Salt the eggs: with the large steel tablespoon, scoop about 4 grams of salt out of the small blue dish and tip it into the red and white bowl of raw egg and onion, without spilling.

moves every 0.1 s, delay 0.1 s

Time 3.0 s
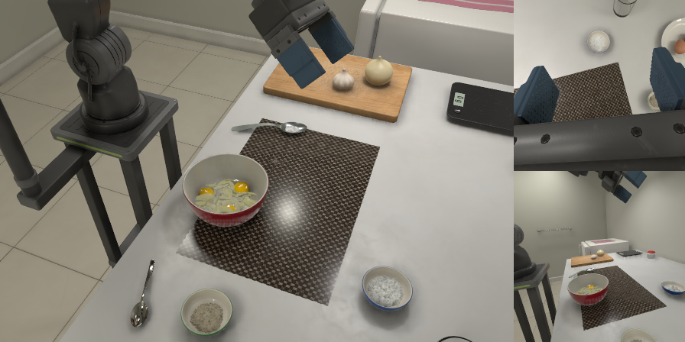C545 R525584383560565453451483414094

hold
R502503502
R504507506500500501496
R508515513501500503500
R513523520501500504496
R516530527500500505500
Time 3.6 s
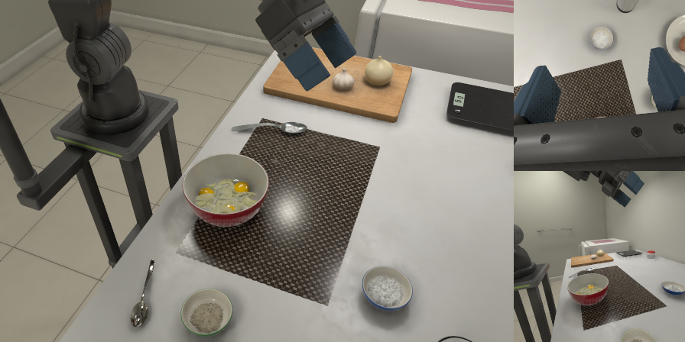C545 R527589387558567453452482414086

R518534532500499505497
R517535535500498504500
R515535537500498502496
R513533539499497501500
R510533541499496501497
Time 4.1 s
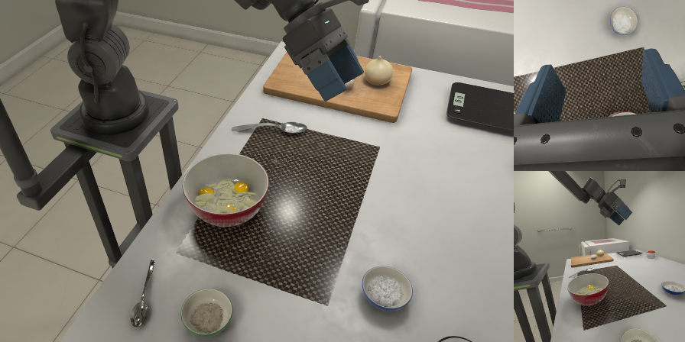C545 R536606405554570454455478414079

R508532542500496500500
R505532542501495500497
R503531542501494499500
R500531543501493499497
R497531544502493499500
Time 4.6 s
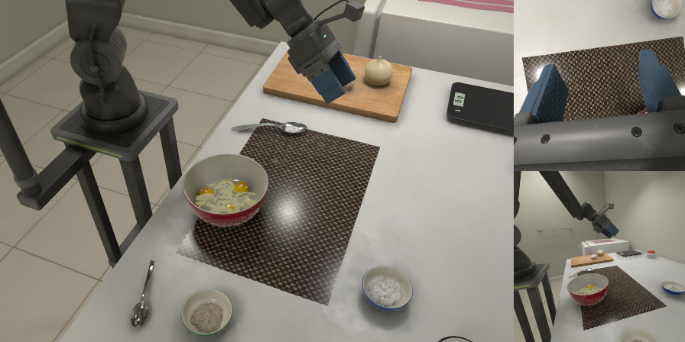C545 R539623427558570458463477410070

R494530544503493499497
R491529543504492499500
R488530543505492499497
R485529542506492499500
R482529541506492500497
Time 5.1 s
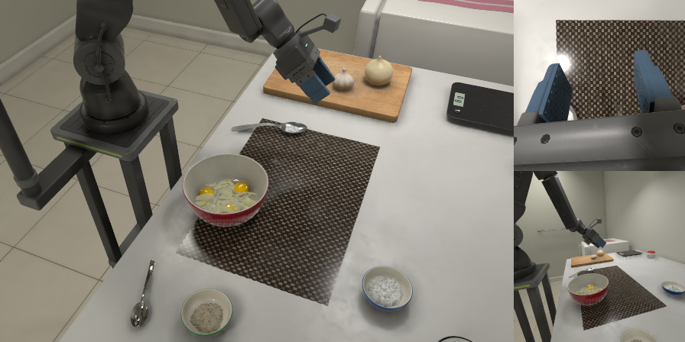C545 R533641453565571473477485404064

R479528540507491501500
R476528539507491502500
R475526535507492502500
R475522530507493503497
R479517523506495503500
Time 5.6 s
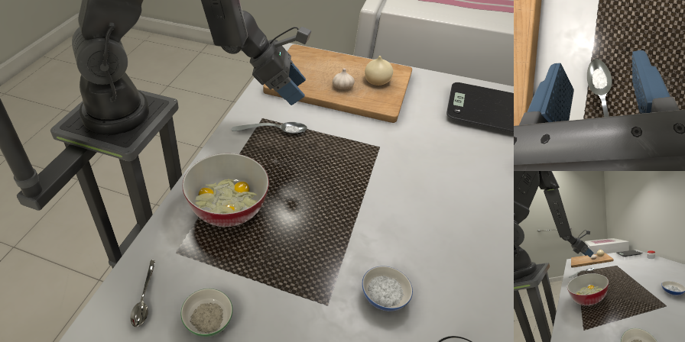C545 R521655472566575491492496400058

R485512516504496502500
R491507509503497501500
R496503503
hold
hold
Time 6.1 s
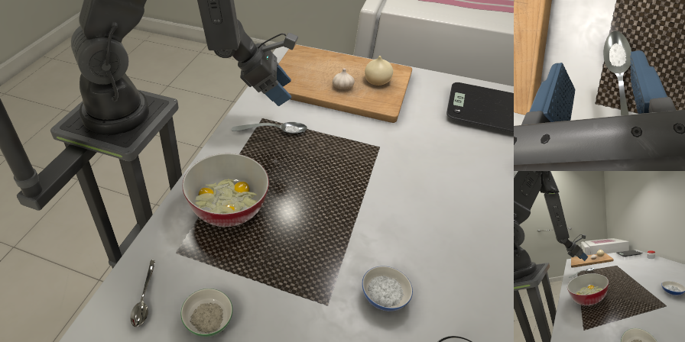C545 R516658477564576498496500400058

R499504499500500500497
R497509497500500499487
R494517495500500498500
R491524493500500497479
R491526493500500497500
R492524494500500497486
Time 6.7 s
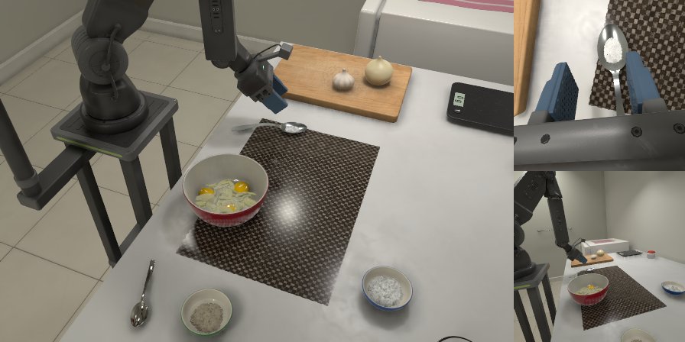C545 R514665475566575498496500400046

R492522495
R492520496499500499500
R494516498500501499500
R496511499500500499500
R498506500
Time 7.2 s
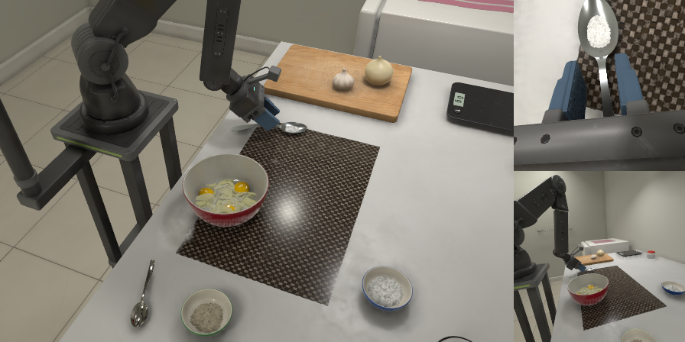C545 R510676472569572497496500400032

hold
hold
R500500500500500500468
hold
hold
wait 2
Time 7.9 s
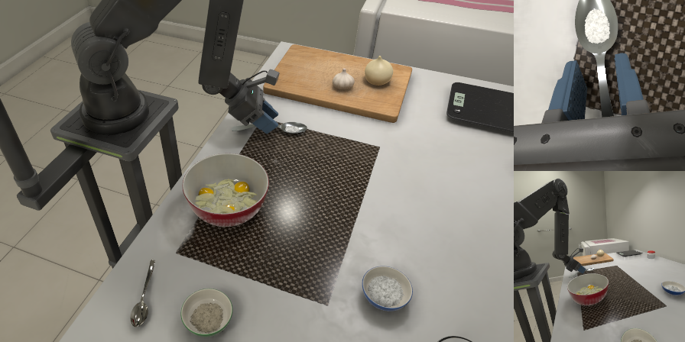C545 R509678472569572497496500400027

hold
hold
hold
hold
hold
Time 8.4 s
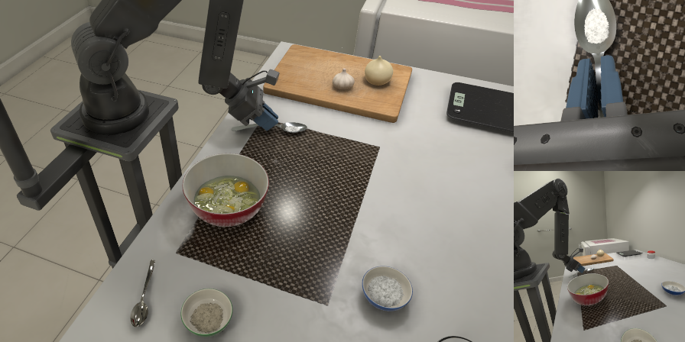C545 R509678472569572497496500400008

hold
hold
hold
hold
hold
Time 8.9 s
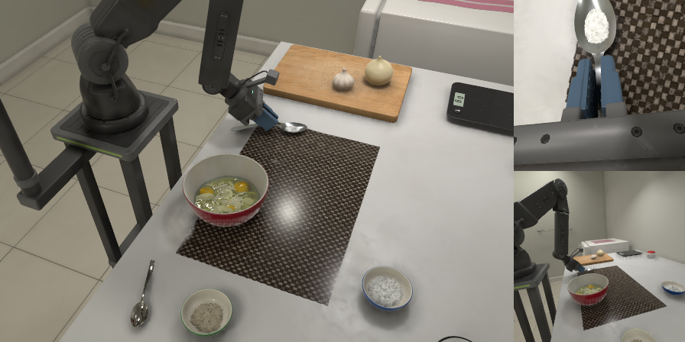C545 R509678472569572497496500400008

hold
hold
hold
hold
hold
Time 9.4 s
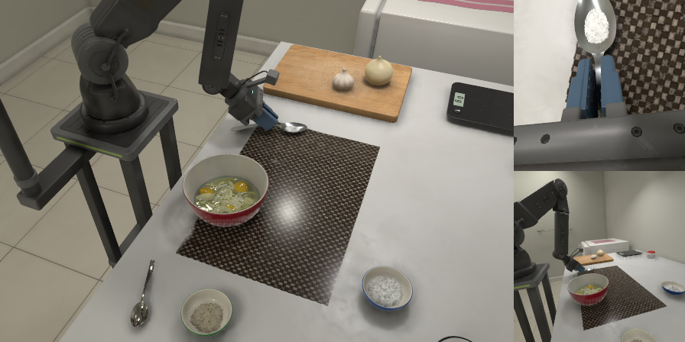C545 R509678472569572497496500400008

hold
hold
hold
hold
hold
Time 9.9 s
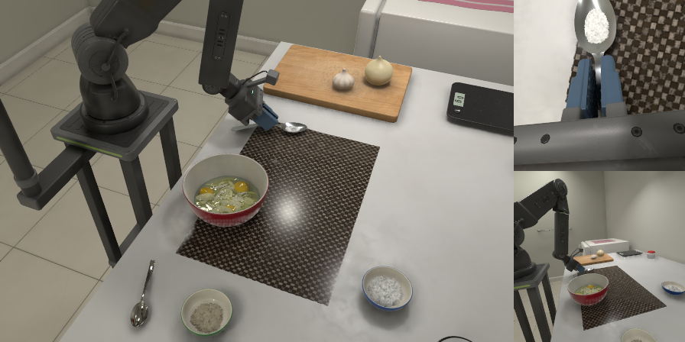C545 R509678472569572497496500400008

hold
hold
hold
hold
R505494500
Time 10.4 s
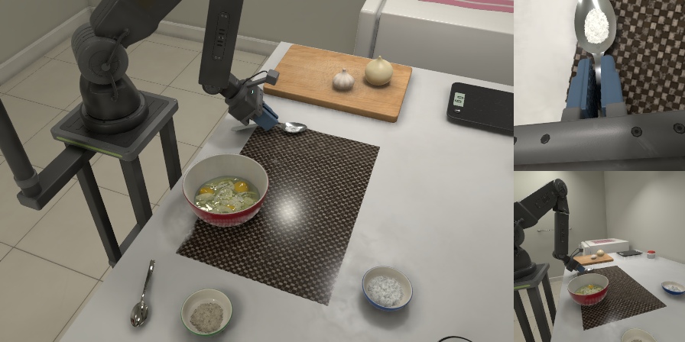C545 R509678472569572497496500400008

R510488499
R519478497500501500500
R527470494500502500500
R533469484500506501500
R534474472500511503500
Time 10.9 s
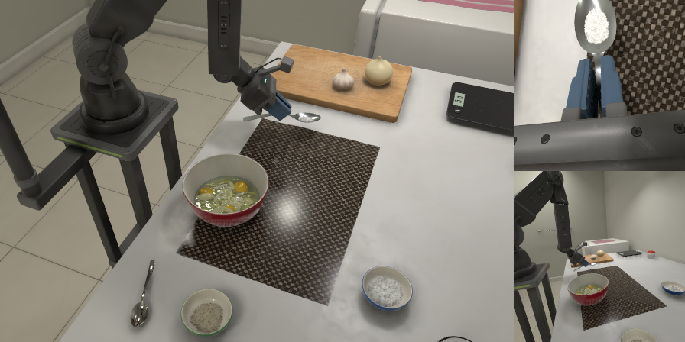C545 R519668470569572496494500400008

R532482462499515504500
R529489455499517504500
R526494451499518504500
R525496449500519504500
R523496449500519505500
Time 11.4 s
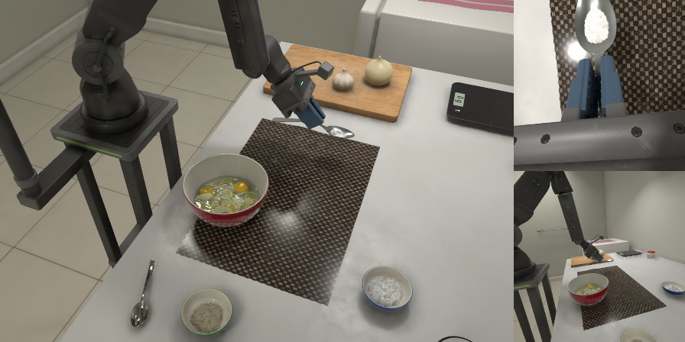C545 R535660448559577477466498406008

R520497448499518505500
R517497447499518504500
R514497446499518504500
R512497445499518505500
R510498445499517505500
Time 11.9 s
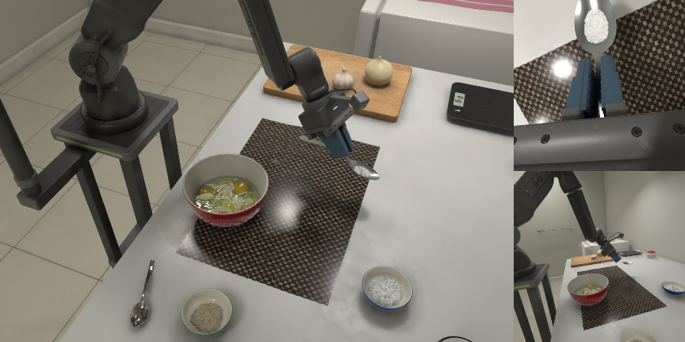C545 R544658420542581460437494422008

R507498445499517504500
R505498444498516504500
R503498444498516505500
R502499445499516505500
R502499449499515504500
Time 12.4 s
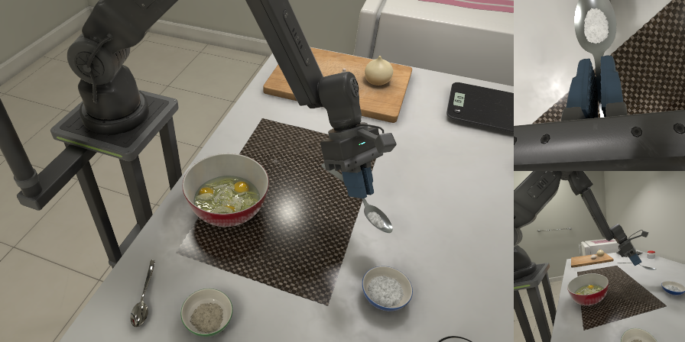C545 R548657390522583449418487444008

R502500456499512504500
R502500468499509503500
R501500479499506502500
R500500490
R500500497500501500500
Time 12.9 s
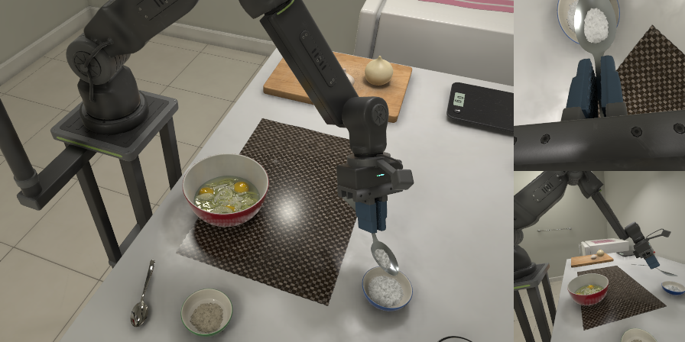C545 R549657372509584446410483459008

R500500500
R500500500500500500500
hold
hold
hold
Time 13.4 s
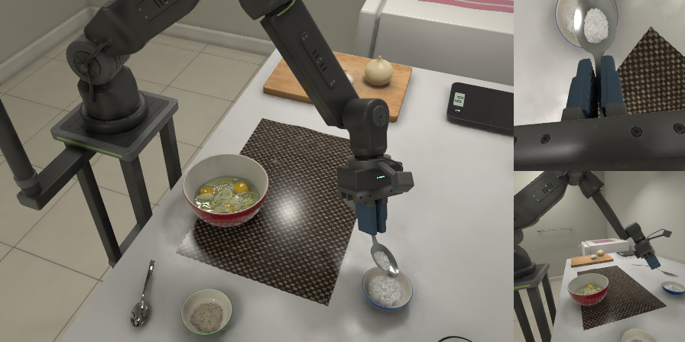C545 R549657372509584446410483460008

hold
hold
hold
hold
hold
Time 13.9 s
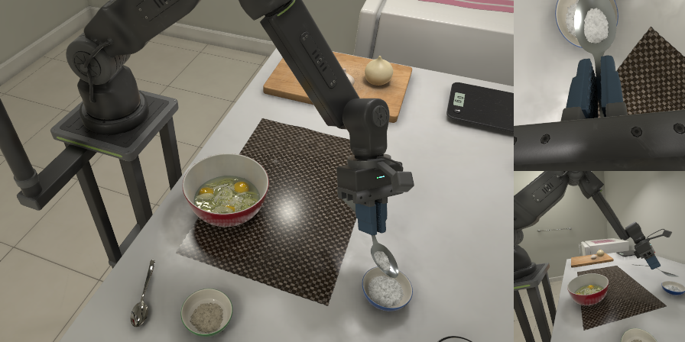C545 R549657372509584446410483460008

hold
hold
hold
hold
hold
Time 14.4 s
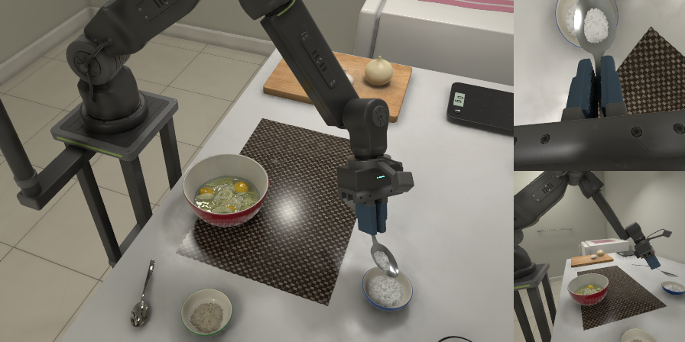C545 R549657372509584446410483460008

hold
hold
hold
hold
hold
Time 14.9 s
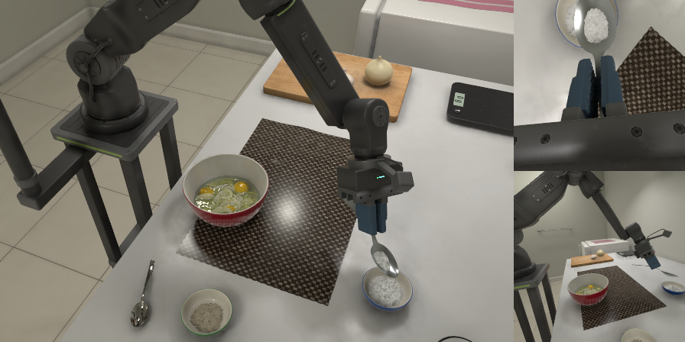C545 R549657372509584446410483460008

hold
hold
hold
hold
hold
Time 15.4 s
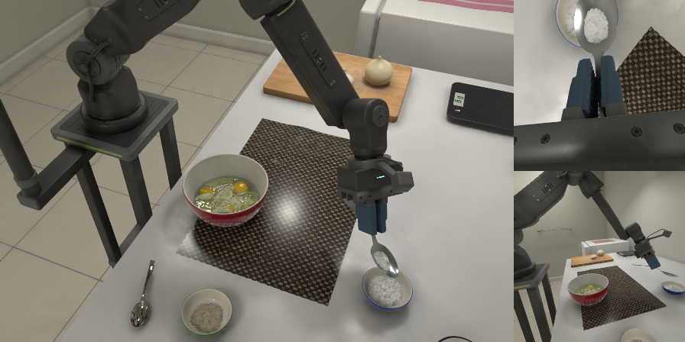C545 R549657372509584446410483460008

hold
hold
hold
hold
hold
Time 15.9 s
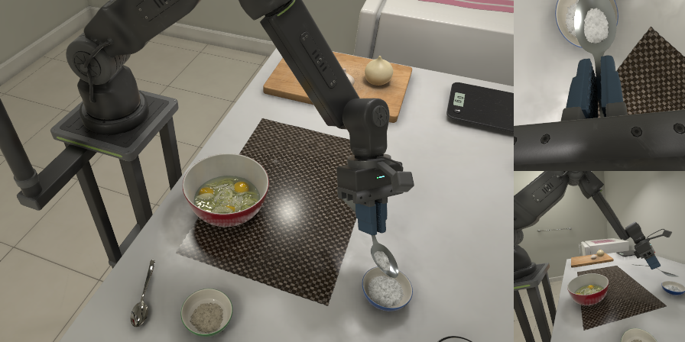C545 R549657372509584446410483460008

hold
hold
hold
hold
hold
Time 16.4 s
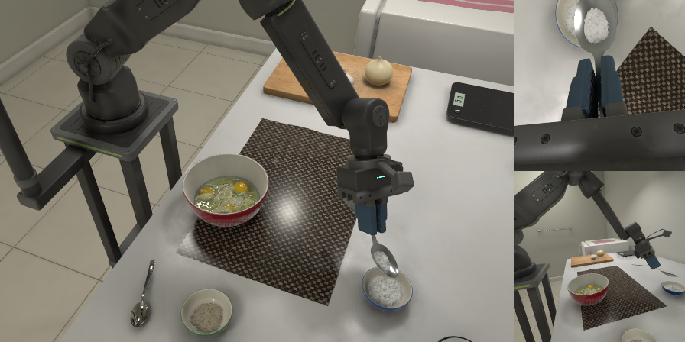C545 R549657372509584446410483460008

hold
hold
hold
hold
hold
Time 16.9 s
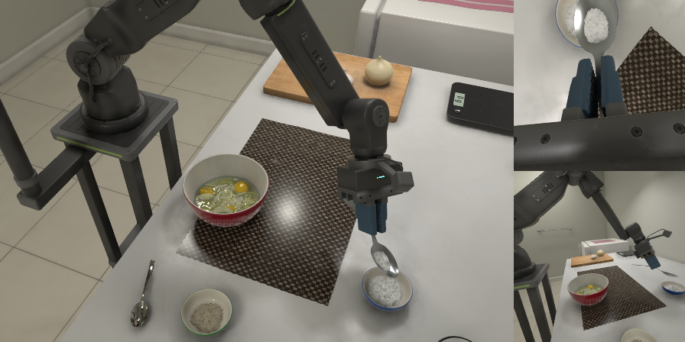C545 R549657372509584446410483460008

hold
hold
hold
hold
hold
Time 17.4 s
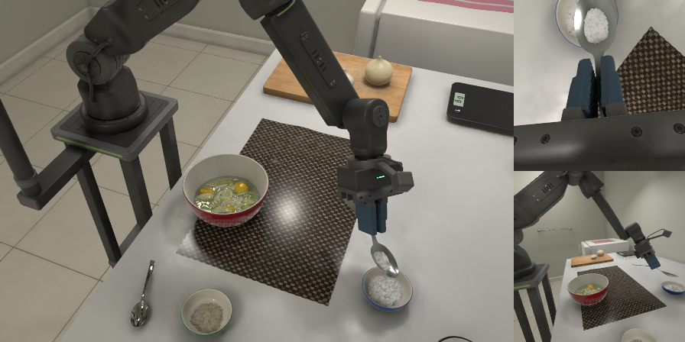C545 R549657372509584446410483460008

hold
hold
hold
hold
hold
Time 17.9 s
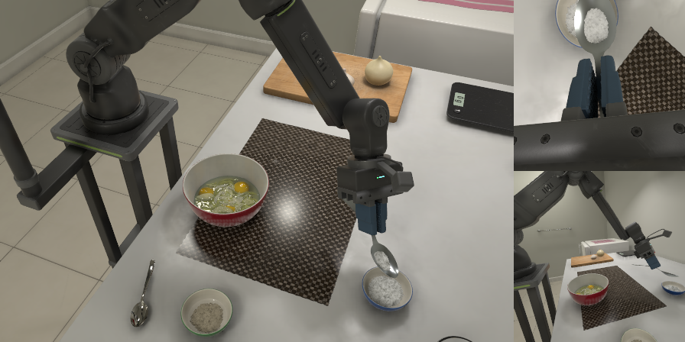C545 R549657372509584446410483460008

hold
hold
hold
hold
hold
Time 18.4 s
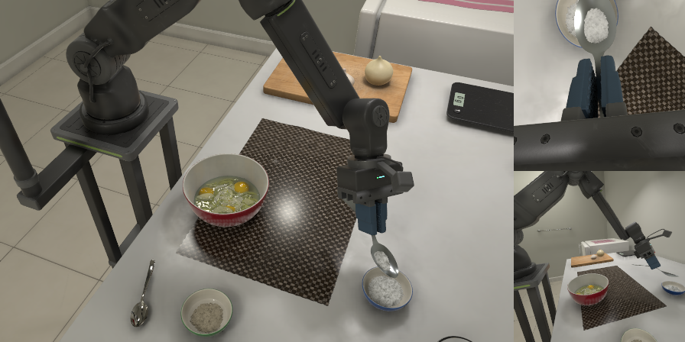C545 R549657372509584446410483460008

hold
hold
hold
hold
hold
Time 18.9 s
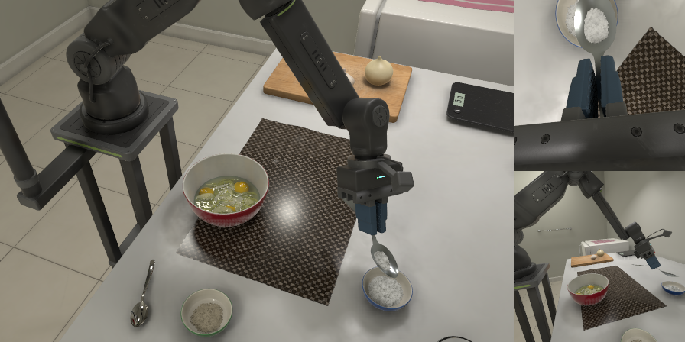C545 R549657372509584446410483460008

hold
hold
hold
hold
hold
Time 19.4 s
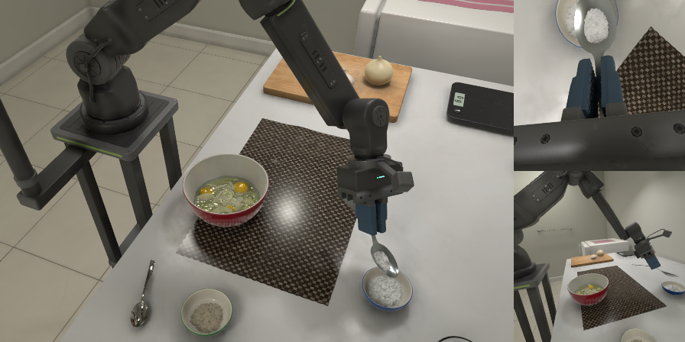C545 R549657372509584446410483460008

hold
hold
hold
R500501500503499503500
R499501499505498506500
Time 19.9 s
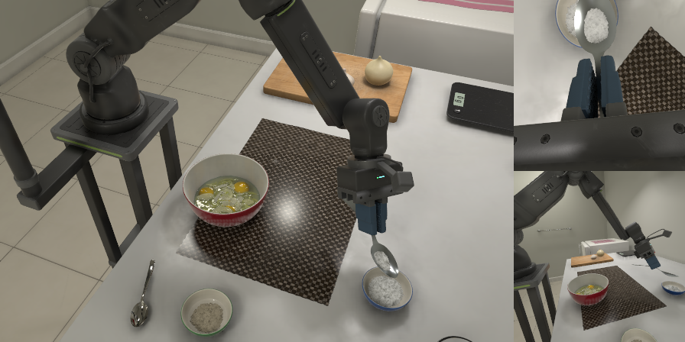C545 R549657372508584446410483459008

R498502498506498508500
R498503497508498510500
R498504497510497512500
R498504497511496513500
R499505496512495514500
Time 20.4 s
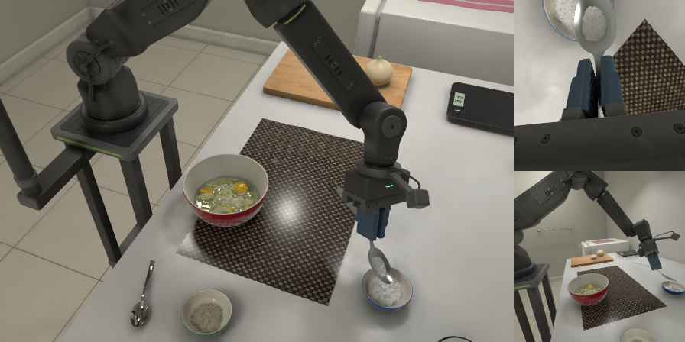C545 R548658371495591459416474452008

R500505495512495514500
R500506495512496513500
R500507496510496512500
R501510496505495511500
R502512497499494509500
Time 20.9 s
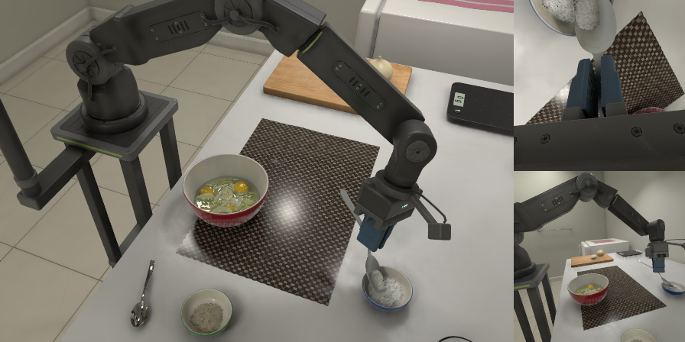C545 R548662369475594477428466440008

R504511500493493507500
R505509502489494504500
R507508503486495502500
R509507503486496500500
R511507503487498496500
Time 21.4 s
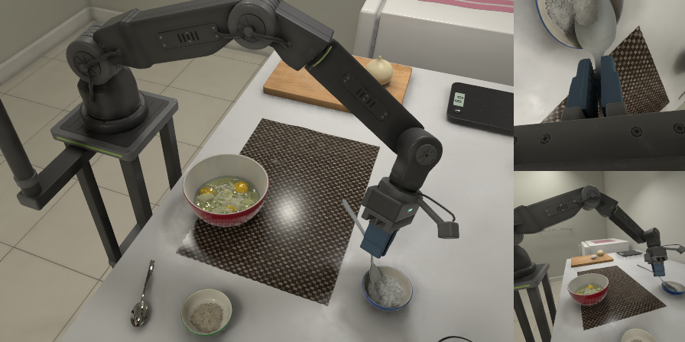C545 R551667369470586459438450440008

R511507502490501493500
R509505501495504490500
R506502500499505487500
R503500499502506486500
R502500500504506486500
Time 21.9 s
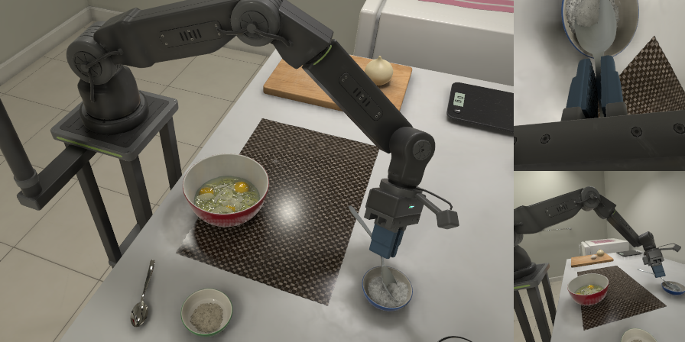C545 R555669370482585451427455449008

R501500500504506486500
R500501500503506486500
R500501500502506486500
R500501501502505486500
R500501501501504486500
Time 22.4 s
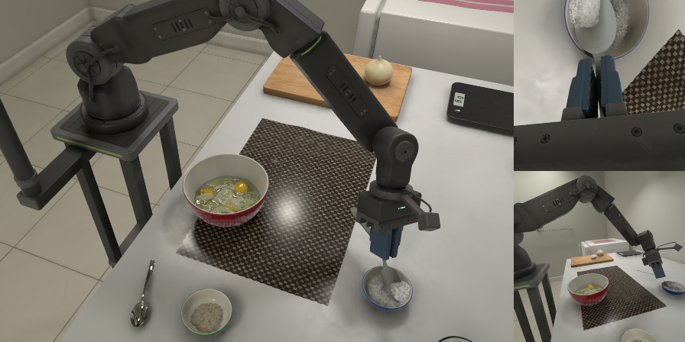C545 R555670370499590457413478456008

R499502500500504486500
R498502500499504486500
R498502501498504486500
R498499503496503488500
R496497503495502489500
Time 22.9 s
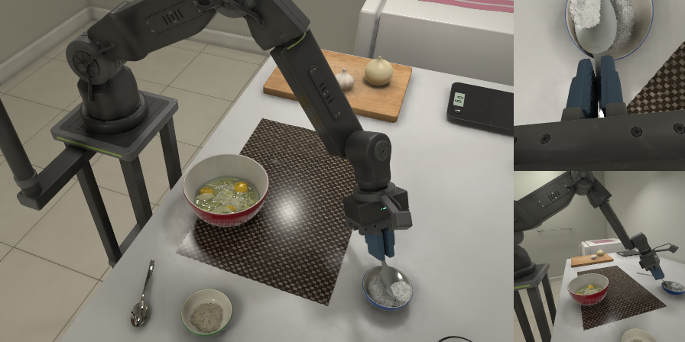C545 R555671370520586454407502463008

R496494502495502489500
R496493502494501489500
R496489502492500489500
R496487502490500488500
R497484501489500488500
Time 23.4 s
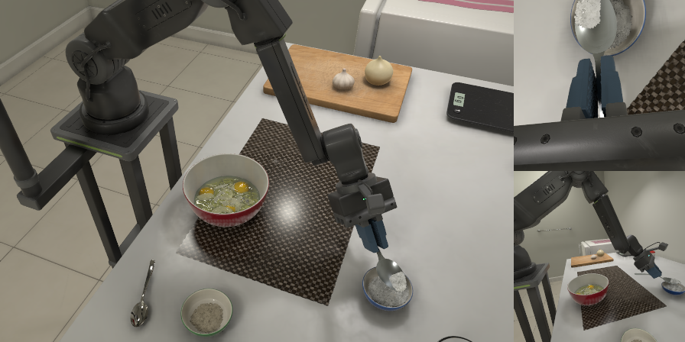C545 R552667371534575444408514463008

R497483501490500488500
R498482500490499488500
R499484500490499488500
R499488500492500491500
R500491500495500494500
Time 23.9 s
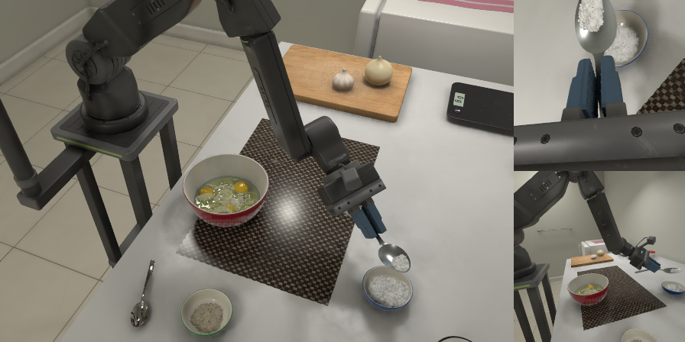C545 R551658372549555432413526459008

R500495500497500497500
hold
R500500500
hold
hold
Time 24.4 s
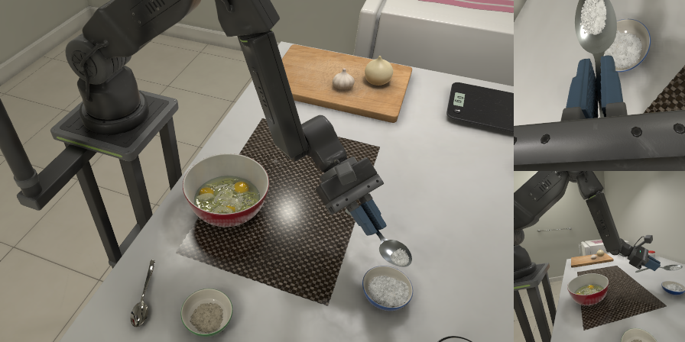C545 R551656372551550430414528458008

hold
hold
hold
hold
hold
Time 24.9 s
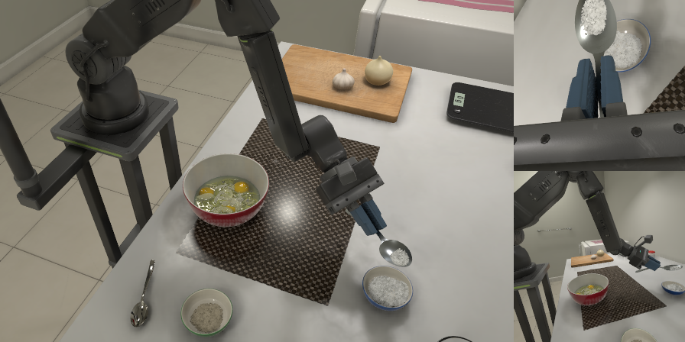C545 R551656372551550430414528458008

hold
hold
hold
hold
hold
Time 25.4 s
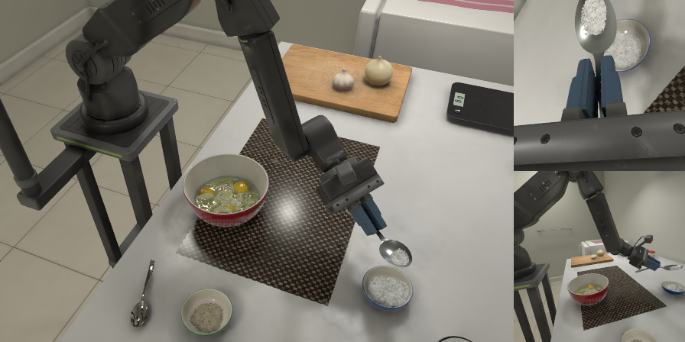C545 R551656372551550430414528458008

hold
hold
hold
hold
hold
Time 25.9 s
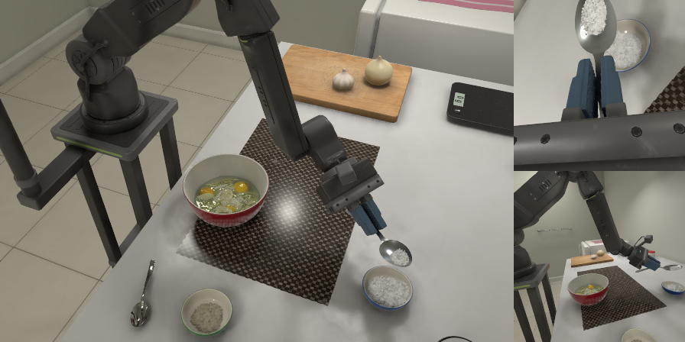C545 R551656372551550430414528458008

hold
hold
hold
hold
hold
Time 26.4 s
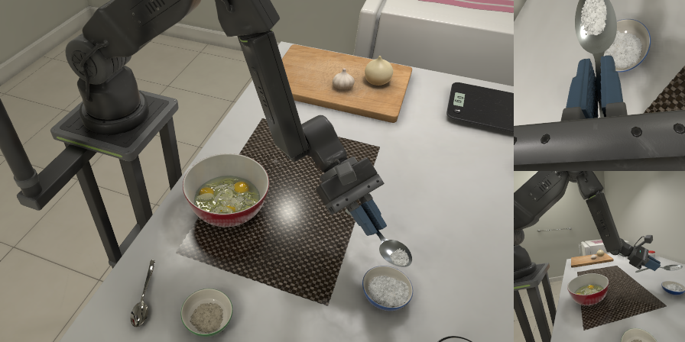C545 R551656372551550430414528458008

hold
hold
hold
hold
hold
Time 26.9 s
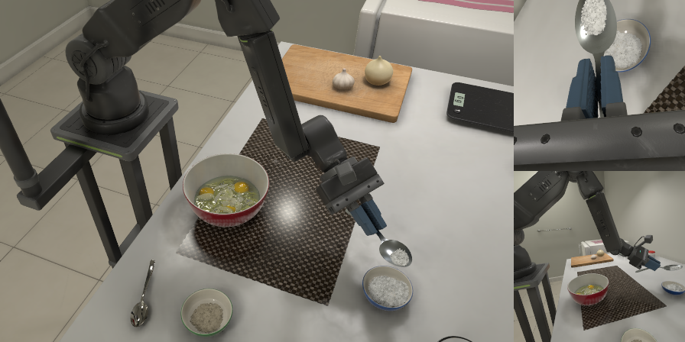C545 R551656372551550430414528458008

hold
hold
hold
hold
hold
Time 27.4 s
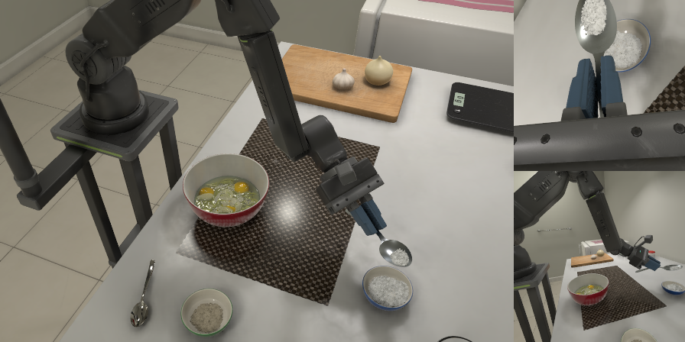C545 R551656372551550430414528458008

hold
hold
hold
hold
hold
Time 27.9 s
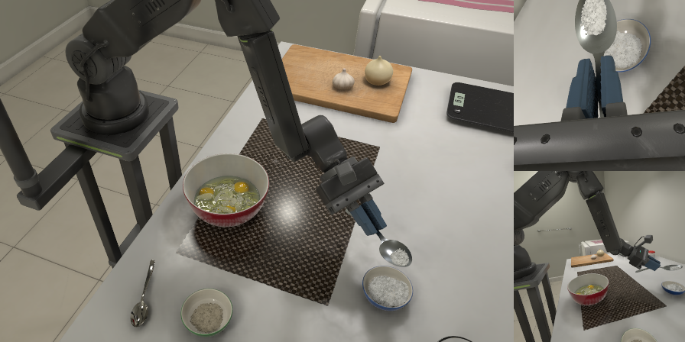C545 R551656372551550430414528458008

hold
hold
hold
hold
hold
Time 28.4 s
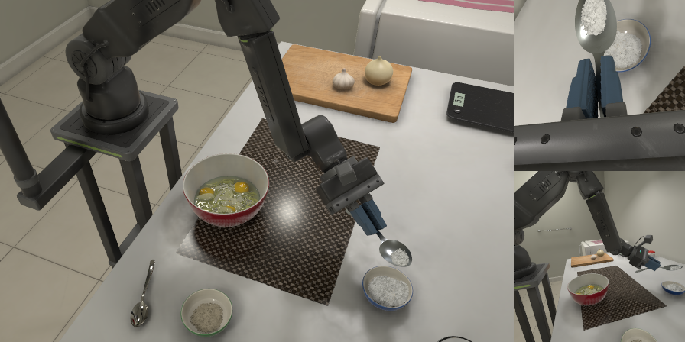C545 R551656372551550430414528458008

hold
hold
hold
hold
hold
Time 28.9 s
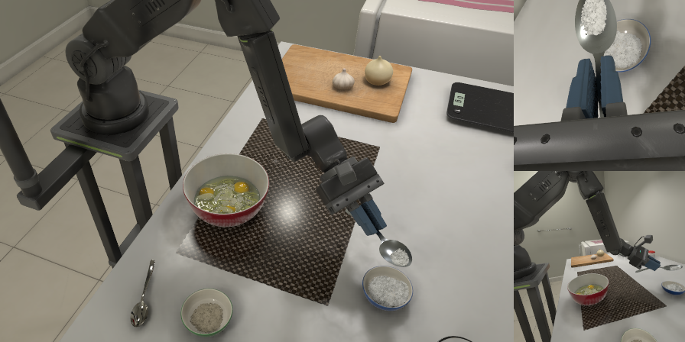C545 R551656372551550430414528458008

hold
hold
hold
hold
hold
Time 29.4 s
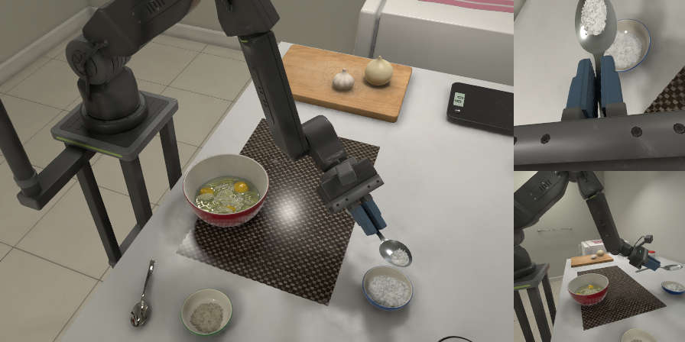C545 R551656372551550430414528458008

hold
hold
hold
hold
hold
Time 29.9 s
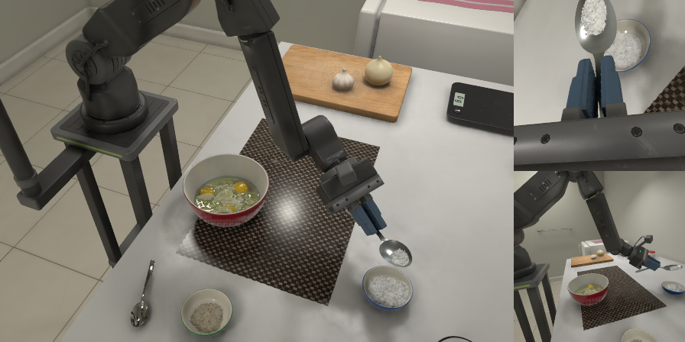C545 R551656372551550430414528458008

hold
hold
hold
hold
hold
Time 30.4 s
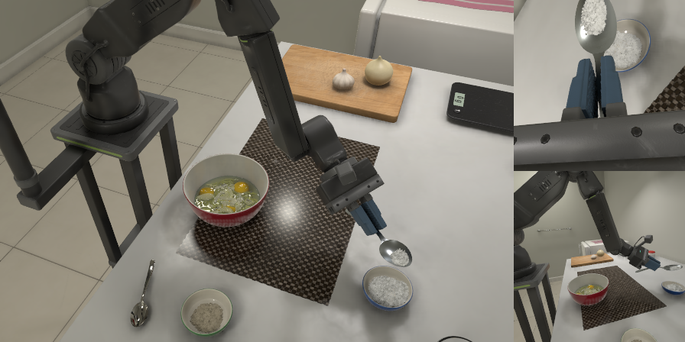C545 R551656372551550430414528458008

hold
hold
hold
hold
hold
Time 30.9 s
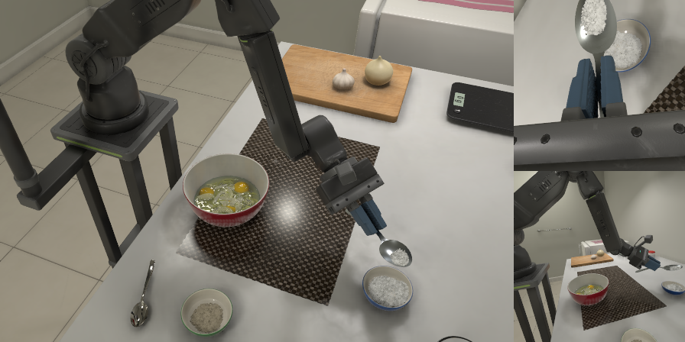C545 R551656372551550430414528458008

hold
hold
hold
hold
hold
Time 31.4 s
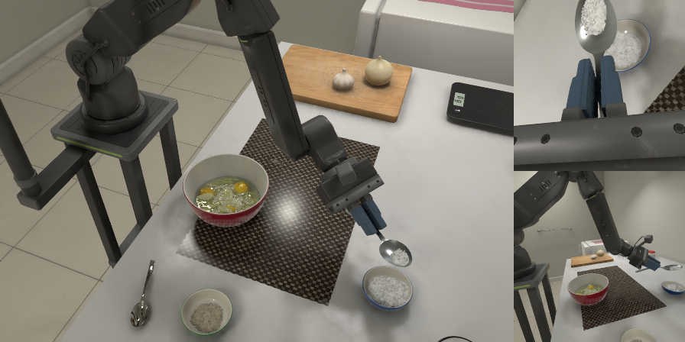C545 R551656372551550430414528458008

hold
hold
hold
hold
hold
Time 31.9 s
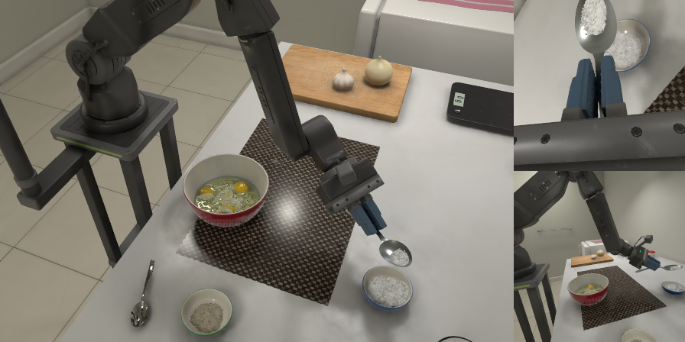C545 R551656372551550430414528458008

hold
hold
hold
hold
hold
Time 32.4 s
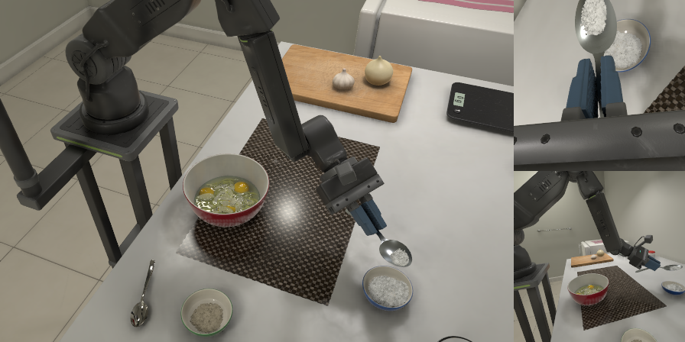C545 R551656372551550430414528458008

hold
hold
hold
hold
hold
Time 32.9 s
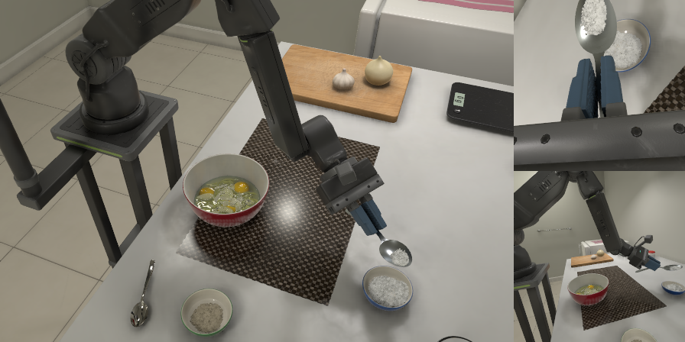C545 R551656372551550430414528458008

hold
hold
hold
hold
hold
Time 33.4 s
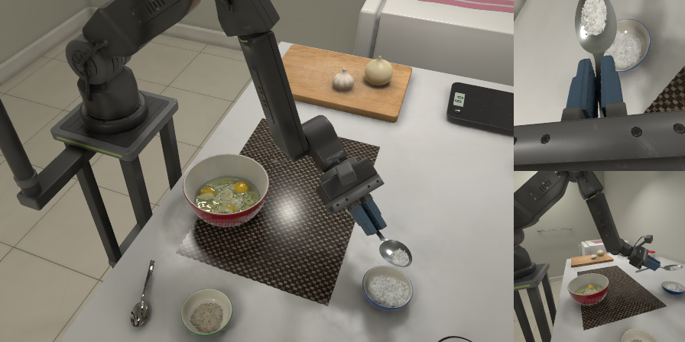C545 R551656372551550430414528458008

hold
hold
hold
hold
hold
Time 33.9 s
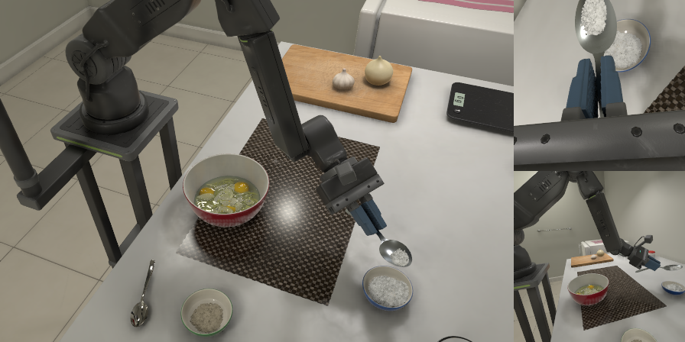C545 R551656372551550430414528458008

hold
hold
hold
hold
hold
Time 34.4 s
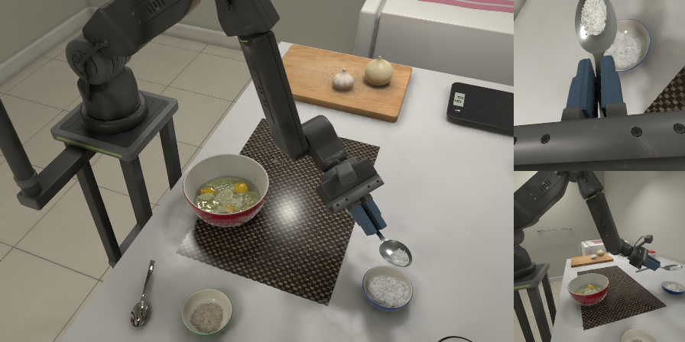C545 R551656372551550430414528458008

hold
hold
hold
R502502500503502500500
R503504501506503500500
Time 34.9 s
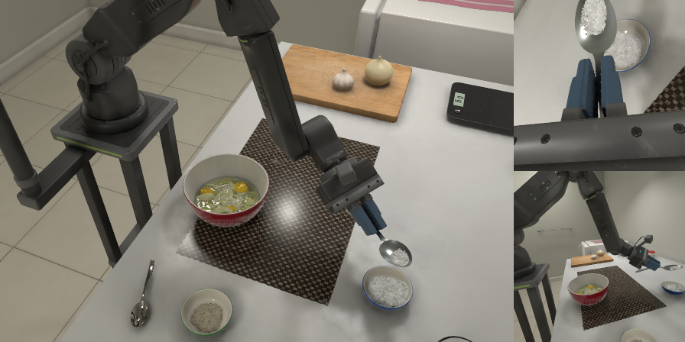C545 R551656372550551430414528458008

R503504502508504500500
R503504502509505501500
R505505502511506501500
R506507502514507501500
R507508502515508501500
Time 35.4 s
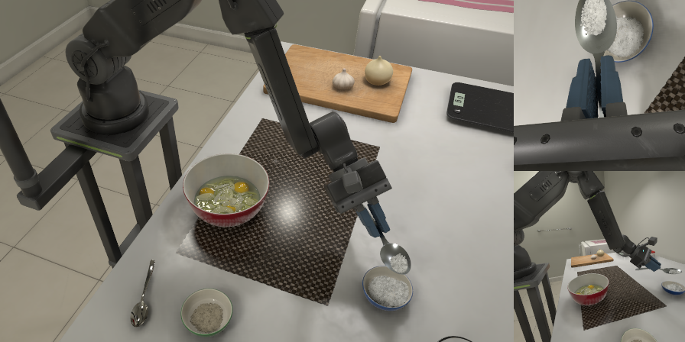C545 R553659372544563436410533472008

R507508501516509501500
R507508500515508502500
R507508499515508502500
R507508499514507501500
R506507498513507500500
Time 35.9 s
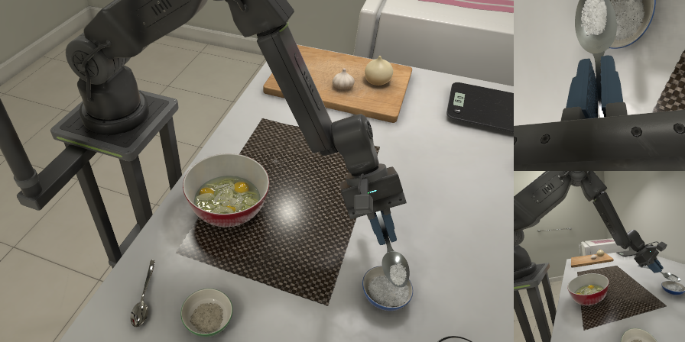C545 R557664372532581452407536497008

R505506498512507501500
R505506498511506501500
R504509497511506499500
R503511496510507498500
R503508496505510496500
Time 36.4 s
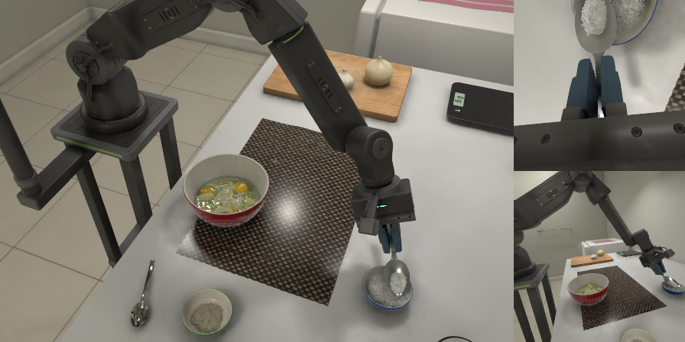C545 R560667371529589465407535514008

R503506496501512494500
R502504497498513493500
R502503498496513494500
R500503500494511494500
R495504502493507495500
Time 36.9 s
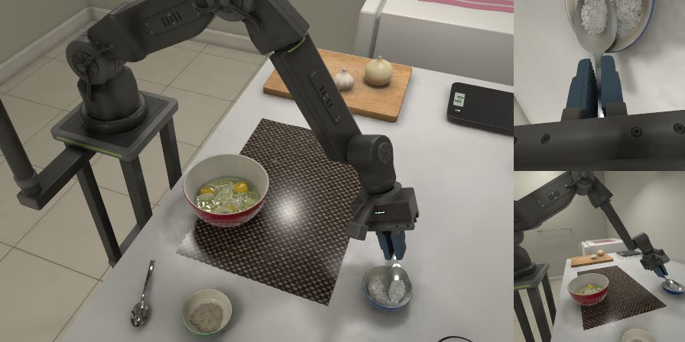C545 R561670370529585457417545532008

R489504502493503500500
R486504501494500505500
R488503500496497510500
R493502500498495513500
R496501500500494515500
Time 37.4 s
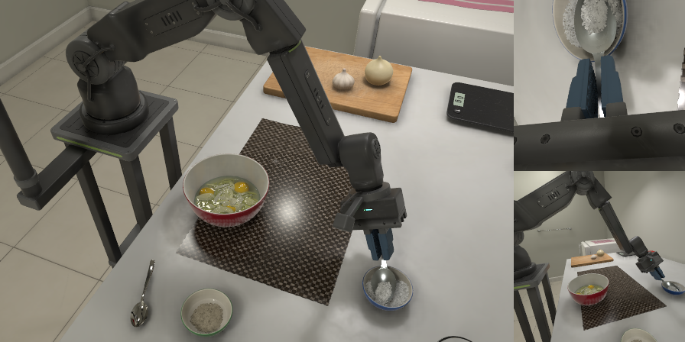C545 R556672370523582448414542528008

R497500500501493515500
R498499500501492515500
R498500500501492514500
R498500500500492514500
R498500500500492515500
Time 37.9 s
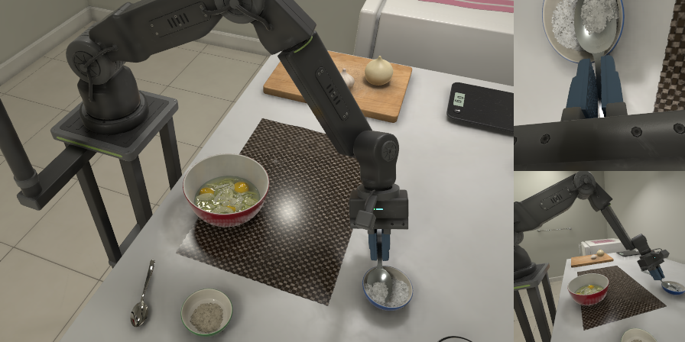C545 R554672370507587451403517516008

R498499501500492515500
R498499501500492514500
R498499500498492514500
R500499501496493514500
R502498503493496513500
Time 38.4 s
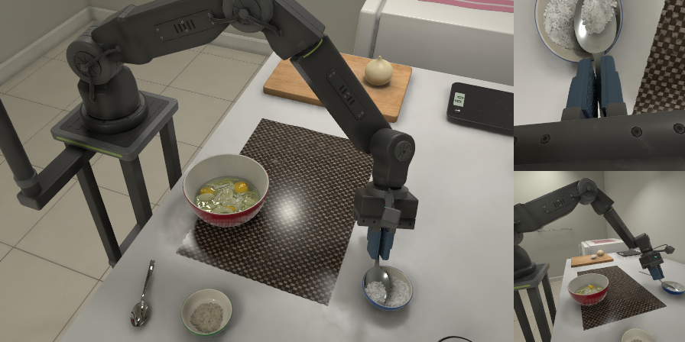C545 R553672370491586450400491502008

R503495504490498511500
R503490504487499508500
R503485504485499506500
R503481503484500504500
R503479502484500503500
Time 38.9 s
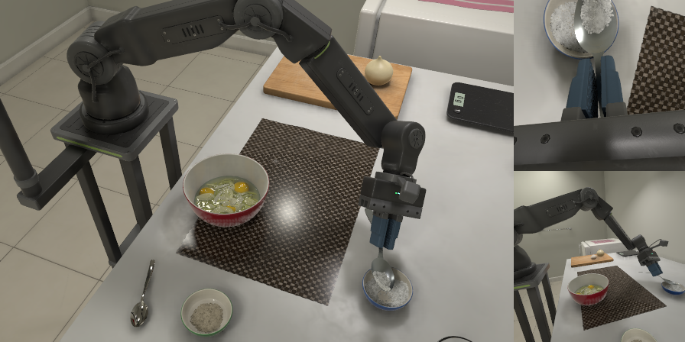C545 R555667372479571432403475503008

R503479502485500503500
R502481501487500503500
R501485501490500502500
R500489500492500501500
R500494500
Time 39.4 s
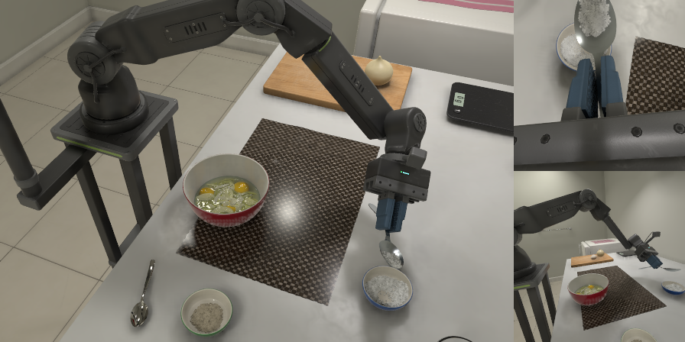C545 R556656373477551417405472510008

hold
hold
hold
hold
R497500503
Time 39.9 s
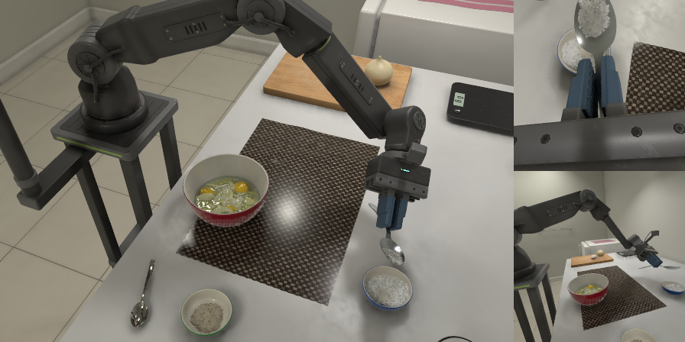C545 R556656373477550417405472510008

R492499507501501498500
R486498512502502496500
R480498517503503494500
R473498524504503492500
R467497529505504491500
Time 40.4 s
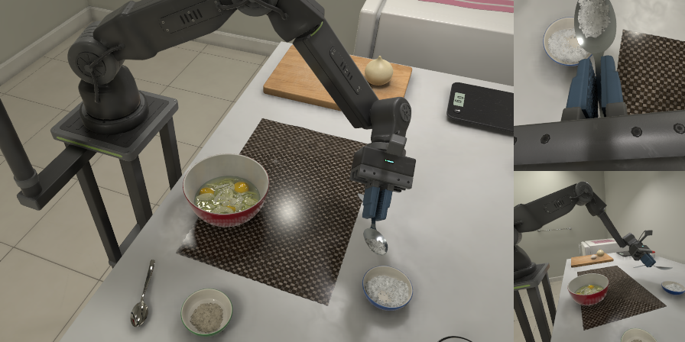C545 R549655379478554419403478512008

R462497532505505490500
R460496533506505490500
R460496533506505491500
R459497533505505493500
R459497533505505494500
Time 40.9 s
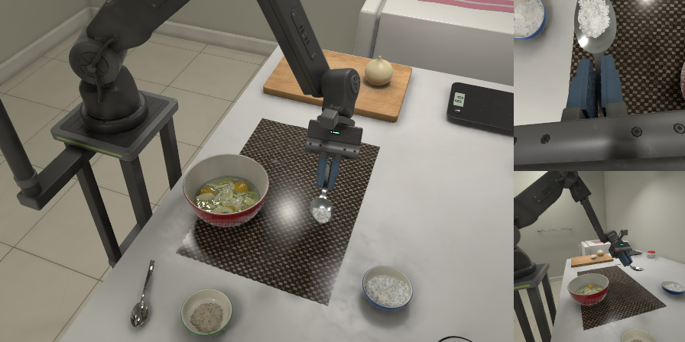C545 R529653396482565426402494518008

R458497533505506495500
R458497532505506496500
R458497532505506497500
R458498531505505498500
R460498529504505499500
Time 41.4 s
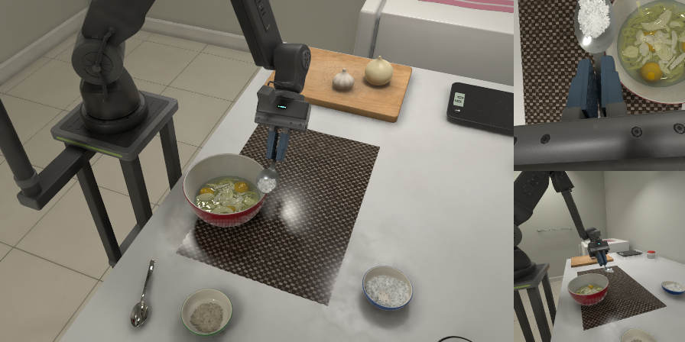C545 R506652413482573434404500527008

R466498525504505500500
R473499520503504500500
R481500514502503500500
R488500509
R495499504
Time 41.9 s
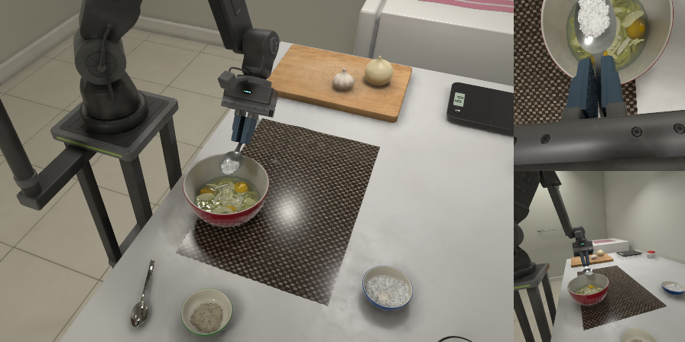C545 R492651424478576439406500534008

hold
R500500500
hold
hold
hold
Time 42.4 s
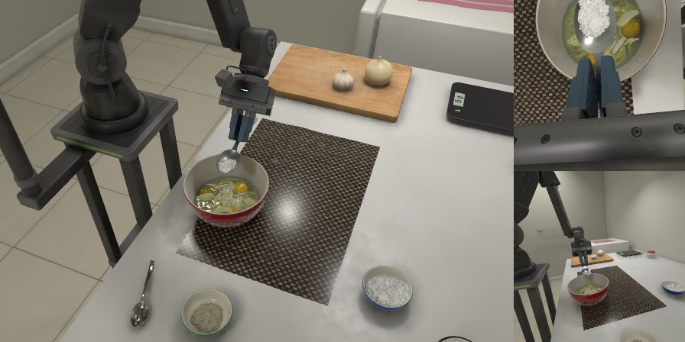C545 R491651424478576439406500534008

R500500500504499503500
R499500500507498506500
R499500500510498509500
R499500500511497512500
R499500499512496514500
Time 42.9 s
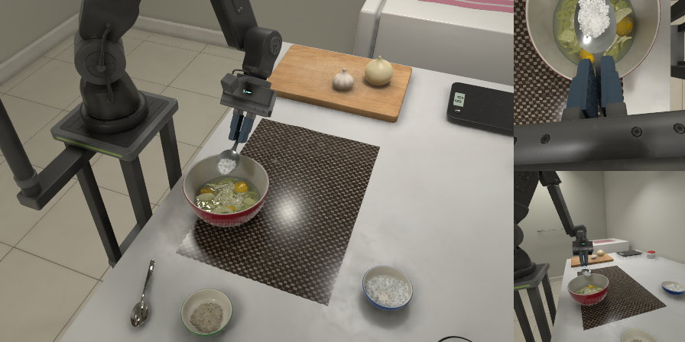C545 R490651424471580447406487531008

R499500499513496514500
R499500499513496514500
R499500499513496514500
R499500498512496514500
R499500498512495514500
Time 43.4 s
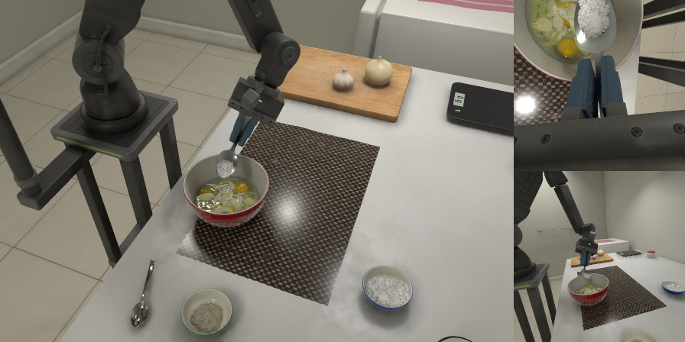C545 R490651424454581464411457517008

R499500499512494514500
R500500499511494515500
R500500498511494515500
R499499498510493514500
R499499499510493514500
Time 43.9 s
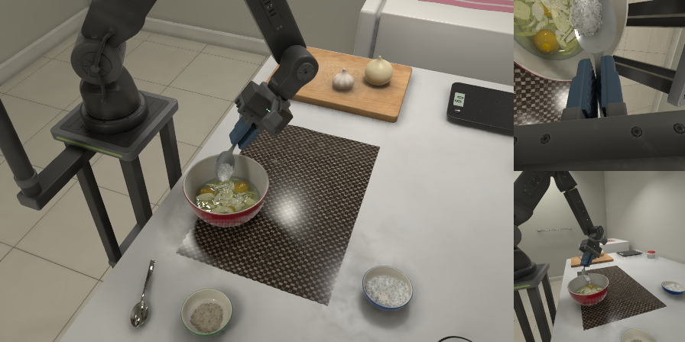C545 R489651423436573474425433497008

R499499499510493515500
R499499499510492515500
R500500499509492514500
R500500499508494512500
R500500499506496509500
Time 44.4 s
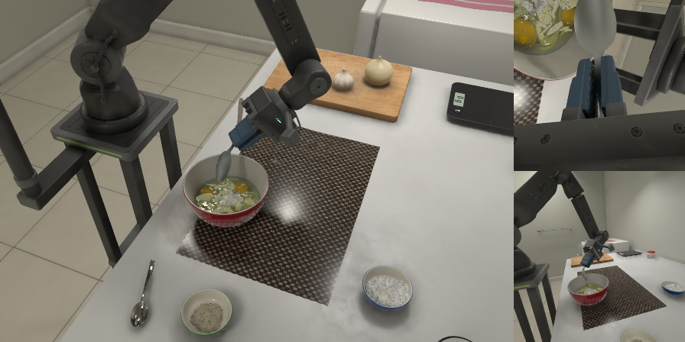C545 R489651423422558476447419475008

R500500500503498505500
R500500500
hold
hold
hold
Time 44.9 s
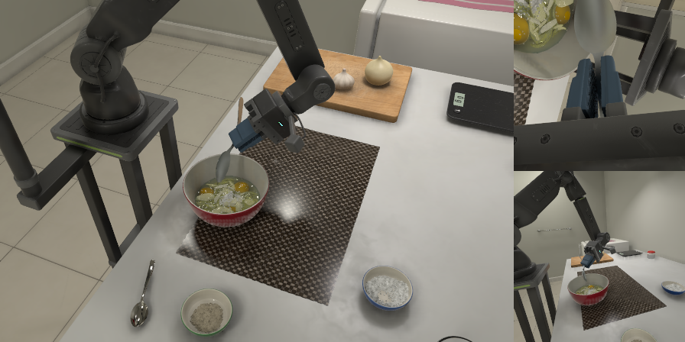C545 R489651422419554476453417470008

hold
hold
hold
R500497500498501498500
R501494501495502495500
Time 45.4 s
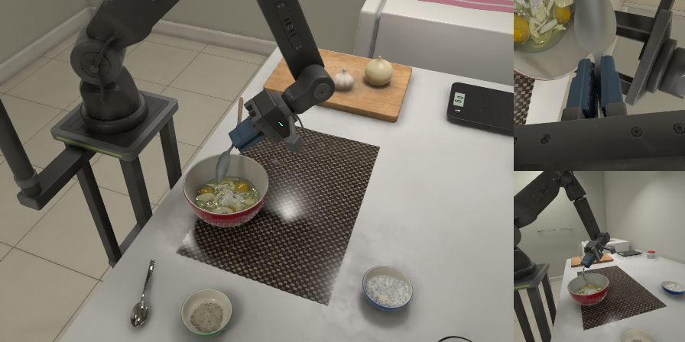C545 R489651422419554476453417471008

R501491501492504491500
R502489501491506488500
R503488501490507487500
R504489502489506487500
R505490502489505487500
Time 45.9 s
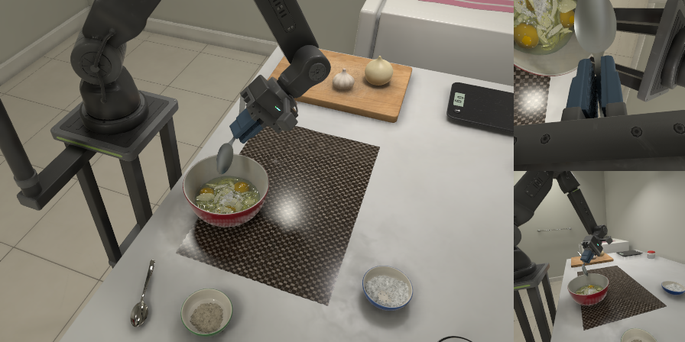C545 R490646423429565474436424488008

R507491502489505487500
R510493503489504487500
R514496504490502486500
R520501505490500485500
R524506507491498485500
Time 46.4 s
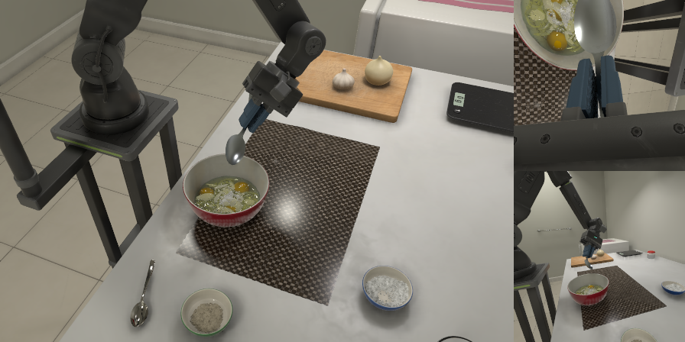C545 R496642424444575464418443506008

R527509508491496486500
R528510509490496486500
R529511511490496485500
R529511512491496485500
R529511513491495485500
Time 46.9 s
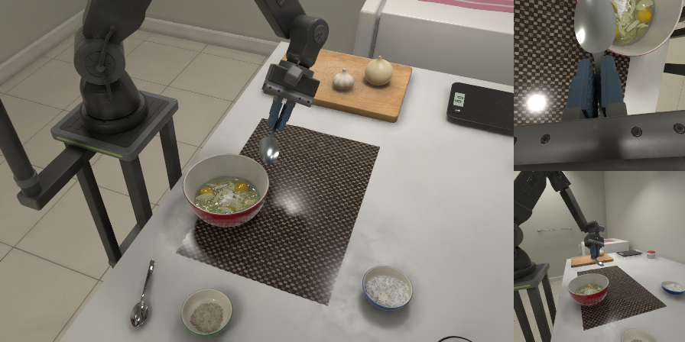C545 R510647429468579448406468509008

R529512514491495485500
R529513515491496485500
R527516514491497486500
R521522511493497489500
R514528507495498493500
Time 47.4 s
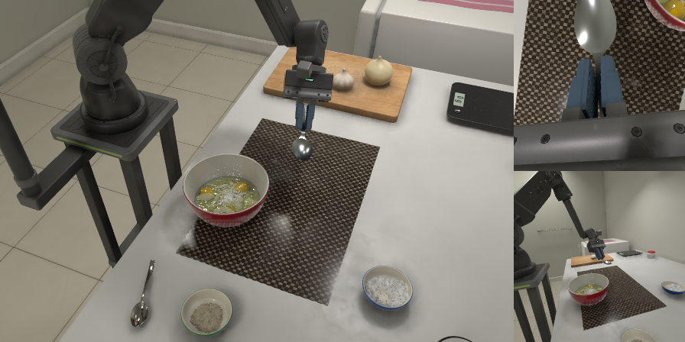C545 R525655437493574433400494505008

R508531504498499496500
R504532502499499498500
R501532500
R500531500
R500525500
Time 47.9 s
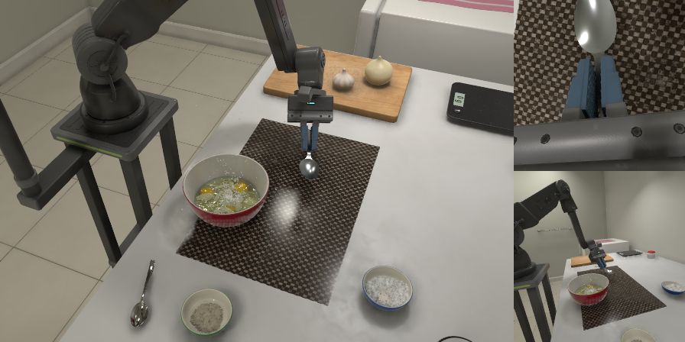C545 R528671438498572430400500503008

R499517500500500500526
R500508500
R500503500
hold
hold
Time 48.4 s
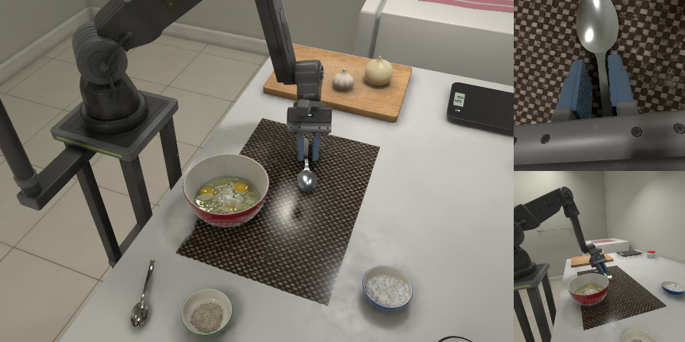C545 R528678438498572430400500503025

hold
hold
hold
R500493501500500500503
R500485502500500500515
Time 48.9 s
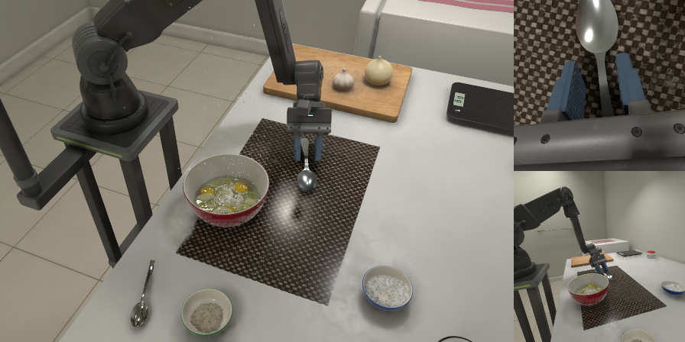C545 R528677438498572430400500503034

R497473502
R492463502500500500525
R487456500
R483454499500500500519
R481456498
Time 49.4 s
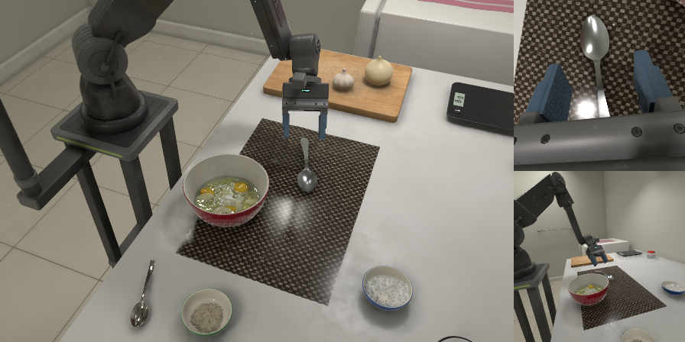C545 R524660439498572431400500503068

R482461497500500501507
R486471497
R492482498
R496492499
hold
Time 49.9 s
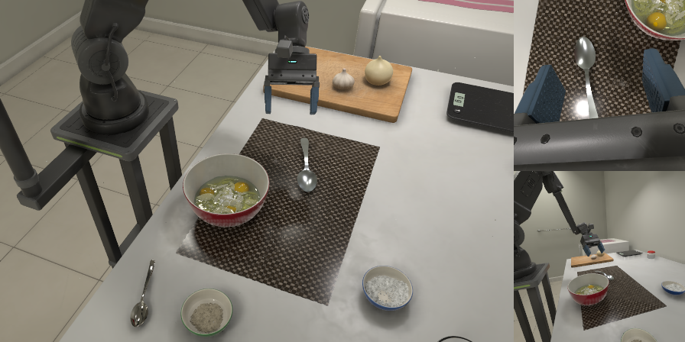C545 R517644438498572431400500503079

hold
hold
hold
hold
hold
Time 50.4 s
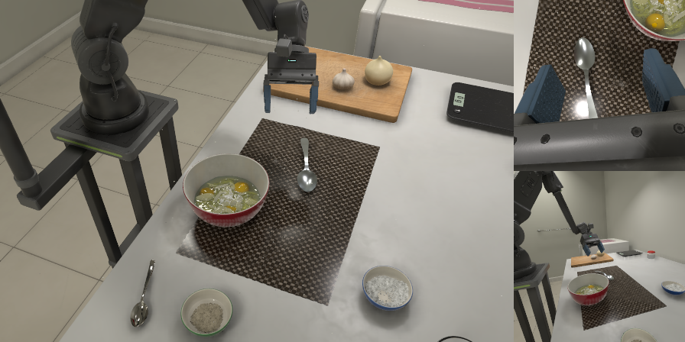C545 R517644438497572431400499503079

hold
hold
hold
hold
hold
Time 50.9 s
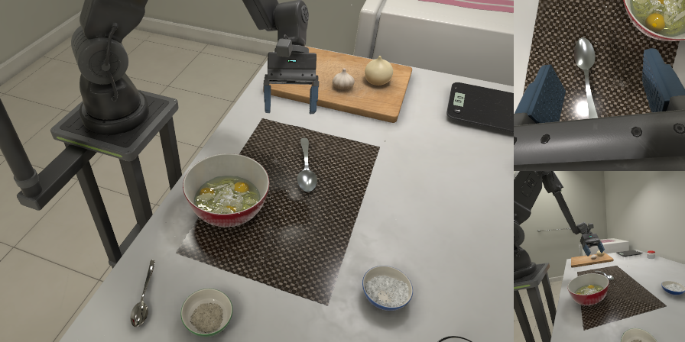C545 R517644438497572431400499503079

hold
hold
hold
hold
hold
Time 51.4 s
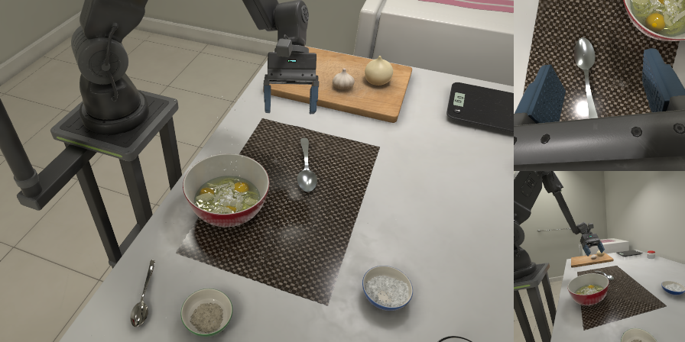C545 R517644438497572431400499503079

hold
hold
hold
hold
hold
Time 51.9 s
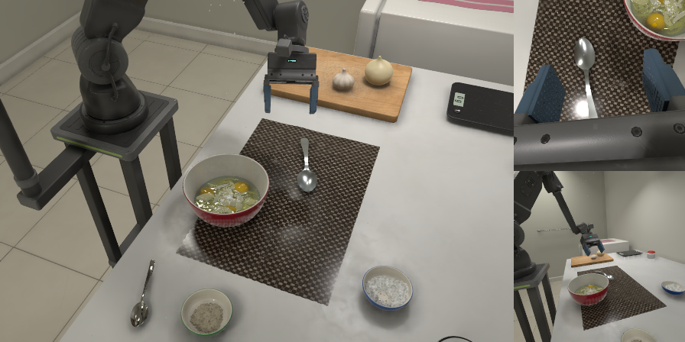C545 R517644438497572431400499503079

done
